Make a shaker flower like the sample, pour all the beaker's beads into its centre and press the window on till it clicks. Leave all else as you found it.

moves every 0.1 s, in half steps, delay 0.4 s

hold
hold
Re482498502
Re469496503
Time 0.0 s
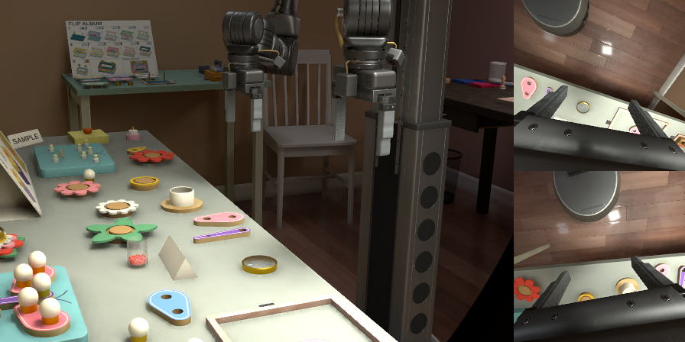C515 R492580634500600500550500413110e513547706 L544566530500600500550500413110e599472527

Re463494503
Re466492500
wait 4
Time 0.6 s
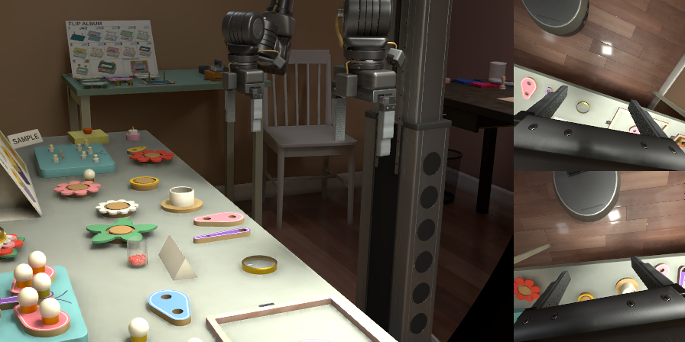C515 R493580634500600500550500413110e507546706 L544566530500600500550500413110e599472527

B503500501
B512500502
B524500504
L494502498 B537500506
B548500507
B557500509
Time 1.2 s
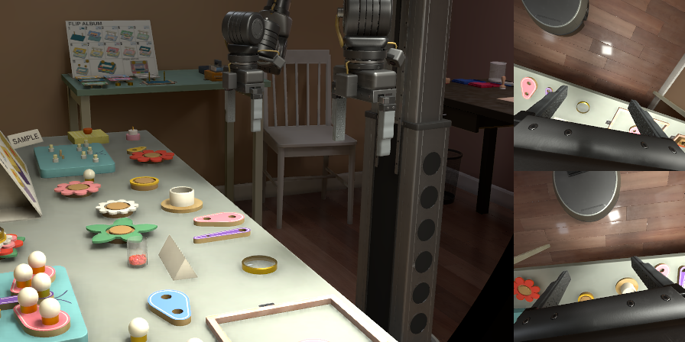C515 R492579634500600500550500413110e505545705 L544566530500600500550500413110e598472526

B562501510
B566501511
B568501510
B568501509
B566501510
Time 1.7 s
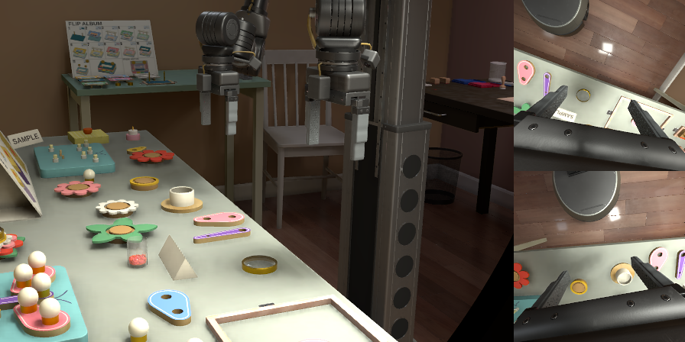C515 R474580620500600500552500414110e483545690 L527566518500600500552500415110e580472514

B560500508
B553500507
B543500507
B531500507
B519500503
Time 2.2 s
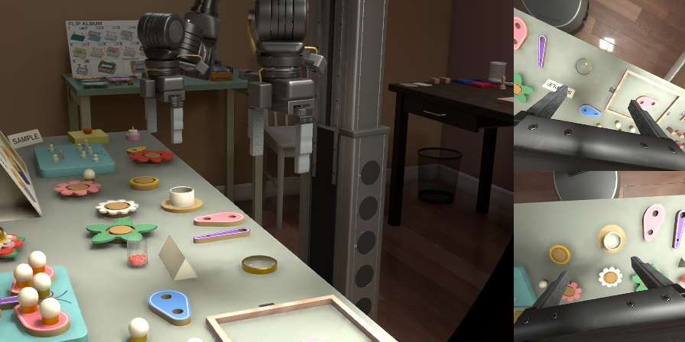C515 R447580599500600500555500417110e454545670 L504566498500600500555500417110e557472497

hold
hold
hold
hold
hold
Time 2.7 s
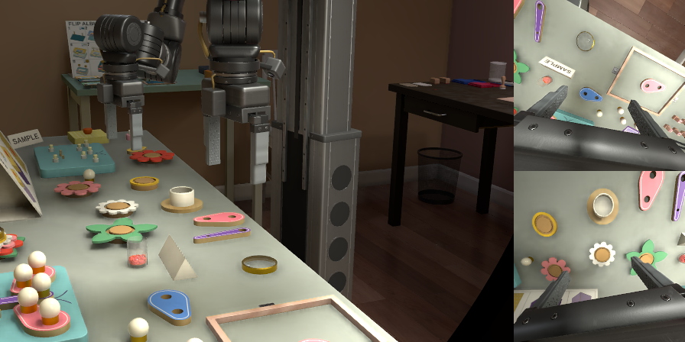C515 R433580588500600500557500418110e441545661 L492567488500600500557500418110e548472490

hold
hold
hold
hold
hold
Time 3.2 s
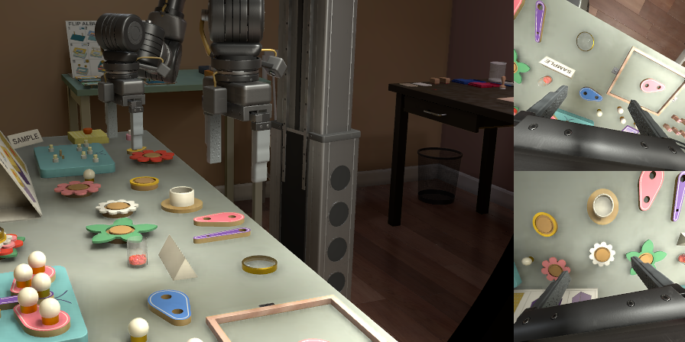C515 R434580588500600500557500418110e442545661 L493566489500600500557500418110e548472490

hold
R482500508 L487506512500504500500
R462500520 L472512528500510500500
R430500537 L448520551500520500500
R412500545 L434526565500524500500
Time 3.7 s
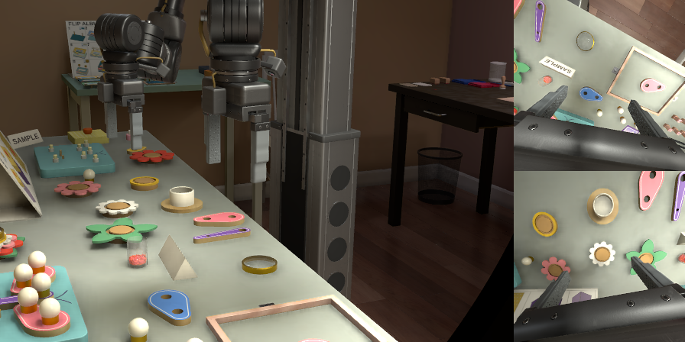C515 R434580588500600500557500417110e442545661 L493566489500600500557500418110e548472490

R431500535e496506522 L448520551500518500500
R466500517e518506509
R497500503e533506498 L497502503500502500500
Re536504495 L505500498
Re537504493
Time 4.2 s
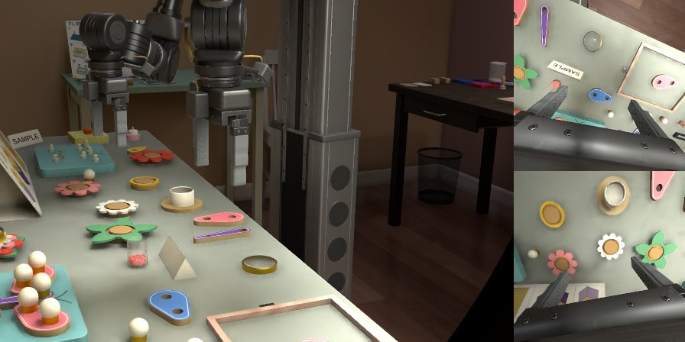C515 R421579595500600500556500417110e438546666 L484570498500600500546500411110e537477490

R481500510 L484504513500506500460
R441502531e503502503 L453518544500516500460
R415500542 L426530570500526500460
R420500540 L412536584500530500460
R447500527 L411536586500532500468e390536524
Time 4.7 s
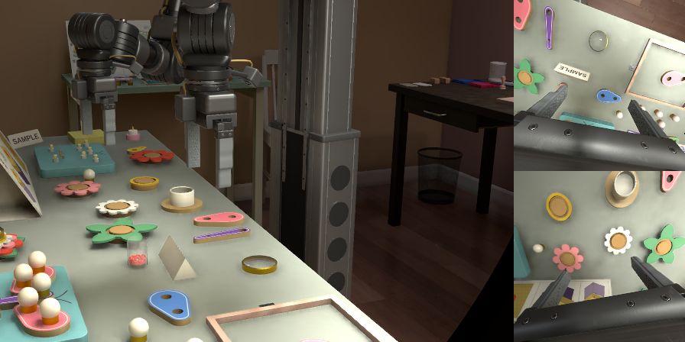C515 R419579595500600500557500418110e445547665 L483571499500600500544500410110e536477490

R475500514 L414536584500532500500
L414536583500532500500
L414536584500532500500
L413536586500532500500
L411536586500532500500
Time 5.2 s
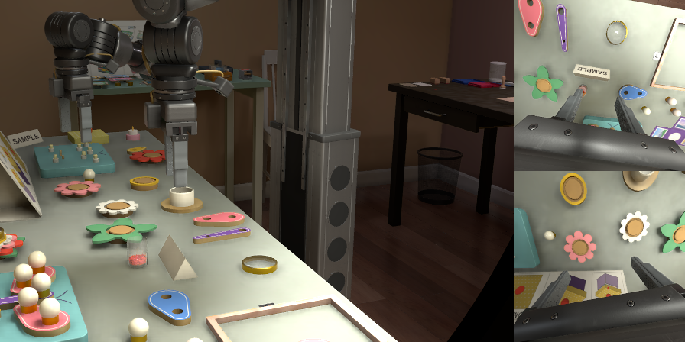C515 R404580603500600500557500418110e443547666 L465578516500600500524500403048e514486494

L411536586500532500500e400526564
L414536584499534502500e402522571
L418536580499532502500
L428542569499526502500
L447550554500520500500
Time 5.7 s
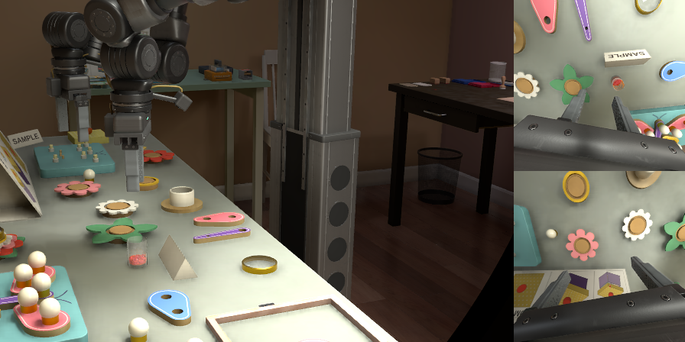C515 R404580603500600500557500418110e443547667 L445587535501600500499500400048e489494507

L469560531500512500500
L487558512
L497550501
L500532500
hold
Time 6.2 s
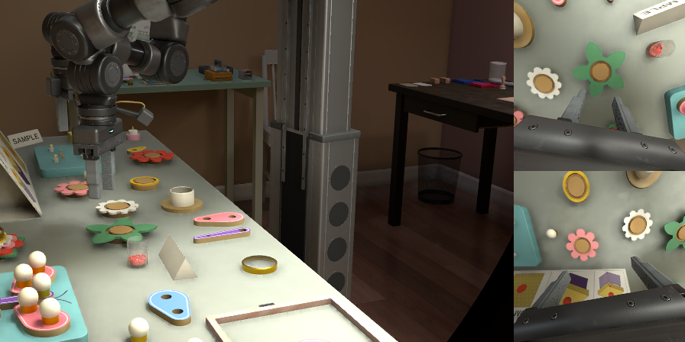C515 R404580603500600500557500417110e443547667 L429597551501600500477500403048e473500524

R500500500
hold
hold
hold
L499510497
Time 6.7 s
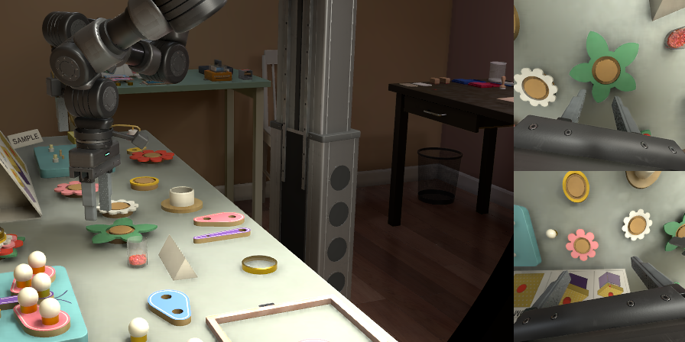C515 R404580603500600500557500418110e443547667 L428605552500600500476500403048e473504527

L498520499
L498530499
L498534499
L498530499
L498520499
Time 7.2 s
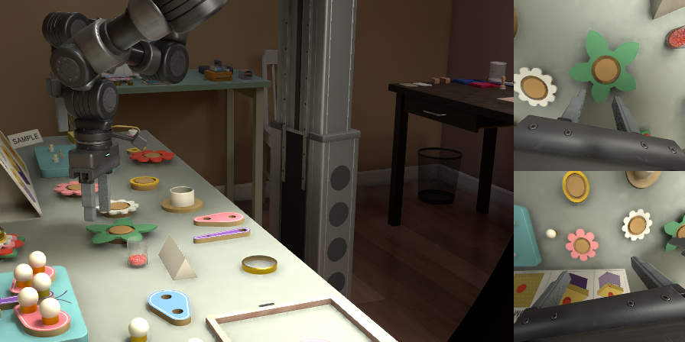C515 R404580603500600500557500418110e443547667 L427607552500600500476500403048e473505528

L500510500
hold
L502502501
hold
L500500500500500500487
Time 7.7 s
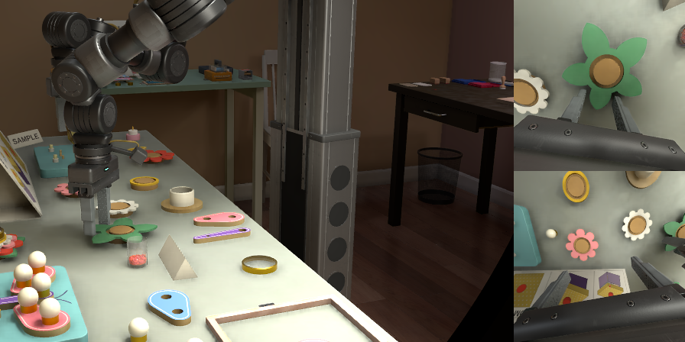C515 R404580603500600500557500417110e443547667 L427613552500600500476500403048e472508531

hold
hold
hold
hold
hold
hold
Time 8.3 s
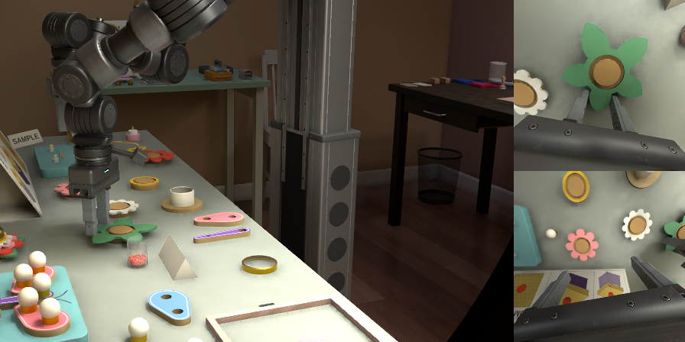C515 R404580603500600500557500418110e443547667 L427613552500600500476500403035e472508531

Re514502491
Re524500483
Re528500479 L500500500
R501500503e525498484 L500498500
R505504519500496500500 L500486500
R511508539500492500500 L499468502500502500500
R515510551500490500500 L500442504500508500500e500462468
R511506539500492500500 L503426508500514500500
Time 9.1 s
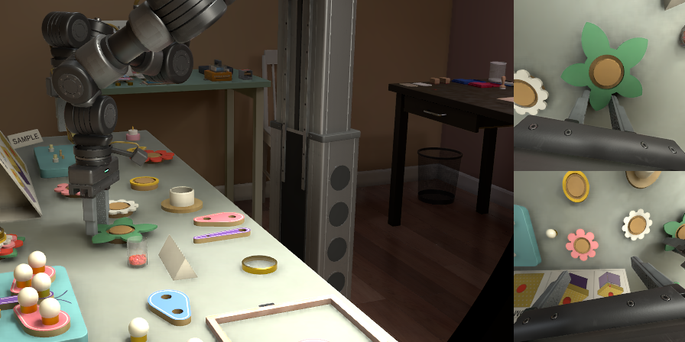C515 R404580603500600500557500417110e448547663 L427613552500600500476500403035e472508531

L502442505
R499500502
L501498498
hold
hold
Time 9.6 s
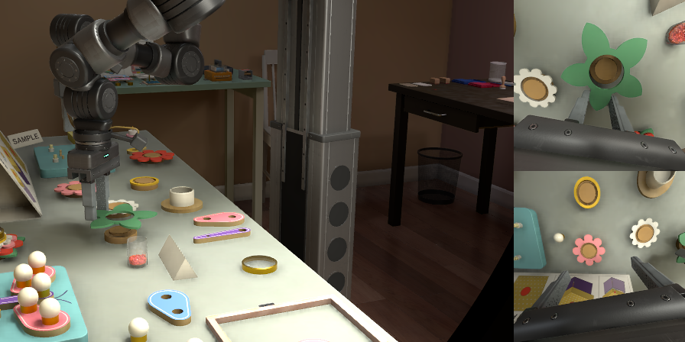C515 R406581611500600500561500421110e453549668 L427602553500600500471500404035e472501525

hold
R521500502500498500460
R542502501500496500460
R578506504500492500460
R605508506500490500460
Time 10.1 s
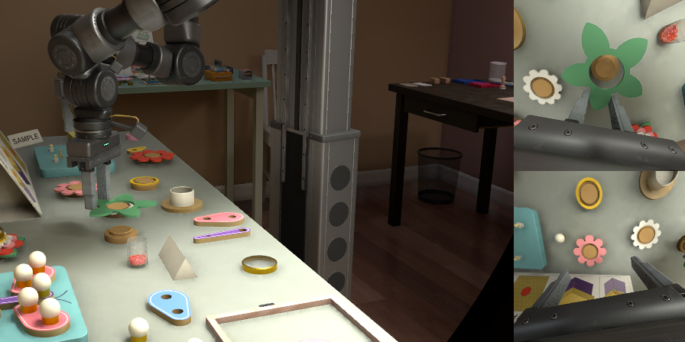C515 R406581611500600500561500421110e453549668 L427601553500600500470500405035e472501525

R626508508500488500464
R632508508500488500500 L501498503
R632508508500488500500 L501490503
R630510508501488498500 L503480508500504500500
R630508508501488498500 L513474528500510500500
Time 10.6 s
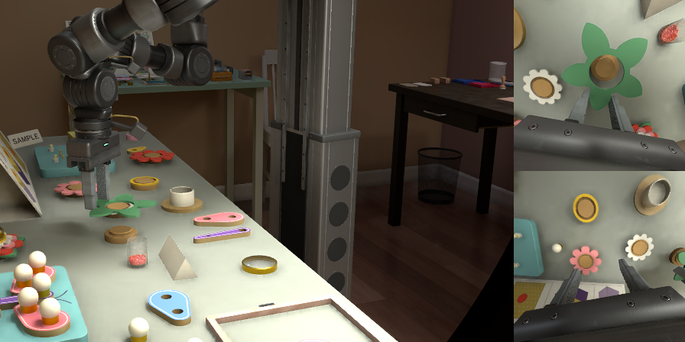C515 R421582612500600500565500424054e462550675 L427601553500600500470500405035e472501525

R630510508501488498500 L526474555500518500500
R626508512498488499500 L540482584500528500500
R617510524499488497500 L549492601500534500500
R594512551501488498500e523496558 L553500611500536500500e482518536
R571516581501488498500e517494584 L555500612500536500500e477520543
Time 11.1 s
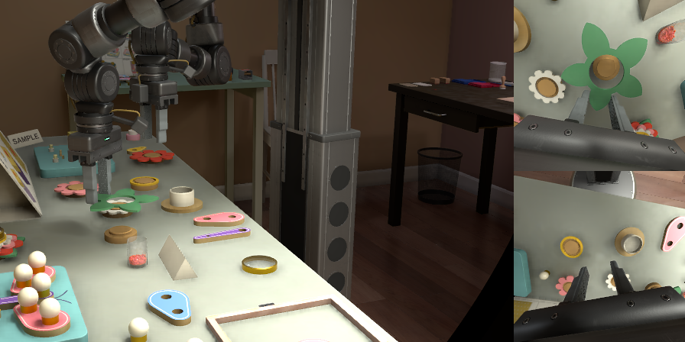C515 R448584613500600500571501430040e470551684 L428598554500600500468500405035e472500524

R547520604500488500500e505490609 L555498612500536500500e465508551
R530520617500488500500e492484619 L558500610500536500500e458504559
R502518612500488500500 L558500610501538498500e459506568
R471516602501488498500 L556502605501536498500e458506574
R434512588501488498500 L547512589501530498500e464506572
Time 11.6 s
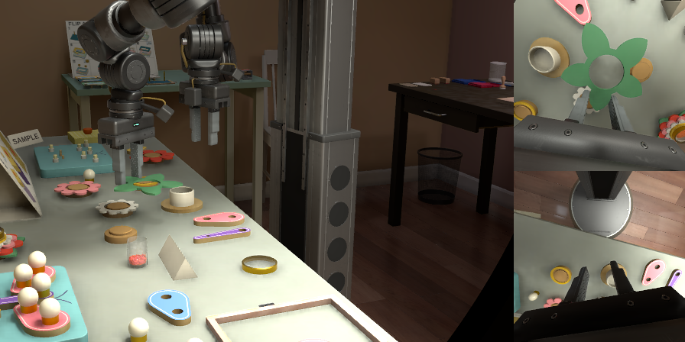C515 R474587624500600500578500438040e474550701 L440596579500600500442500418035e468504532

R409510579500488500500 L539524566500524500500e476512562
R395508573500488500500 L522528537500514500500e494518538
R391510571500488500500 L511526517e504518519
R391508571502488501500 L501516503
R389508571501488503500
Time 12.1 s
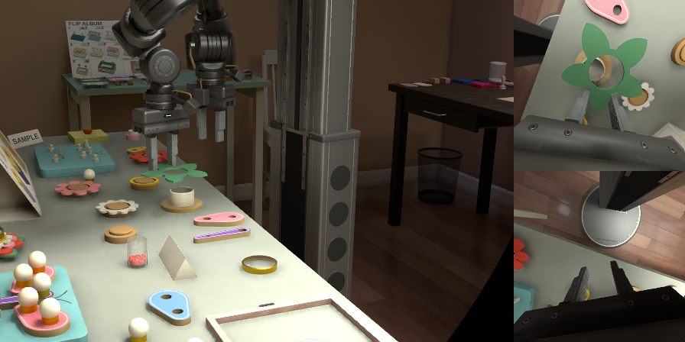C515 R470590648501600500584499446040e473544726 L453597603500600500422500437035e459505548

R389508571501488503500 L501502498
R388510572501488503500
R399516568501488503500
R416526557501490503500 L500500500
R445544537
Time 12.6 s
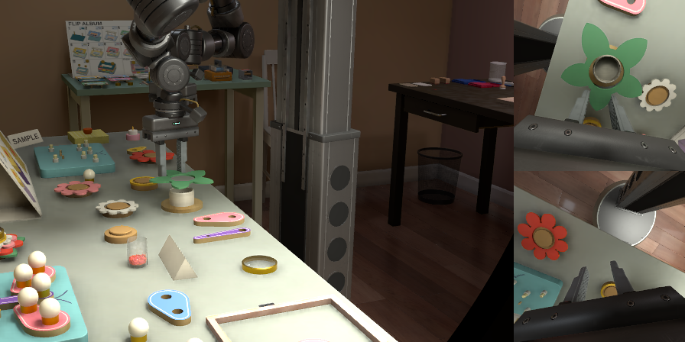C515 R445592665501600500589499455040e488539729 L455601606500600500420500441035e460507551

R469556520
R489554506500500500500
R497542501
R501524498
hold
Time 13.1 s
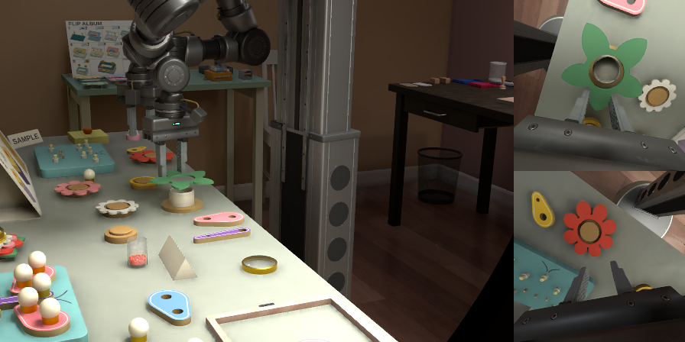C515 R426598678500600500592500461040e494542714 L455601606500600500420500440035e460507550

hold
hold
hold
hold
R503508499 L498504499
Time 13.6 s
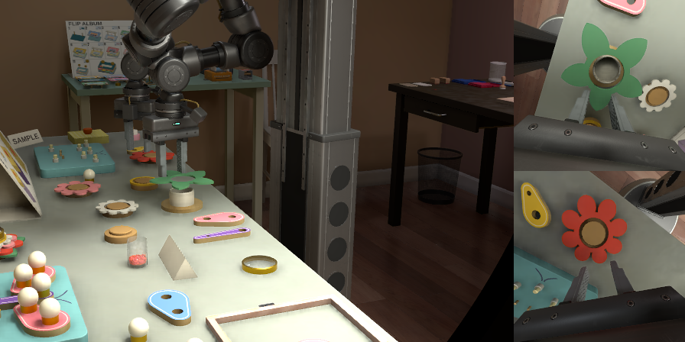C515 R425606678500600500592500461040e495543709 L455601606500600500420500440035e460507550

R503518497 L496510499
R503530497500498500500 L496516499
R503534497 L499520497
R503530497 L501524498
R503520499 L500526500
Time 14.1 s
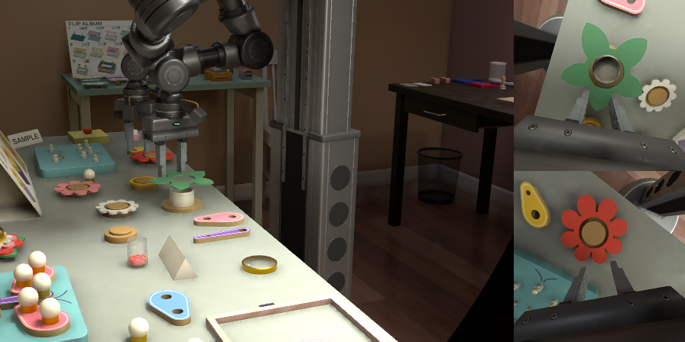C515 R425607678500600500592500461040e496543708 L455602606500600500420500440035e460508551

R503510503 L500530500
R503506508 L499532502
R502502507 L500530500
L500526500
L500518500
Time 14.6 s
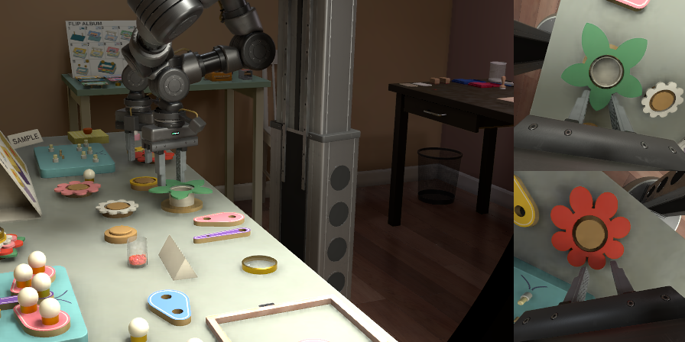C515 R426613678500600500593500462040e497543703 L455608606500600500420500440035e462511551

hold
hold
hold
R502500501500500500486 L500500500500500500508
hold
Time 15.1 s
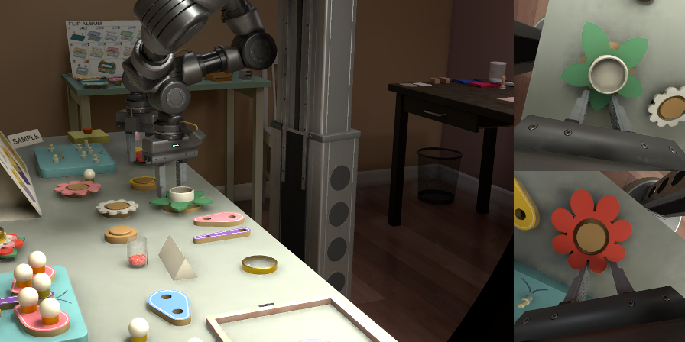C515 R426613679500600500593500462040e498543703 L455613606500600500420500440035e464514553

hold
hold
hold
R500500500500500500496
hold
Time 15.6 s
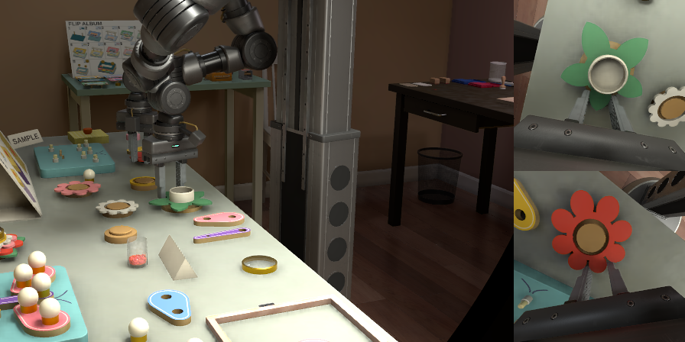C515 R426613679500600500593500462029e498543703 L455613606500600500420500440035e464514553

hold
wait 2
R500486500 L500486500
R498468499500502500500 L500470500
R498440499500508500500 L500444500e481468488
R503422499500516500500 L500426496e474456484
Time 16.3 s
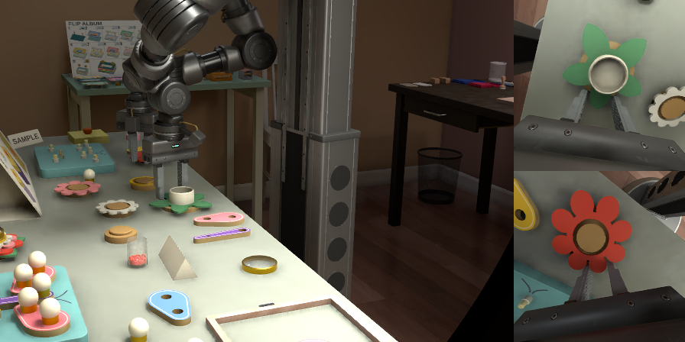C515 R426613679500600500593500462029e498543703 L455613606500600500420500440043e464514553

R524422492500524500500 L495418481e477448472
R551440484500532500500 L489426461e487448456
R580466471500536500500 L482452431e503454437
R601486462498536499500 L477478410e519462424
R606498460498532499500 L473496397e529468419
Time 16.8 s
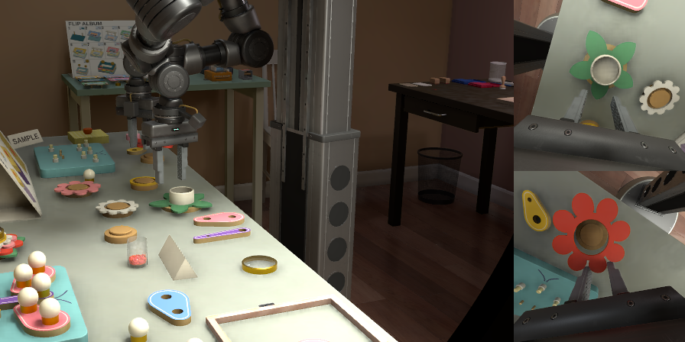C515 R426602678500600500590500456029e495542712 L454602606500600500420500441043e461509551

R605500461499532497500 L473498399
R598500463499530497500 L473500404
R596500456497532497500 L471500399
R593500444499534497500 L470500390
R580502422499536497500 L468500383
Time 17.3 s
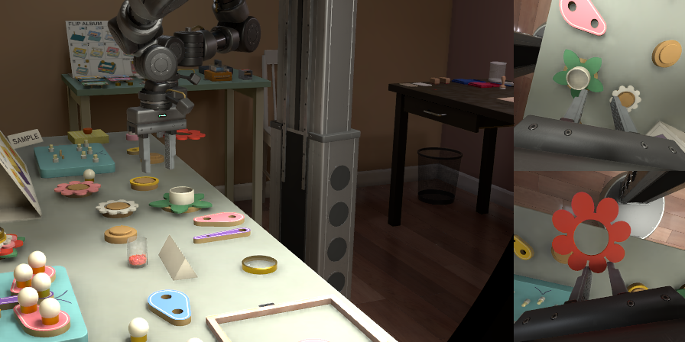C515 R448596671499600501573502432029e481534741 L449594585500600500420500440043e463497533

R564502396499538497500 L469500385e532470450
R549500380498540499500 L477500405e525474463
R538500373500540500500 L483500433e516480476
R522500378500538500500 L490500466
R504500384498538499500
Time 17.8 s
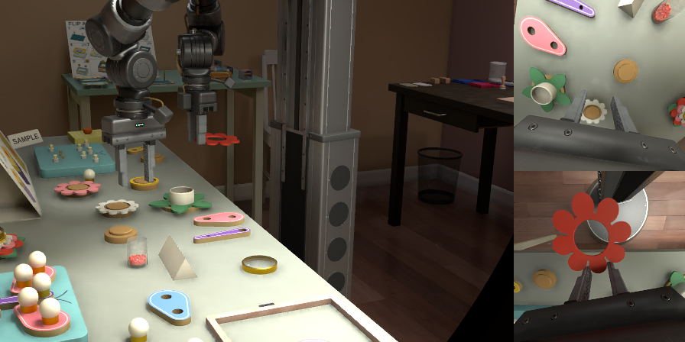C515 R467596657500600500552500415030e464541734 L442594561500600500420500440043e472491519

R474498391498538499500
R447498394498538499500
R427500396500536500500
R421500399500536500500
R420500402499536502500
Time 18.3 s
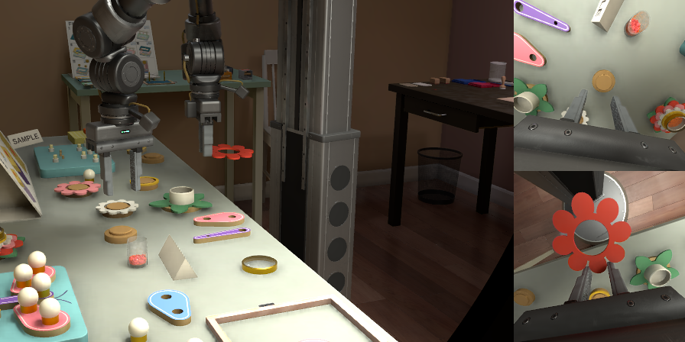C515 R470596629500600500523500403030e466550705 L439594552500600500420500441043e474489516

R425504406499536502500
R440518427499528502500
R458532447498520499500
R478538474498510499500
R491534490
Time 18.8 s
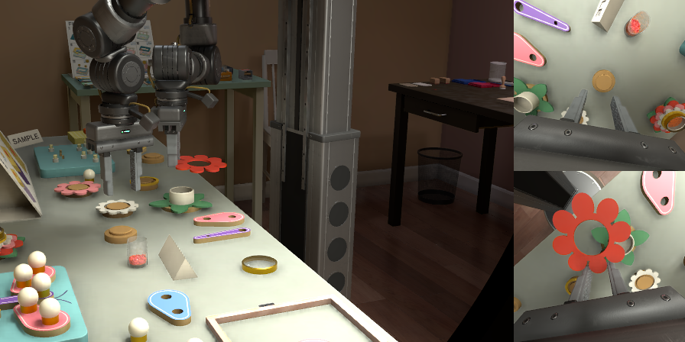C515 R453596606500600501493501400030e462551682 L439594552500600500420500440043e474489516

R500520500
hold
hold
hold
hold
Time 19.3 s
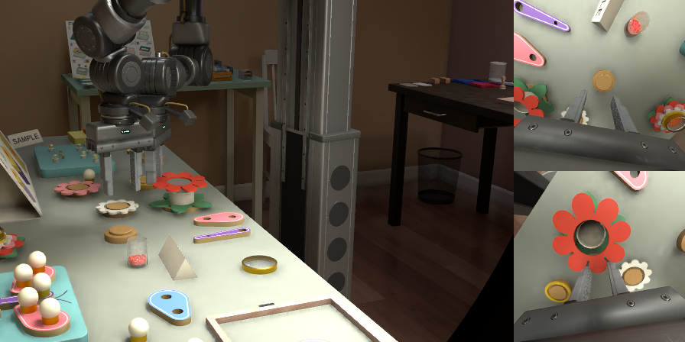C515 R447603599500600500484500401030e459550675 L439594552500600500420500440043e474489516

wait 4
R502502501499500497500
R504504500495500496500
R506506500494500493500
R506506500494500493500
R504508501
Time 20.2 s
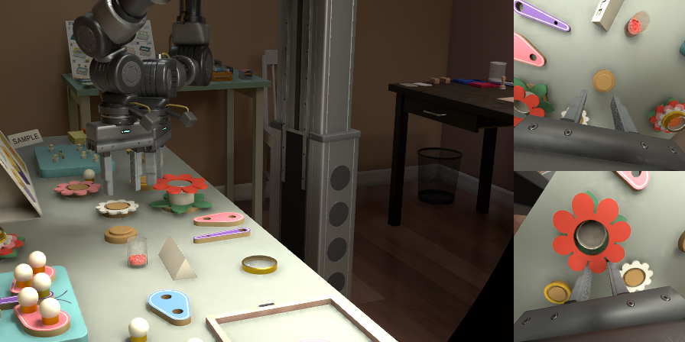C515 R447603599500600500485500401030e459550675 L439594552500600500420500440043e474489516

R502510501
R500514500
R498518499
R500522500
R500524500
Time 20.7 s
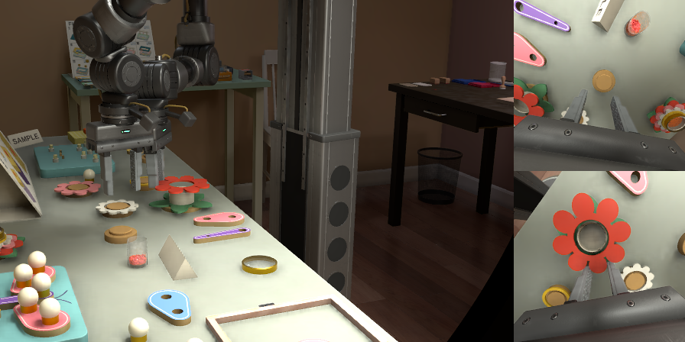C515 R448605599505600496484497401030e463550676 L439594552500600500420500440043e474489516

R502524501
R500518500
R500512500
R500506500498500499510
R500502500498500499505
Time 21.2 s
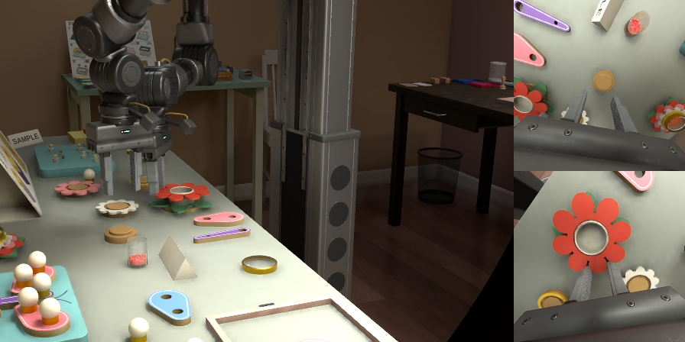C515 R448610599505600496484497401030e462551676 L439594552500600500420500440043e474489516

hold
hold
hold
hold
hold
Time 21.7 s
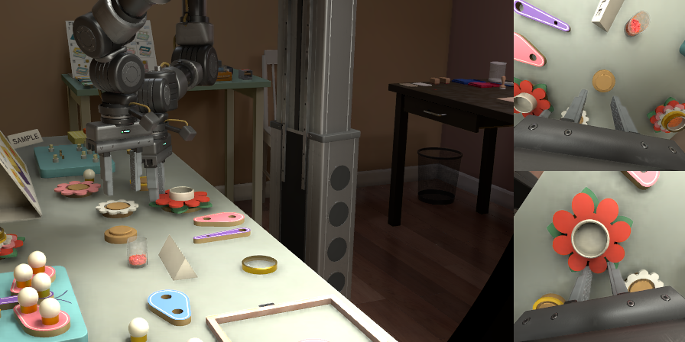C515 R448612599505600496484497401039e462551677 L439594552500600500420500440043e474489516

hold
R497488501
R497472501
R496444500
R493426502502502501500
R477422508502504501500
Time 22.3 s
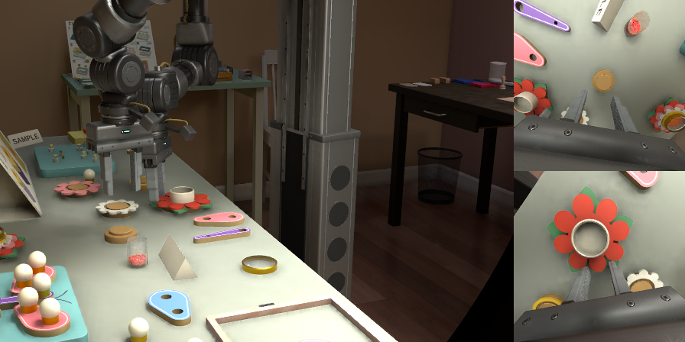C515 R448611599505600496484496401035e462551677 L439594552500600500420500440043e474489516

R461434517504508501500
R429460528504510501500
R402480537503510503500
R384496545503510503500
R379500545503510503500
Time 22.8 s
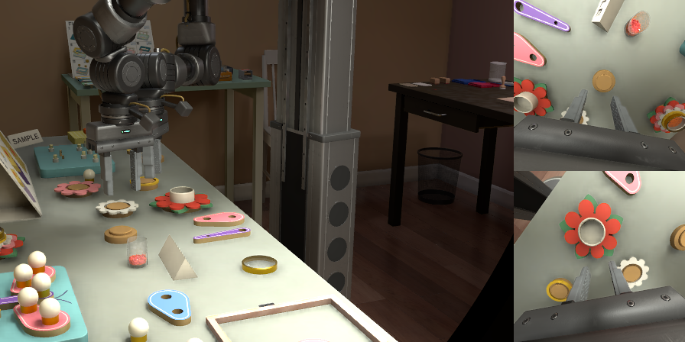C515 R444597600504600496482497402035e463550676 L439594552500600500420500440043e474489516

R379502547503512503500e472500494
R379500547503512503500
R381498546503510503500
R384500545503510503500
R394508540503510503500
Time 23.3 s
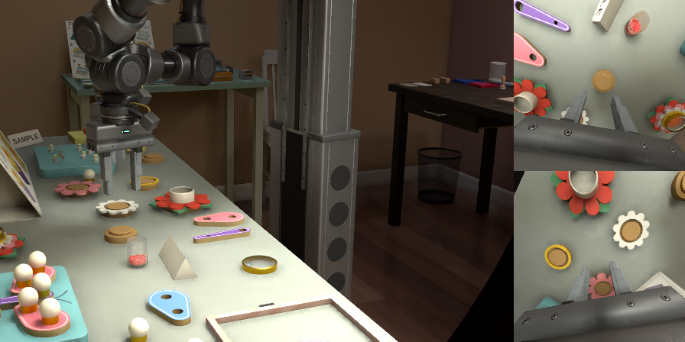C515 R422594609503600498475499403035e459551677 L439594552500600500420500440043e474489516

R409520535501508503500
R440538522
R470552512501502503500
R492552503
R499540502
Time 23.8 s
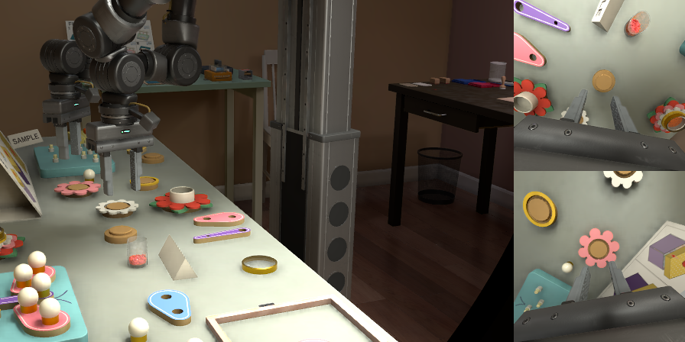C515 R394596620501600500466500406035e448550674 L439594552500600500420500440043e474489516

hold
R500508500
hold
hold
hold
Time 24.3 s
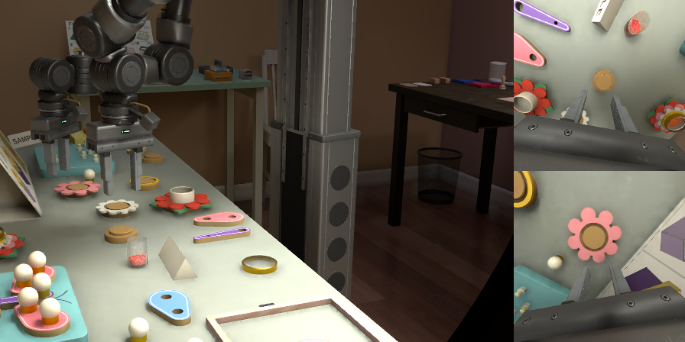C515 R390605621500600501465501406035e445549675 L439594552500600500420500440043e474489516

R500508500
R497518501
R496530500
R496534500498500499500
R498530499
R498520499
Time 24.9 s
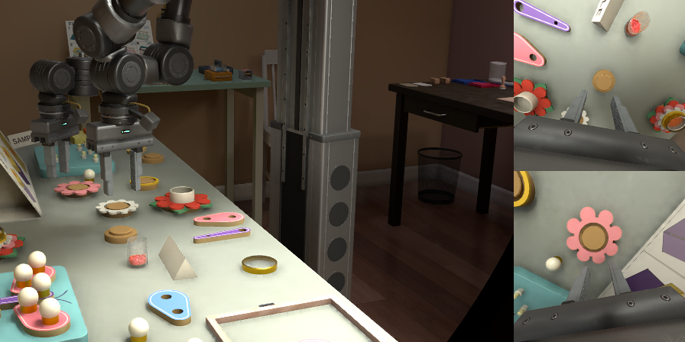C515 R390607621500600501465500406035e445549676 L439594552500600500420500440043e474489516

R503510499
R505504498
hold
R503500499
hold
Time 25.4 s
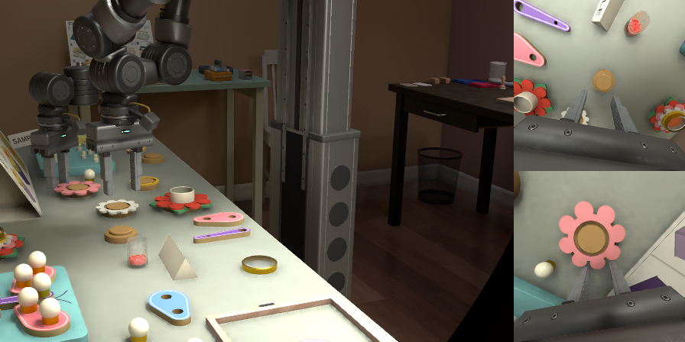C515 R389613621500600500465500406035e444549675 L439594552500600500420500440043e474489516

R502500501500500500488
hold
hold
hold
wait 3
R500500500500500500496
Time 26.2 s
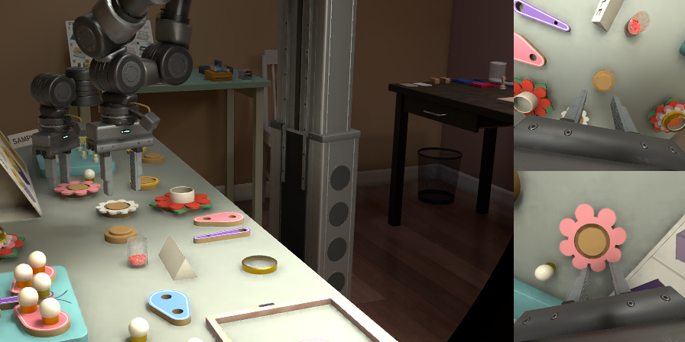C515 R390613621500600500465500406035e445549676 L439594552500600500420500440043e474489516

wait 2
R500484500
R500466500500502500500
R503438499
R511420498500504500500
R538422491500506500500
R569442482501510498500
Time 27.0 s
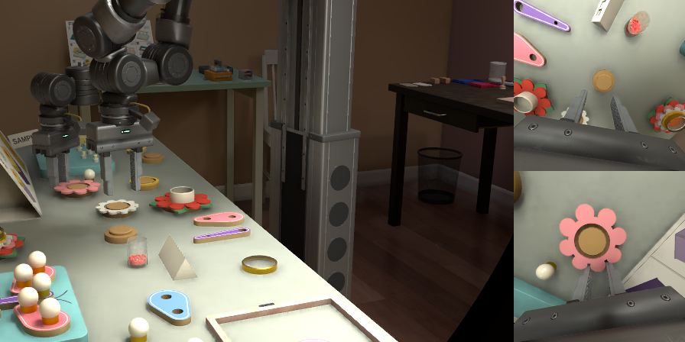C515 R390611621500600500465500406025e445549676 L439594552500600500420500440043e474489516

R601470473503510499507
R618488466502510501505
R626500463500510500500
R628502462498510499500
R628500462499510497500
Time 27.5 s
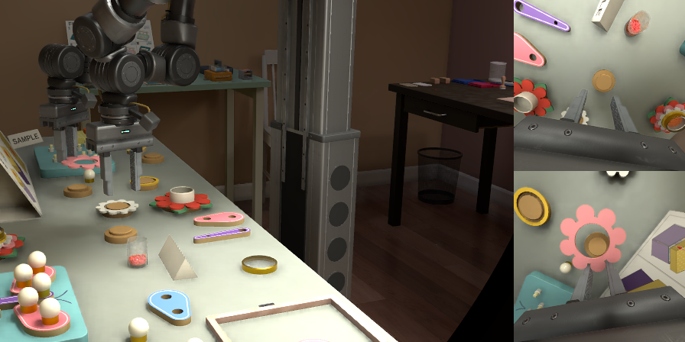C515 R400596618500600500460500409025e451550677 L439594552500600500420500440043e474489516

R630500463501510498500
R626500463501510498500
R621506465500508500500
R599518472498506499500
R571532478498504499500
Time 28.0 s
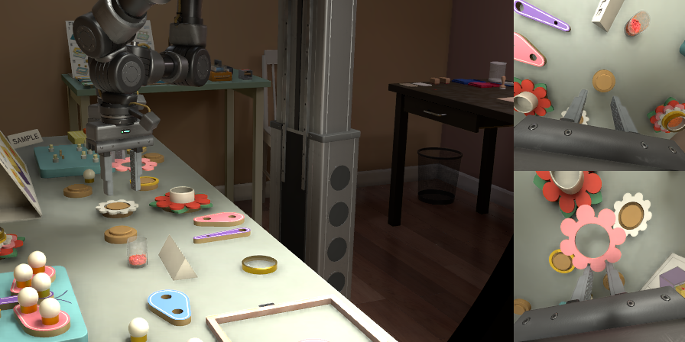C515 R430596609500600500452500412025e457551682 L439594552500600500420500440043e474489516

R537538487499504497500
R515534495
R503522499
hold
hold
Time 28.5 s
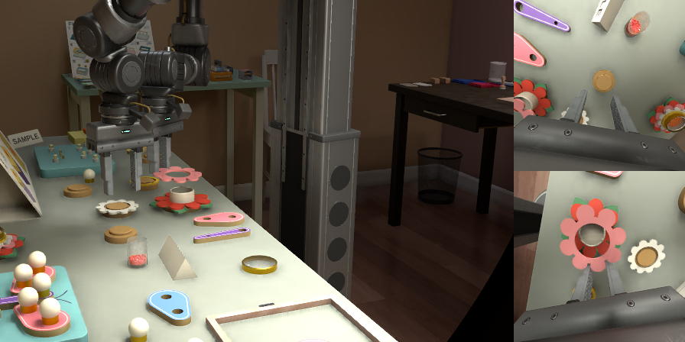C515 R451601603500600500448500414025e458551680 L439594552500600500420500440043e474489516

hold
hold
hold
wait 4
R500502500500498500500
R502506501
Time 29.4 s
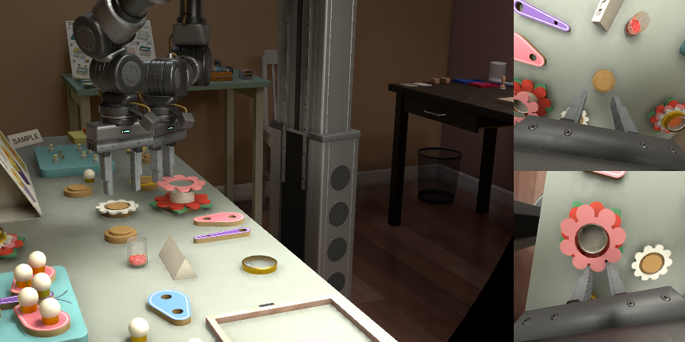C515 R451603603500600500448500415025e459551680 L439594552500600500420500440043e474489516

R503510499
R503516499
R500518500
R500522500
R500524500
R500524500
R500518500
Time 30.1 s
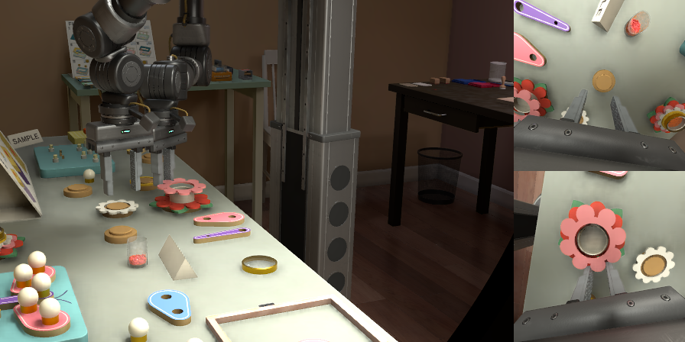C515 R451606603500600500448500414025e459551680 L439594552500600500420500440043e474489516

R500512500
R500506500500498500510
R500502500500498500505
R500500500
hold
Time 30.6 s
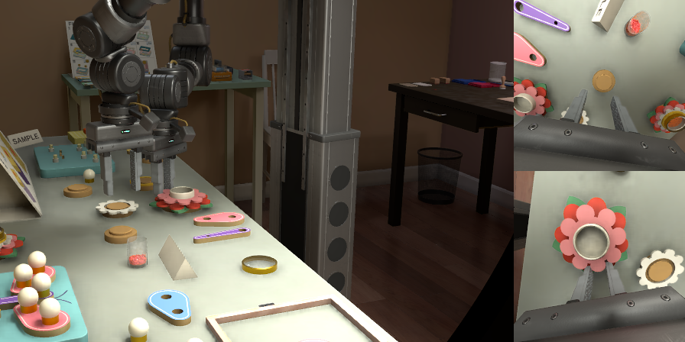C515 R451611603500600500448500414025e459551680 L439594552500600500420500440043e474489516

hold
hold
hold
hold
R499488502
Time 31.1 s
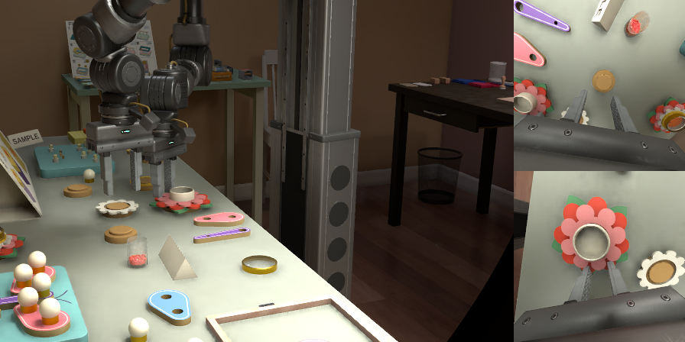C515 R451611603500600500449500414030e459551680 L439594552500600500420500440043e474489516

R497474503
R497452503
R494434504 L499500502
R490428513e503500508 L495500518
R480436529e505502519 L488500536
R464458555e508502540 L477500566500502500500
R447478576e509502559 L465498589500504500485
R434492592e514500570 L457498610500506500500
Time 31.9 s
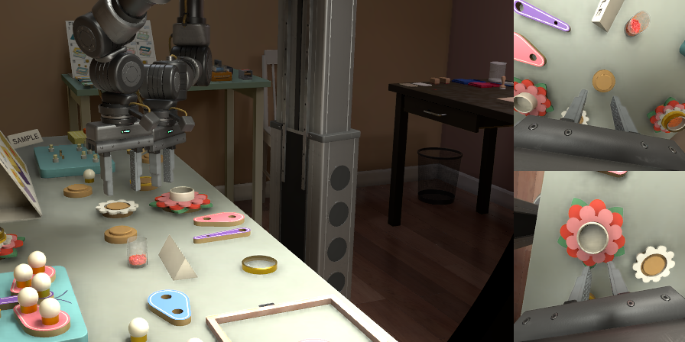C515 R450601604500600500449500414030e459551681 L439594552500600500420500440043e473489516

R430500597e518500569 L457500616500506500500
R429500599e522498564 L459500617
R431500594e526496555 L461502611500504500500
R432500592e527492547 L465508596500504500500
R436500589e527492536 L471522579500504500500
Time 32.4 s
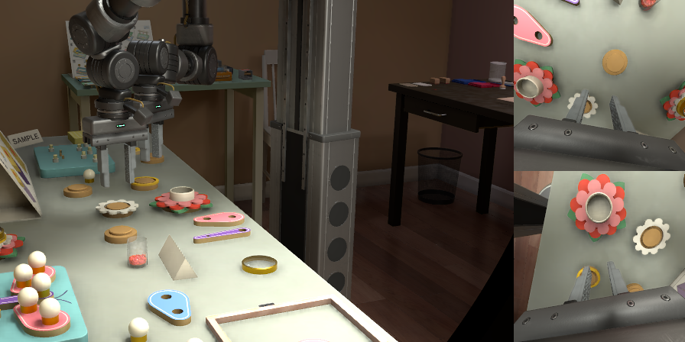C515 R440594619501600500449500414030e462551694 L433594570500600500418500443028e462492531

R448502572e523494524 L483540549
R464500548e515498512 L491552524499502502500
R481500522e506500507 L498550506
R493500508e500500504 L501538498
Re499500504 L501520498
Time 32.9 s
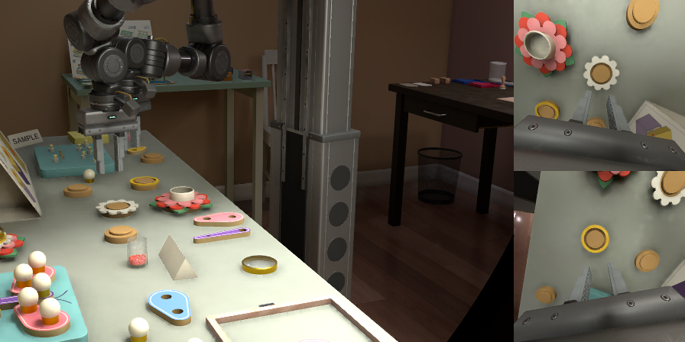C515 R424594640501600500449500414030e469550704 L424597593501600500416500445028e453497551

L500508500
hold
hold
hold
hold
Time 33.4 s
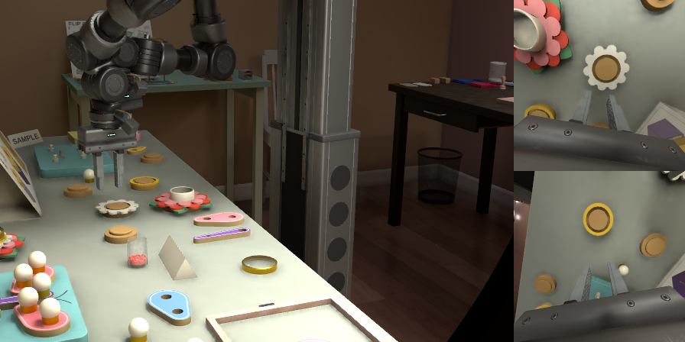C515 R421594645500600500449500414030e470550704 L424605594500600500416500446028e454501554

hold
L499508502
L497518501
L497530501
L496534499
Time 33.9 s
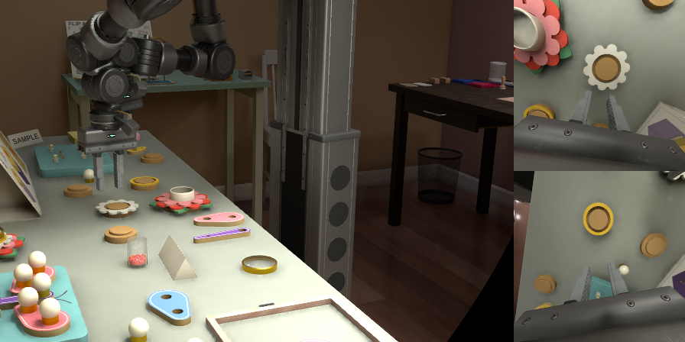C515 R421594645500600500449500414030e470550704 L424606594500600500416500446028e454501554

L498530499
L498522499
L501510498
L504504495
hold
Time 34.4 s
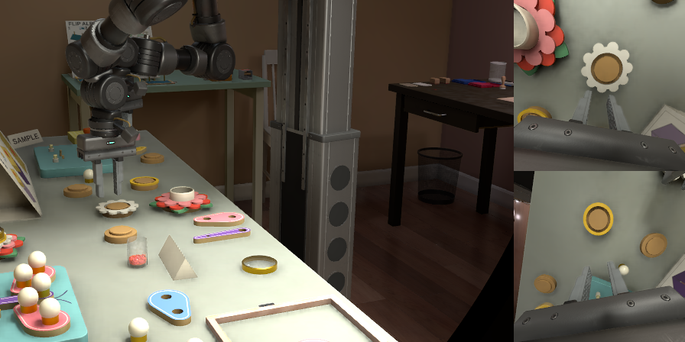C515 R421594645500600500449500414030e470550704 L423611595500600500416500446028e455505558

hold
hold
L500500500500500500486
hold
hold
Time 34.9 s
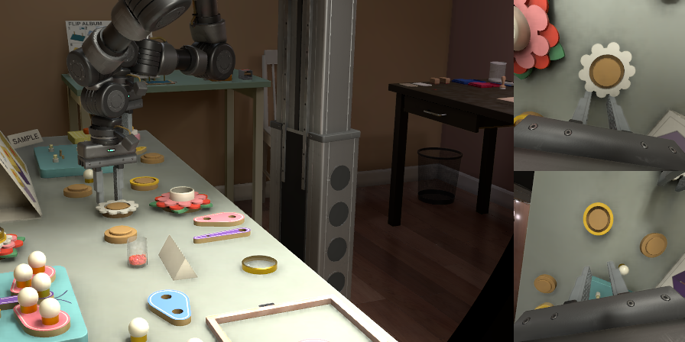C515 R421594645500600500449500414030e470550704 L424613594500600500416500446028e456506558

hold
L500500500500500500497
hold
hold
R500500500500496500500 L500486500
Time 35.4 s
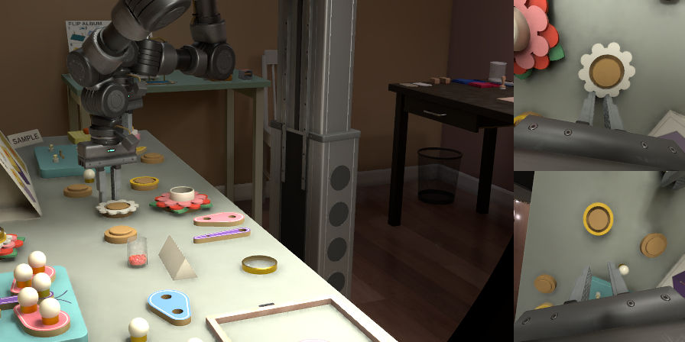C515 R421594645500600500449500414030e470550704 L424613594500600500416500446016e456506558

R500500500500488500500 L500468500
R500500500500478500500 L504440501500504500500
R500500500499468502500 L512420502501510498500
R500500500499462502500 L535422514501516498500e489452461
R500498500500460500500 L563440525501518498500e494468470
R500498500500460500500 L594468539500520500500e503492482
R500498500500460500500 L609486545500520500500
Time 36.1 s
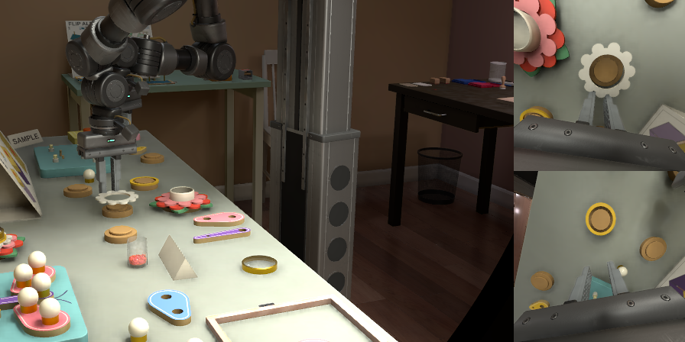C515 R421594645500600500460500408030e470550704 L424604594500600500415500448016e455501553

R502500501500460500500 L617500547500520500500
R502500501500460500500 L613506546501520498500
R500500500500458500500 L591518537501516498500
R500500500500460500500 L563532525501510498500
R500500500500460500500 L534538513
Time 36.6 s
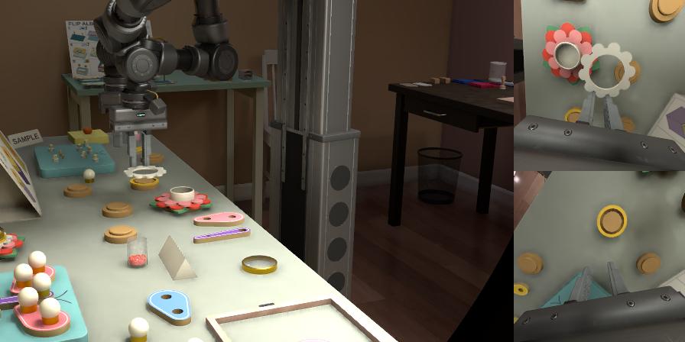C515 R421594645500600500491500400030e472550703 L444596602499600500408499461016e455499549

R500500500502462501500 L513536505500502500500
R501500498500470500500 L502522501
R501500498500480500500
R500500500500490500500
hold
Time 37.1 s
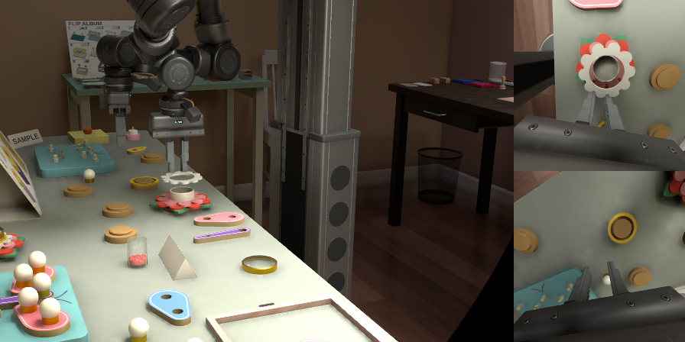C515 R421594645500600500524500403030e474550701 L458602608500600500405500469016e459507552

hold
hold
hold
hold
hold
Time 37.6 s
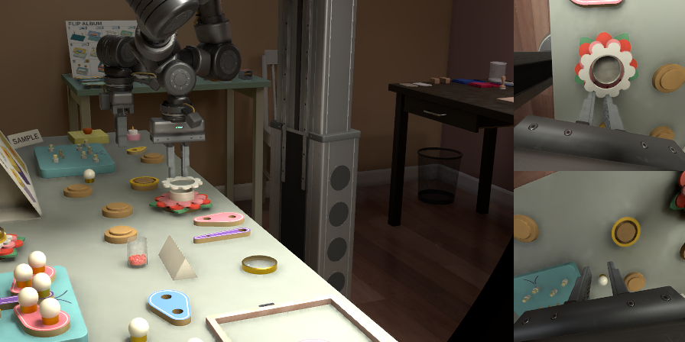C515 R421594645500600500533500406030e474550701 L458603608500600500405500469016e459508552

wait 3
L499502497500498500500
L499508497500496500500
L499516497
L500522500e503508508
L500526500
L500524500
L500520500
L500512500
L500506500500500500510
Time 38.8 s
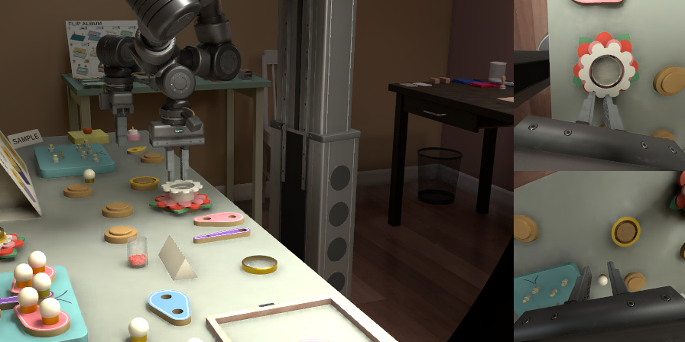C515 R421594645500600500533500405030e474550701 L458606607500600500405500467016e460509552

L500502500500500500506
hold
hold
hold
hold
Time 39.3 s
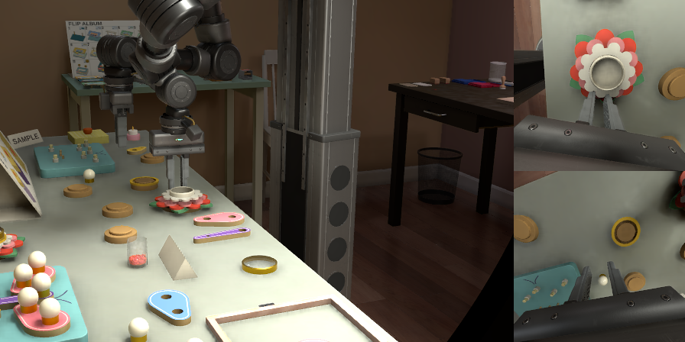C515 R421594645500600500533500405030e474550701 L458610607500600500405500467020e461511553

L499486502
L499470504
L498446506499496502500
R503500499 L497432501496490505525
R513500490500496500500 L498432489495478509500
R526500478500490500500 L498444471493470512500e487470484
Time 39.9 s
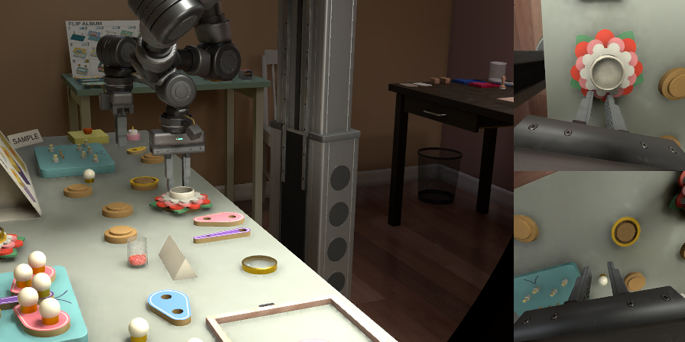C515 R421594645500600500533500406030e474550701 L458608608500600500405500467022e461510553

R546500458500484500500 L499468448494462515500e502480468
R565502444500478500540 L496484432493460517500
R566512442500478500540 L496498421495460519500
R558524450500482500540 L494500421495460519500
R536540469498488499530 L496502421496460520500
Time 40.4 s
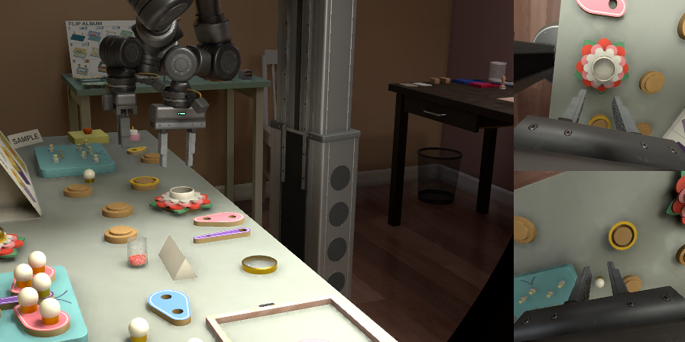C515 R424594642500600500536500407030e473550701 L457595605494600497411493454047e458505551

R518550486 L493500424498460521500
R505548498 L494500422499460523500
R502536501 L494500422499460523500e542496441
R500518500 L494500421500460522500e547496441
R500506500 L494500421502462522500e552494437
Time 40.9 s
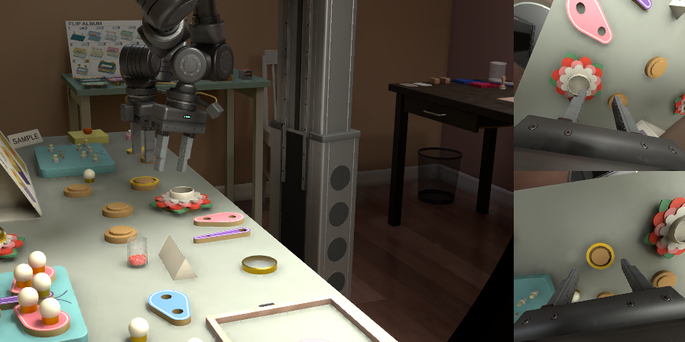C515 R436601632499600500549500413077e469550702 L456594586480597489436478427047e464503537

L494500421503462525500e565496431
L494500422505464526500e571488429
L494500422505464526500e572480431
L494500422507464526500e576476431
L496498423509464527500e575474439
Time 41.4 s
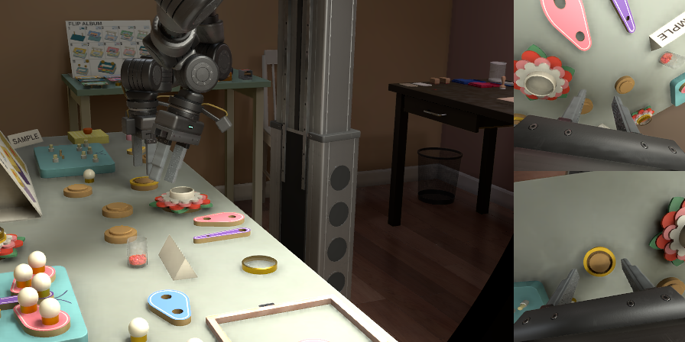C515 R436605632500600500549500413077e468551702 L454594567467592481467470411047e476502522

L494498422509464527500e569474445
L491496424510466530500e557476458
L491498424510468530500e553488469
L492498422512468530500e557498475
L492498422512468530500e569514482
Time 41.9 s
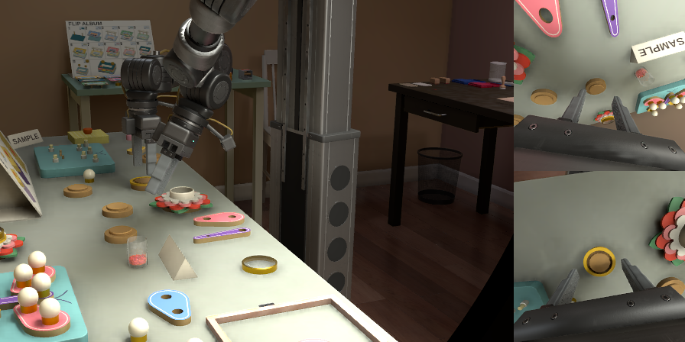C515 R436605632500600500549500413077e468550702 L453594551456586475498471404047e490499509

L491498424514470531500e582526487
L491500424513470533500e586532493
L491504428512474530500e578532498
L492510437511478526500e565532504
L493516458508486518500e546530509
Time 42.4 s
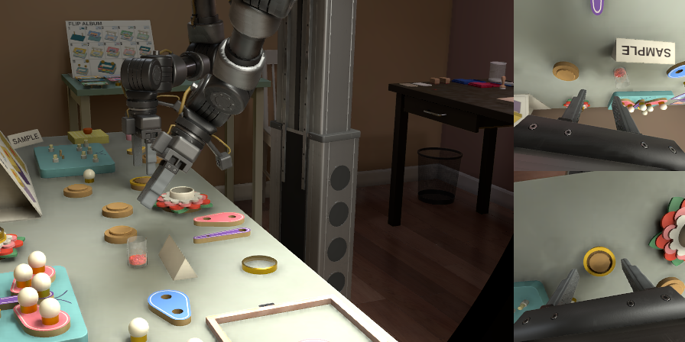C515 R436605632500600499549500413077e468550702 L451594531444577468533485407047e509498501

L496520477505492510500e528526511
L498514493502496505500e510516508
L500508500
hold
L499500502
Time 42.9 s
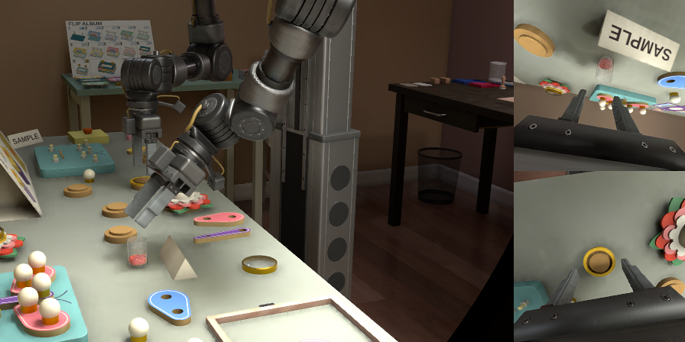C515 R436605631500600500549500413077e468550702 L450596518437569464549499413047e522505501

hold
R500504500
R500514500
R500524500
R500534500
R498532499
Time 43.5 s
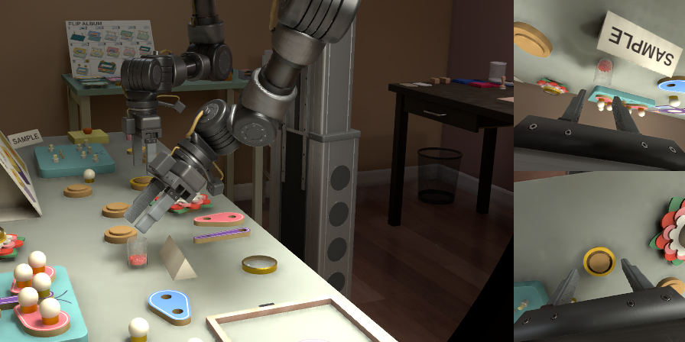C515 R436605631500600499549500413077e468551702 L450598518436568464549500413047e523506502

R499526502
R500514500
R500506500
hold
hold
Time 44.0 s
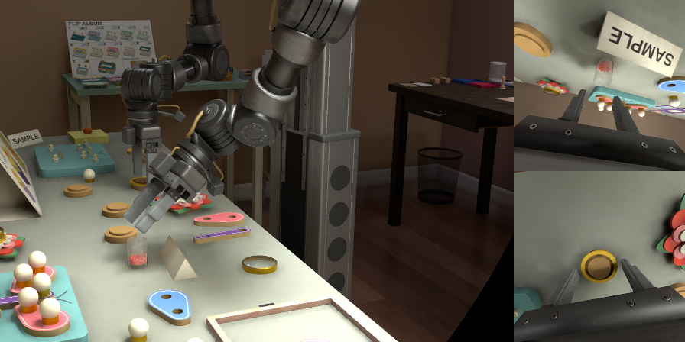C515 R436612631500600500549500413077e466551703 L450598518437568464549500413047e523506502

R500500500501500498486
hold
hold
hold
hold
hold
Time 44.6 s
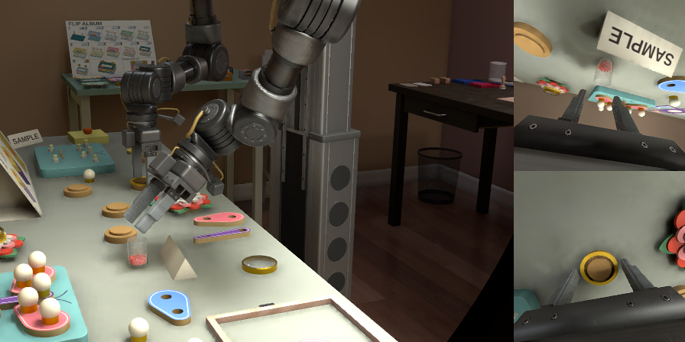C515 R436613631501600500549500413063e467551702 L450597518436568464549500413047e523506502

R500488500
R500472500
R501444498
R504424495
R517422479
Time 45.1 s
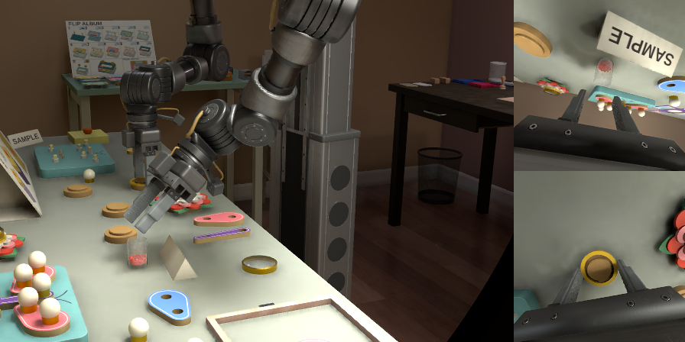C515 R436612631501600500549500413063e467551702 L450597518436568464549500413047e523506502

R531436458
R548462431
R561484414
R569498405502500501500
R573500402
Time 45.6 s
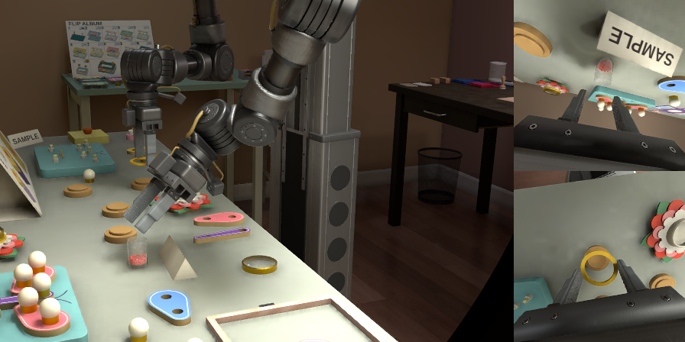C515 R439597628500600500549499413063e469551699 L450597518436568464549500413047e523506502

R572502403
R567506410
R551520430
R533534453
R517538479
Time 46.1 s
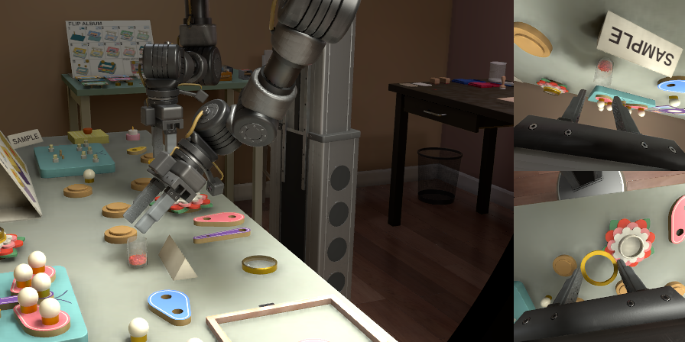C515 R454596607499600501549501413063e463552682 L450598518437568464549500413047e523506502

R507532494498500499500
R502518501
hold
hold
hold
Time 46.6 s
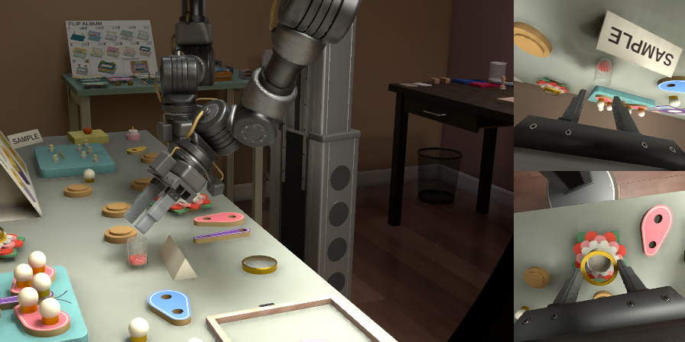C515 R462602596500600501549501413063e462550673 L450598518437568464549500413047e523506502

hold
hold
hold
hold
hold
R500502500 L500514500e508512507
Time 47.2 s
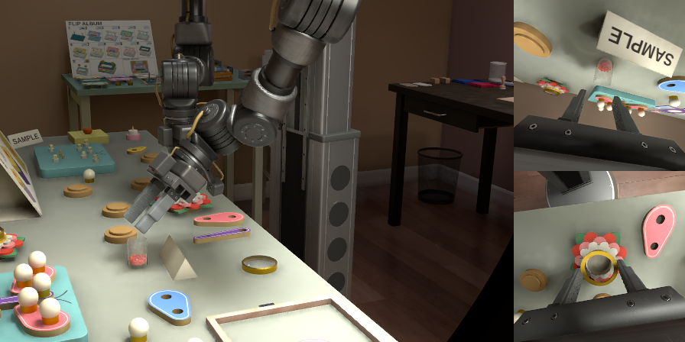C515 R461603596500600500549500413063e461550674 L450597518436568464549500413047e523506502

R500504500 L498528499e513526516
R499510502 L500542500
R501516503 L500542500
R501520503 L500536500
R499518502 L500526500
L500514500
R500504500 L502508501
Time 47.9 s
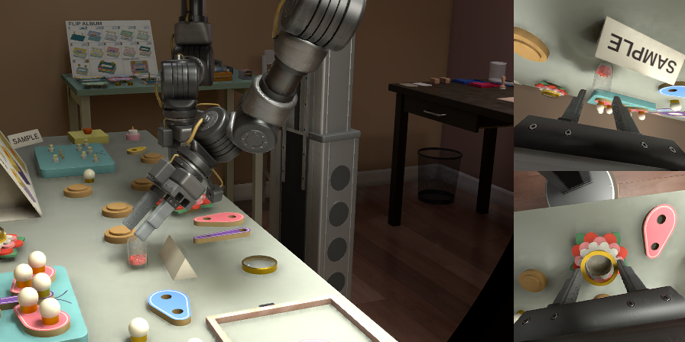C515 R462604596500600500549500413063e461550674 L450603518436568464549500413047e524511505

R500502500
hold
hold
R500500500500500500511 L500498500500500500482
hold
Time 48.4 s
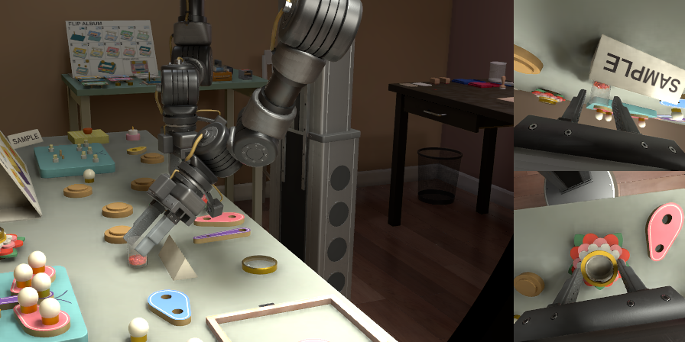C515 R462607597500600500549500413063e461550674 L450608518436568464549500413047e524513507

hold
L500500500
hold
L500500500500500500496
hold
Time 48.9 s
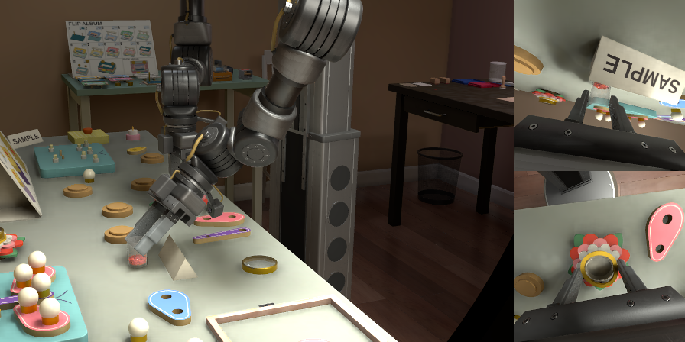C515 R462607596500600500549500413074e461550674 L450607518436568464549500413032e524513507

hold
R499488502 L500488500
R499474502 L499474502
R500452506 L500456511503500499500
R501438513 L502450527508502497500e509468478
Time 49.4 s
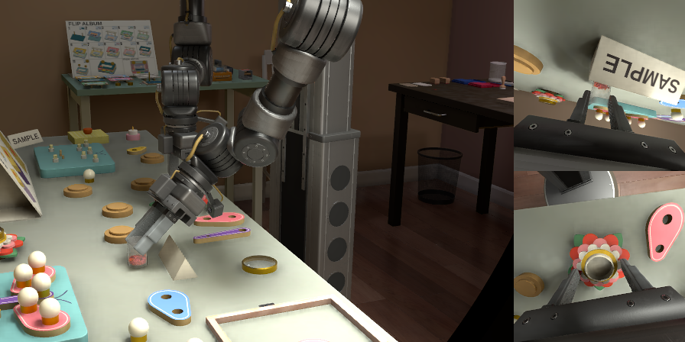C515 R462607596500600500549500413074e461550674 L450607518436568464549500413032e524513507

R500442539e522504532 L508458557517500494500e505470481
R497458569 L513474589528500489500e501480487
R493480600 L518490614535500488500e497494497
R494492616 L518496625540500485500e491500501
R493500622 L518500629540500485500e485506505
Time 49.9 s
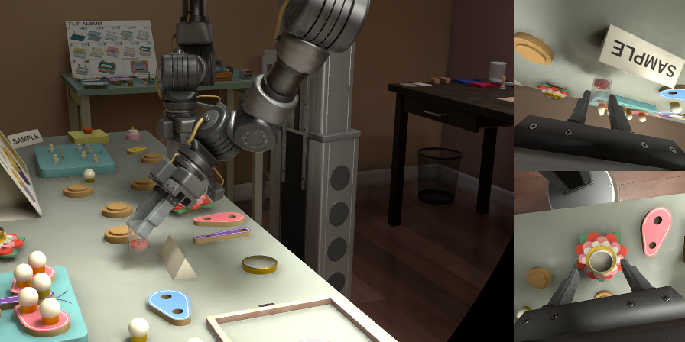C515 R462597599500600500549500413074e463551676 L451599522438571467549503413032e525508503

R495502624 L518500629543500484500e479510509
R493502624 L520500626541502484500e474512511
R493502622 L519500628541502484500e468516516
R493500622 L521500628541500484500e462520520
R494500614 L520500630543500484500e461522523
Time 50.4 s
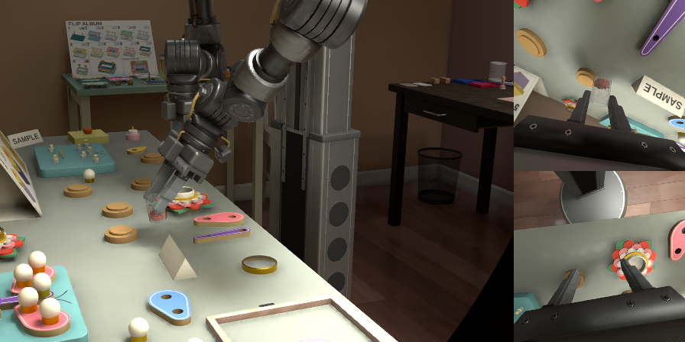C515 R460594622500600500549500413074e467551695 L454598547445583488551521416032e524508503

R495500595 L521498628543500484500e464524527
R496500565 L520498626540500485500e467528530
R498500533 L518498621538500485500e470532533
L517502612536500486500e474532533
L512504584528500489500e483526528
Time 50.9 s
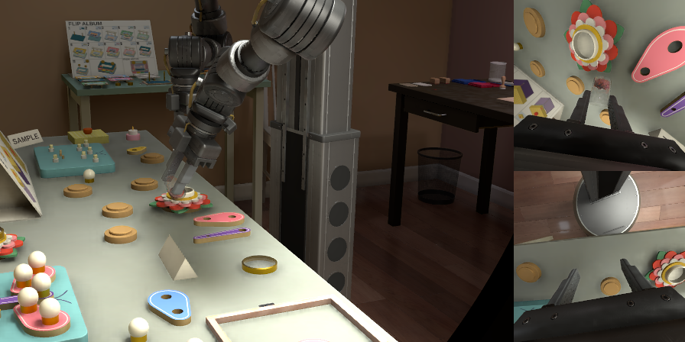C515 R459594652500600500549500413074e470543728 L460598580457588520555543428032e515513508

L509506555519500495500e493518519
L505504526
hold
hold
hold
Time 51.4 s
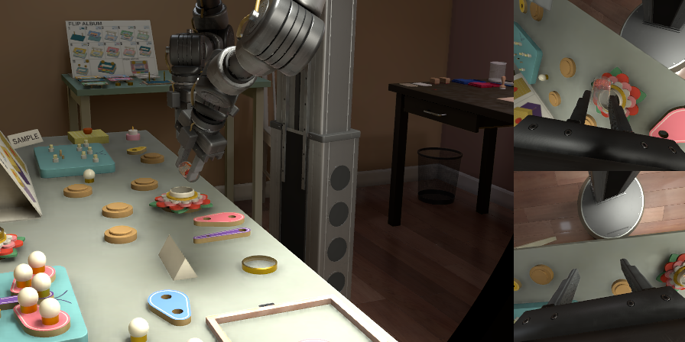C515 R459594656500600500549500413074e470541732 L463598601465585540560553440032e510519515

hold
hold
hold
hold
hold
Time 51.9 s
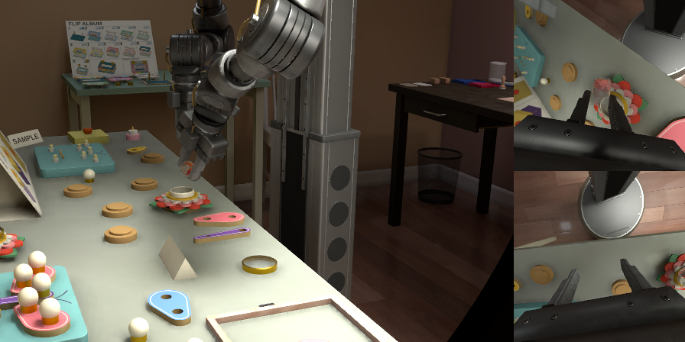C515 R459594656500600500549500413074e470541732 L464598604466584543560555441032e510520516

L498500499505500498500
L498502499513500494500
L499506497525500490500
L500508496533500487500
L500508494538500485500
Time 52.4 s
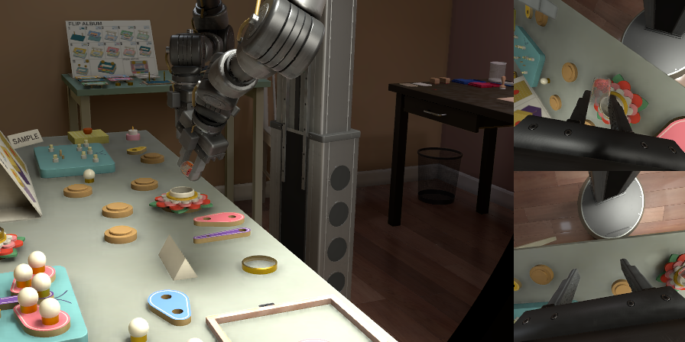C515 R459594656500600500549500413074e470541732 L464598604466583543560555442032e510520516

L498506495540500485500
L500508496542500486500
L499508497542500486500
L499508497540500485500
L499506497538500485500
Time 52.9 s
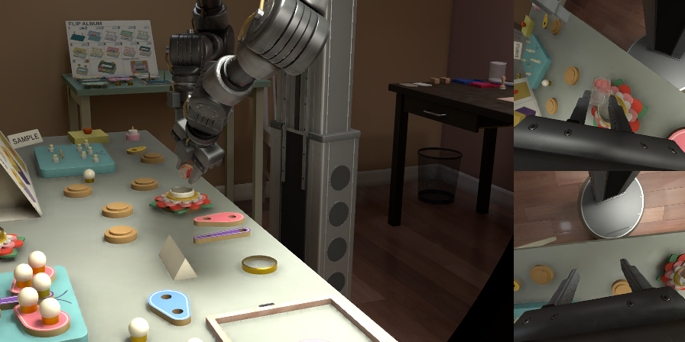C515 R459594656500600500549500413074e470541732 L463600603474573563566561456032e512518513

L497502497535500488500
L499502497532500489500
L498500499528500489500
L498500499528500489500
L500498500523500492500
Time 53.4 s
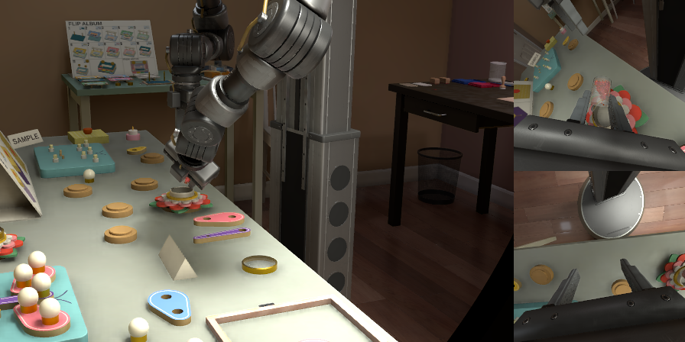C515 R459594656500600500549500413074e470541732 L463601602481552584573564477032e513521515

L499498502517500494500
L501500503
hold
hold
hold
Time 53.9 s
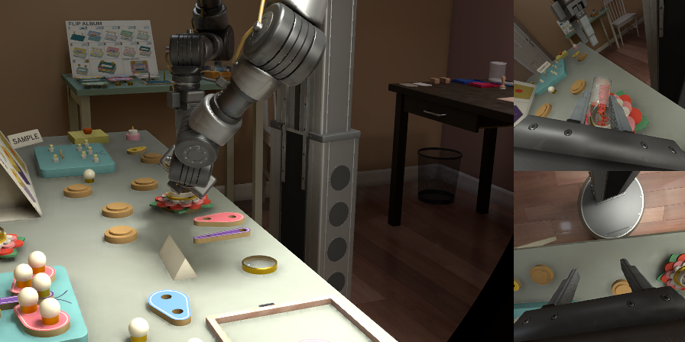C515 R459594656500600500549500413074e470541732 L463601601484535592578562490032e511524519

hold
hold
hold
hold
hold
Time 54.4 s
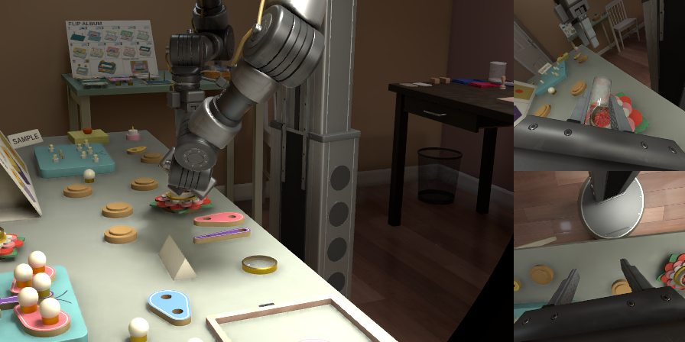C515 R459594656500600500549500413074e470541732 L463601601484534593578561491032e511524520

hold
hold
L500488500497500501500e496488488
L499476497493500502500e500480478
L490466487484500507500
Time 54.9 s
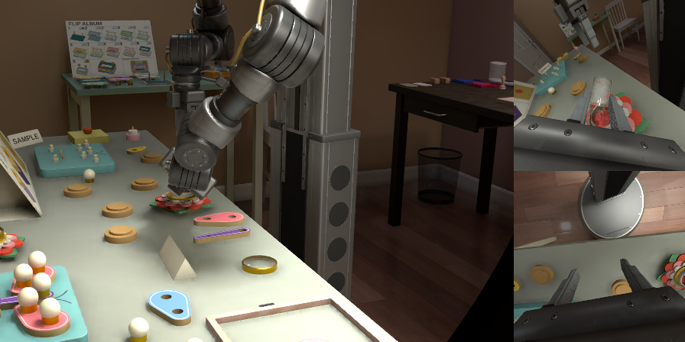C515 R459594656500600500549500413074e470541732 L463601601484534593578561491032e511524520

L482468474475500510500
L469480458464502514500
L460494444460502515500
L454504437459500516500
L453506434460500515500
L454504435458500514500e478462479
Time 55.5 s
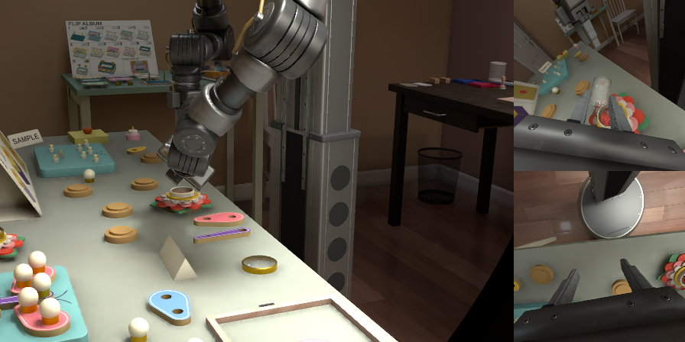C515 R459594656500600500549500413074e470541732 L461595598483544588576563483032e511517513

L453504434457500516500e475462482
L453504434457500516500
L451504434457500516500
L453504434458500514500
L453504433459500516500
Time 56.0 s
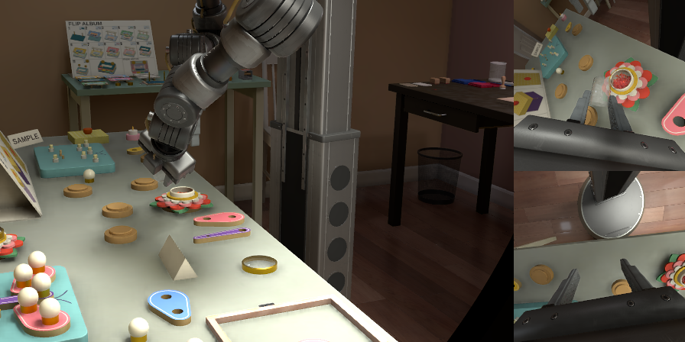C515 R459594656500600500549500413074e470541732 L450596584476568570568563462032e507508507

L458504432459500516500e482480495
L463504430457500516500e485482494
L480504430457500516500e499484491
L500504427457500516500e518490488
L518502426459500516500e534492483
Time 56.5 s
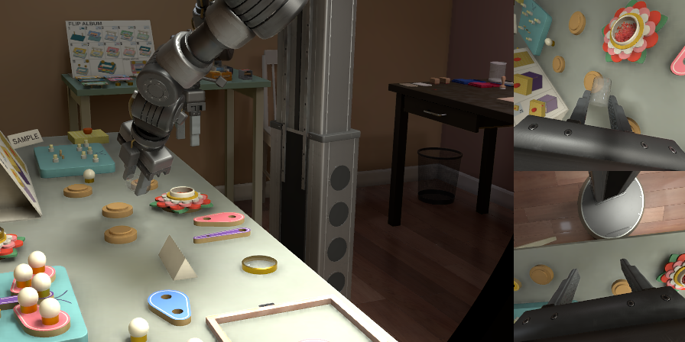C515 R459594656500600500549500413074e470541732 L440597570468582547561556443032e503504506

L527502425460498515500e541496484
L532502422460498515500e547500484
L530500424459500516500e546502488
L529502421457500516500
L528500423457500516500
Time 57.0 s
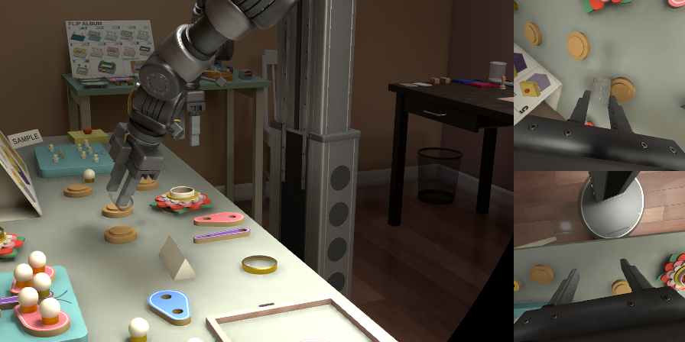C515 R459594656500600500549500413074e470541732 L437598551455588515553540425032e506500503

L530500424457500516500
L532500424459500516500
L528504427462500515500
L526506433464500514500e535534516
L516510453474500511500e528536517
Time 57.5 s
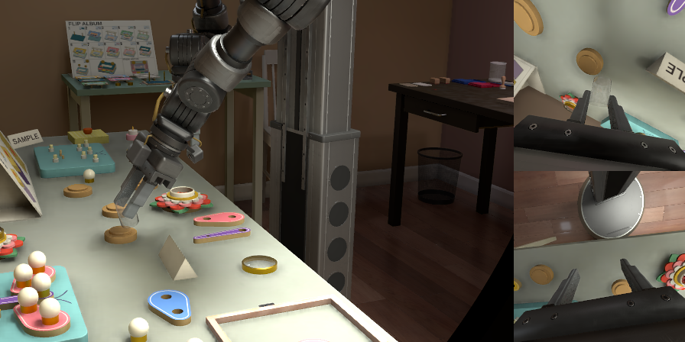C515 R459594656500600500549500413074e470541732 L444598533445582486550519416032e517501500

L511512472482500508500e521532517
L502508488e508520512
hold
hold
hold
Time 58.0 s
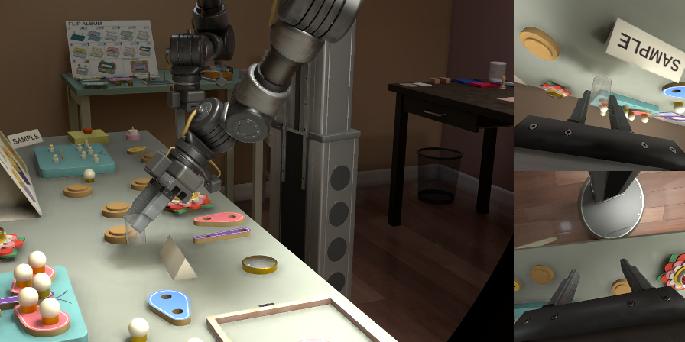C515 R459594656500600500549500413074e470541732 L450599518437570466549501413032e525508503

L499510502
L499520502
L501530503
L502534501
L502530501
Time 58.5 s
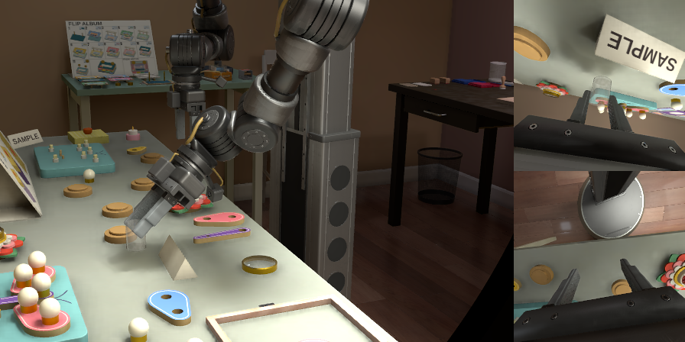C515 R459594656500600500549500413074e470541732 L450600518436568464549500413032e525509504

L500520500
L500510500
L500504500500500500511
hold
hold
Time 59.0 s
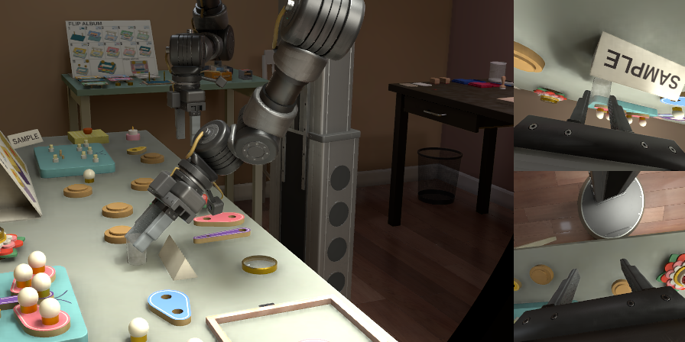C515 R459594656500600500549500413074e470541732 L450607518436568464549500413032e524513507

hold
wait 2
L500488500
L500474500
L500452500501500496500e506464474
L504438500501502492528e511450466
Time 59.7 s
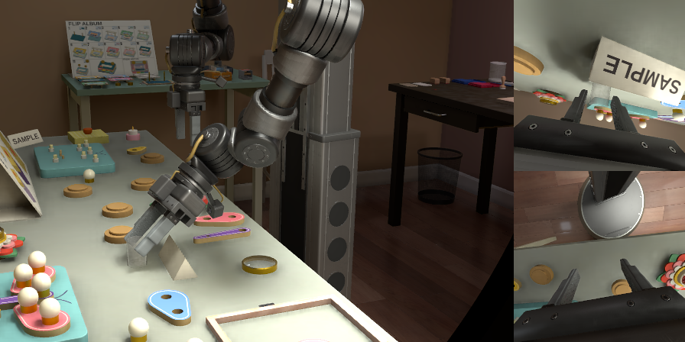C515 R459594656500600500549500413074e470541732 L450608518436568464549500413043e524514507

L522440498505504482500e520436459
L543454500506508472500e529432458
L566474500509510467500e534432462
L582490500510514463500
L592500499513514462500
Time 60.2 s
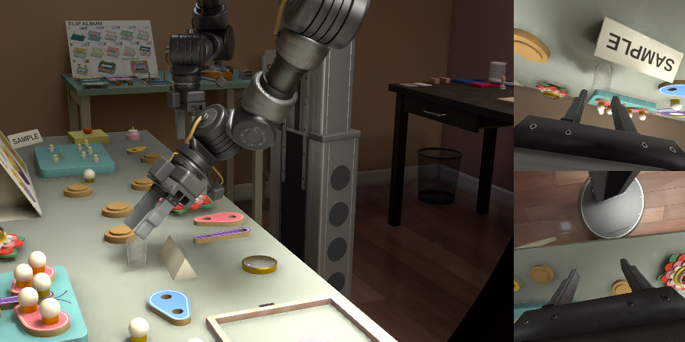C515 R459594656500600500549500413074e470541732 L450599518438570465548499412045e525508503

L593502498513514460500
L595502498513514460500
L595500498513514460500e510456485
L597500499515516461500e510458487
L597500499514516463500e506464490
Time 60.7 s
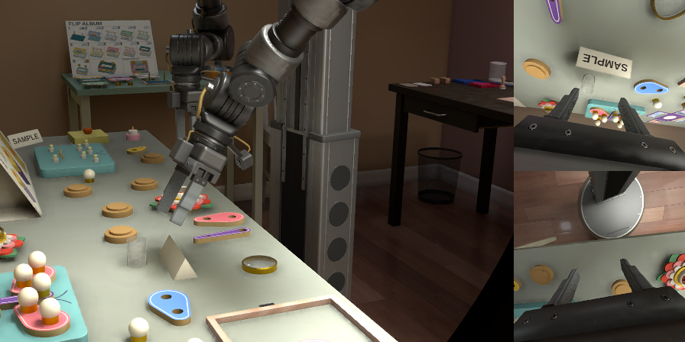C515 R459594656500600500549500413074e470541732 L467594518456587476538494408071e533494495

L597504499516516463500
L592506499516514463500
R500500500 L578516498516512470500
L556530498511510476500
L534550500
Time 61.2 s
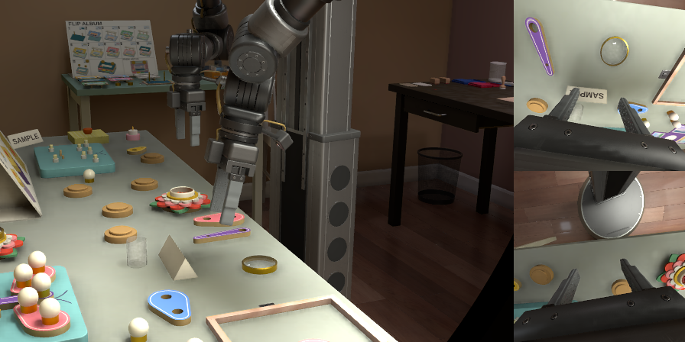C515 R459594656500600500549500413074e470541732 L491594517484598491523495403071e538483491

L514560501502502494500
L504554501
L500538500
L500520500500500500500
hold
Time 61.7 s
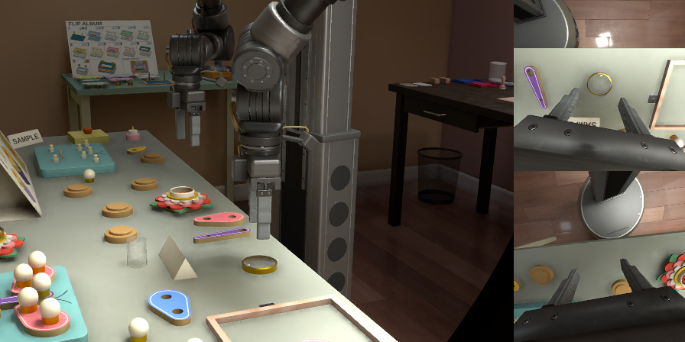C515 R459594656500600500549500413074e470541732 L503602517500600500516500401071e537485492

hold
hold
hold
L498508499
L498520499e486510503
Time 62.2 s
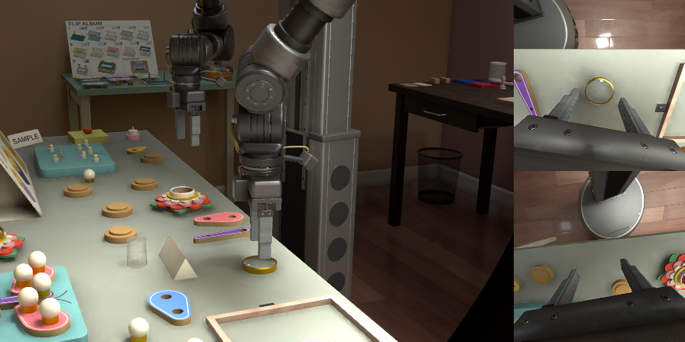C515 R459594656500600500549500413074e470541732 L503607517500600500516500401071e535489493

L500530500
L500534500
L500528500
L499520502
L500510500
L500506500
hold
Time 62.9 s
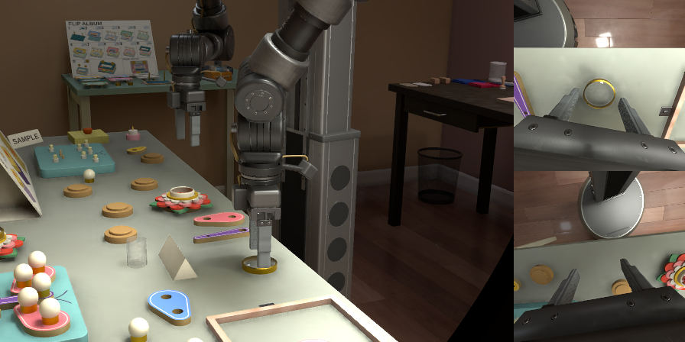C515 R459594656500600500549500413074e470541732 L503613517500600500516500401071e532492495

hold
hold
L500500500500500500474
hold
hold
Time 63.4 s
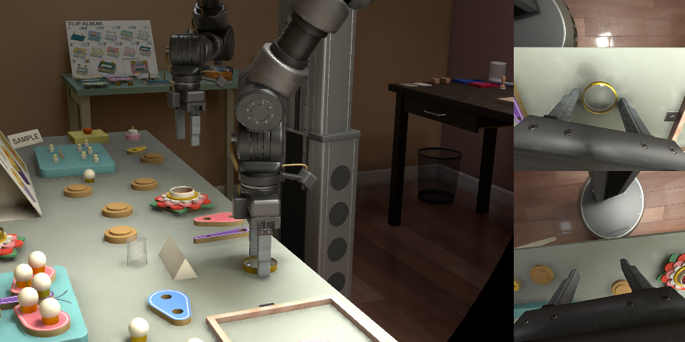C515 R459594656500600500549500413074e470541732 L502615517500600500516500401071e532493495

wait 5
L500486500
L500470500500502500500
L500440500500510500500
L498420506500518500500e530454484
L489416522500530500500e518460488
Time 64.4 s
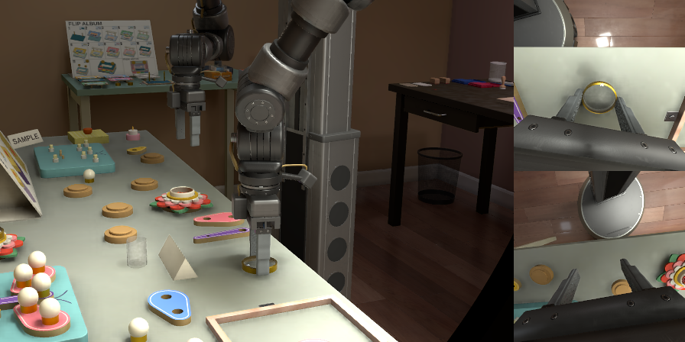C515 R459594656500600500549500413074e470541732 L503615517500600500516500401058e532493495

L479430543501538498500
L462458569501542498500
L450482590501542498500
L445498603500544500500
L443500609500544500500e384538528
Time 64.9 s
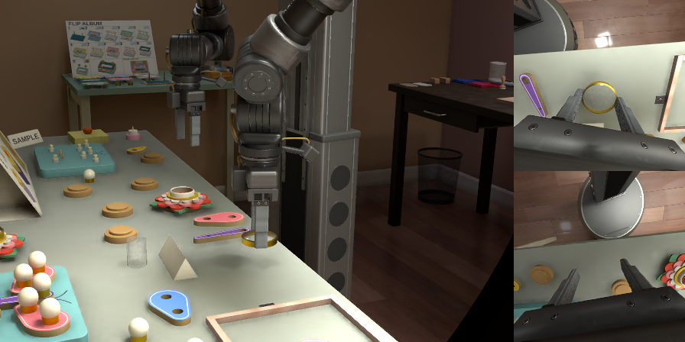C515 R459594656500600500549500413074e470541732 L502600519500600500503500400058e536485492

L445500609500544500500e376538538
L443498609500542500500e370536548
L445500608500542500500e374536558
L443500609500542500500
L445500609500544500500
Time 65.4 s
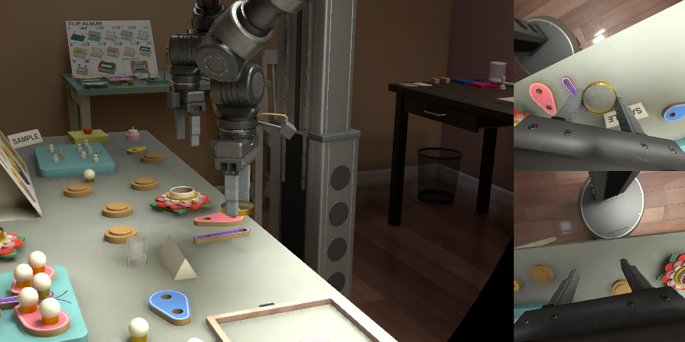C515 R459594656500600500549500413074e470541732 L490596541500600500468500405058e513492497

L443500609501544498500
L443500609500542500500
L444500607500542500500e397514599
L445500608500542500500e406512603
L448504602500542500500e418508601
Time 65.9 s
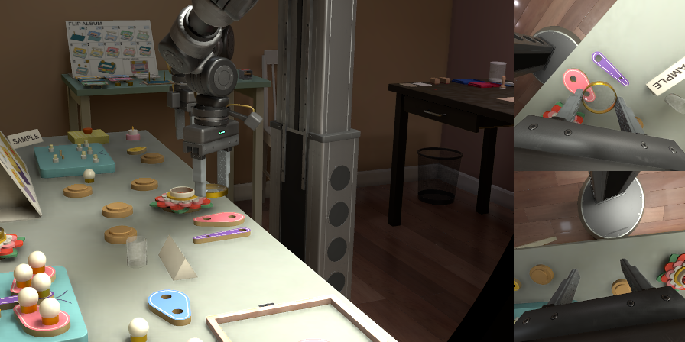C515 R459594656500600500549500413074e470541732 L477596566500600500438500422058e485500513

L457516584500532500500
L471528559502524501500
L486534531
L494530510
L500520500
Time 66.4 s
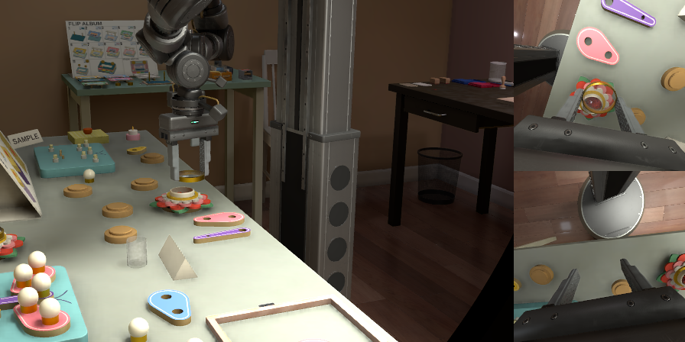C515 R459594656500600500549500413074e470541732 L464597591500600500415500447058e464503536

L501508498500500500500
hold
L500500500
hold
hold
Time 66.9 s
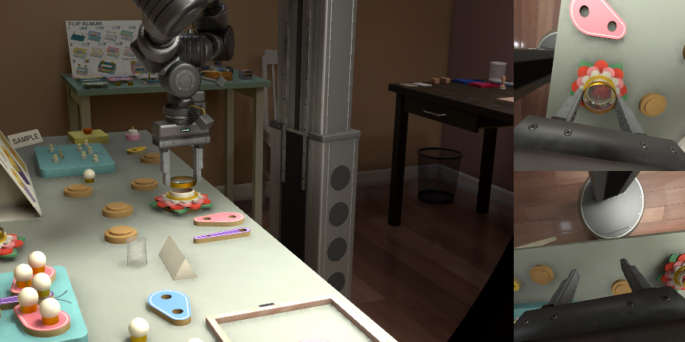C515 R459594656500600500549500413074e470541732 L462603597500600500411500454058e464507541

hold
hold
hold
L499502502
L499504502
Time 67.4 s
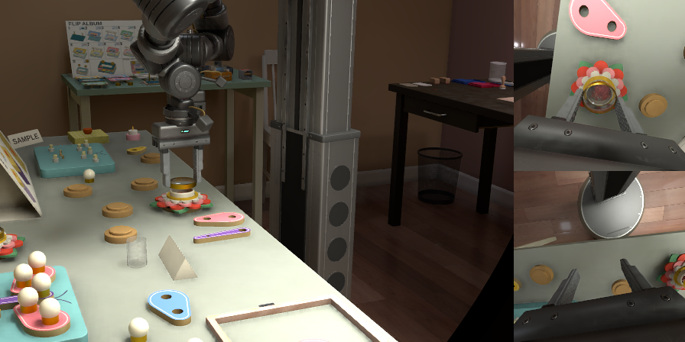C515 R459594656500600500549500413074e470541732 L462603596500600500411500454058e465507541

L499510502
L499514502
L499518502
L500520500
L500520500
L500520500
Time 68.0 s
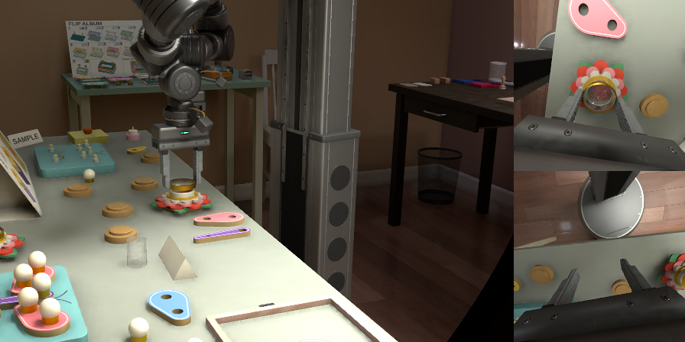C515 R459594656500600500549500413074e470541732 L462604597500600500411500454058e465508541

L500518500
L500520500
L500520500500500500500
hold
hold
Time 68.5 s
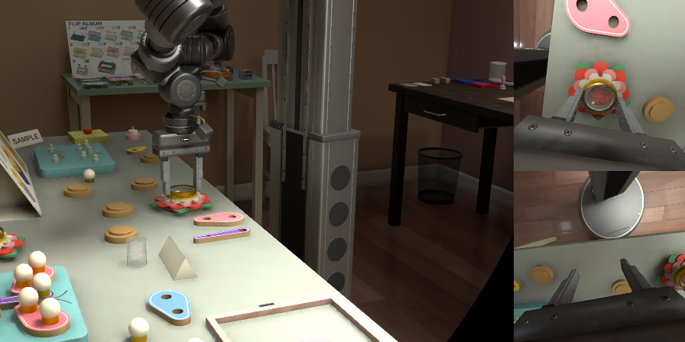C515 R459594656500600500549500413074e470541732 L462607597500600500411500454058e466510542

hold
L500510500
L500502500500500500511
hold
L500500500
hold
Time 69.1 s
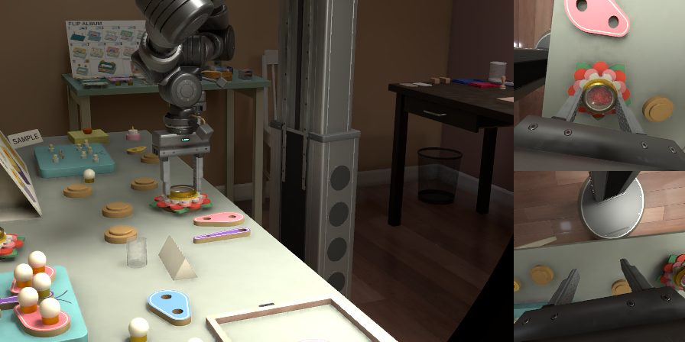C515 R459594656500600500549500413074e470541732 L462608597500600500411500454058e466510542

L500494500
L500484500
L500466500e485476494
L500438500e475460492
L498420499e469448492
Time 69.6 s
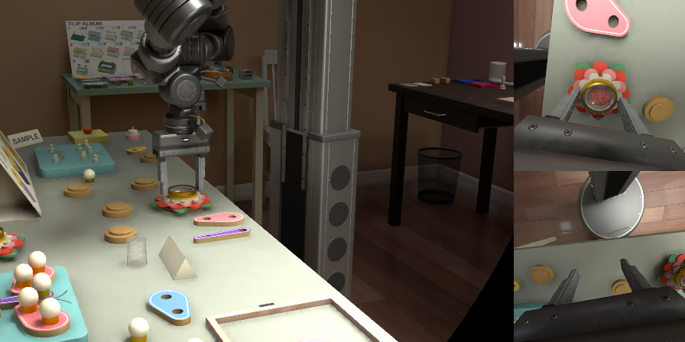C515 R459594656500600500549500413074e470541732 L462607597500600500411500454069e466510542

L499424502
L500444500
L502470501
L500488500
L500498500
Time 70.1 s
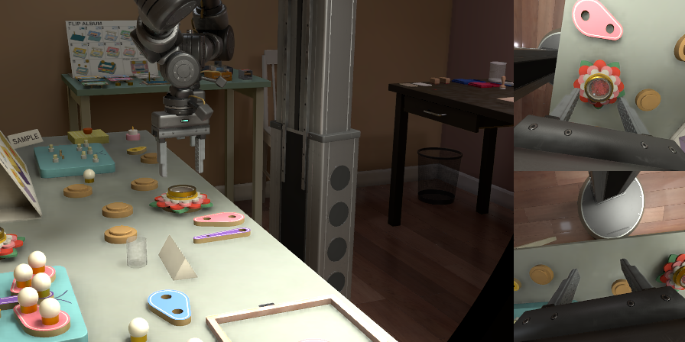C515 R459594656500600500549500413074e470541732 L461596597500600500411500454069e462504541

hold
hold
hold
hold
hold
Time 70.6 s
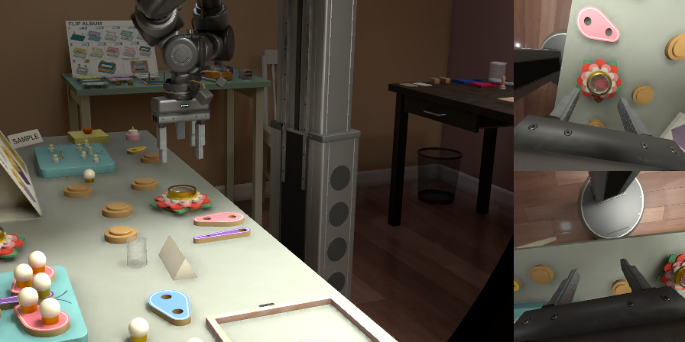C515 R459594656500600500549500413074e470541732 L461590597500600500411500454069e460499540

hold
hold
hold
hold
hold
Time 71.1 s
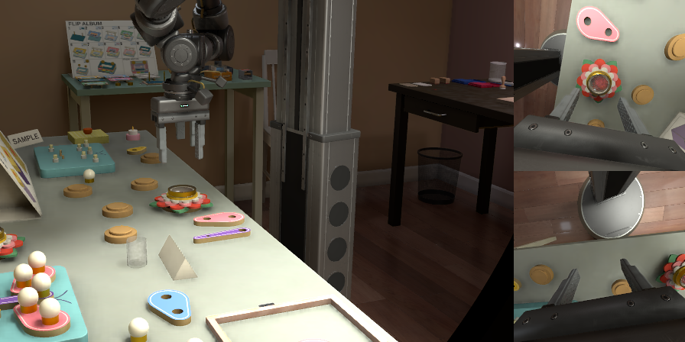C515 R459594656500600500549500413074e470541732 L461590597500600500411500454069e460499540

done
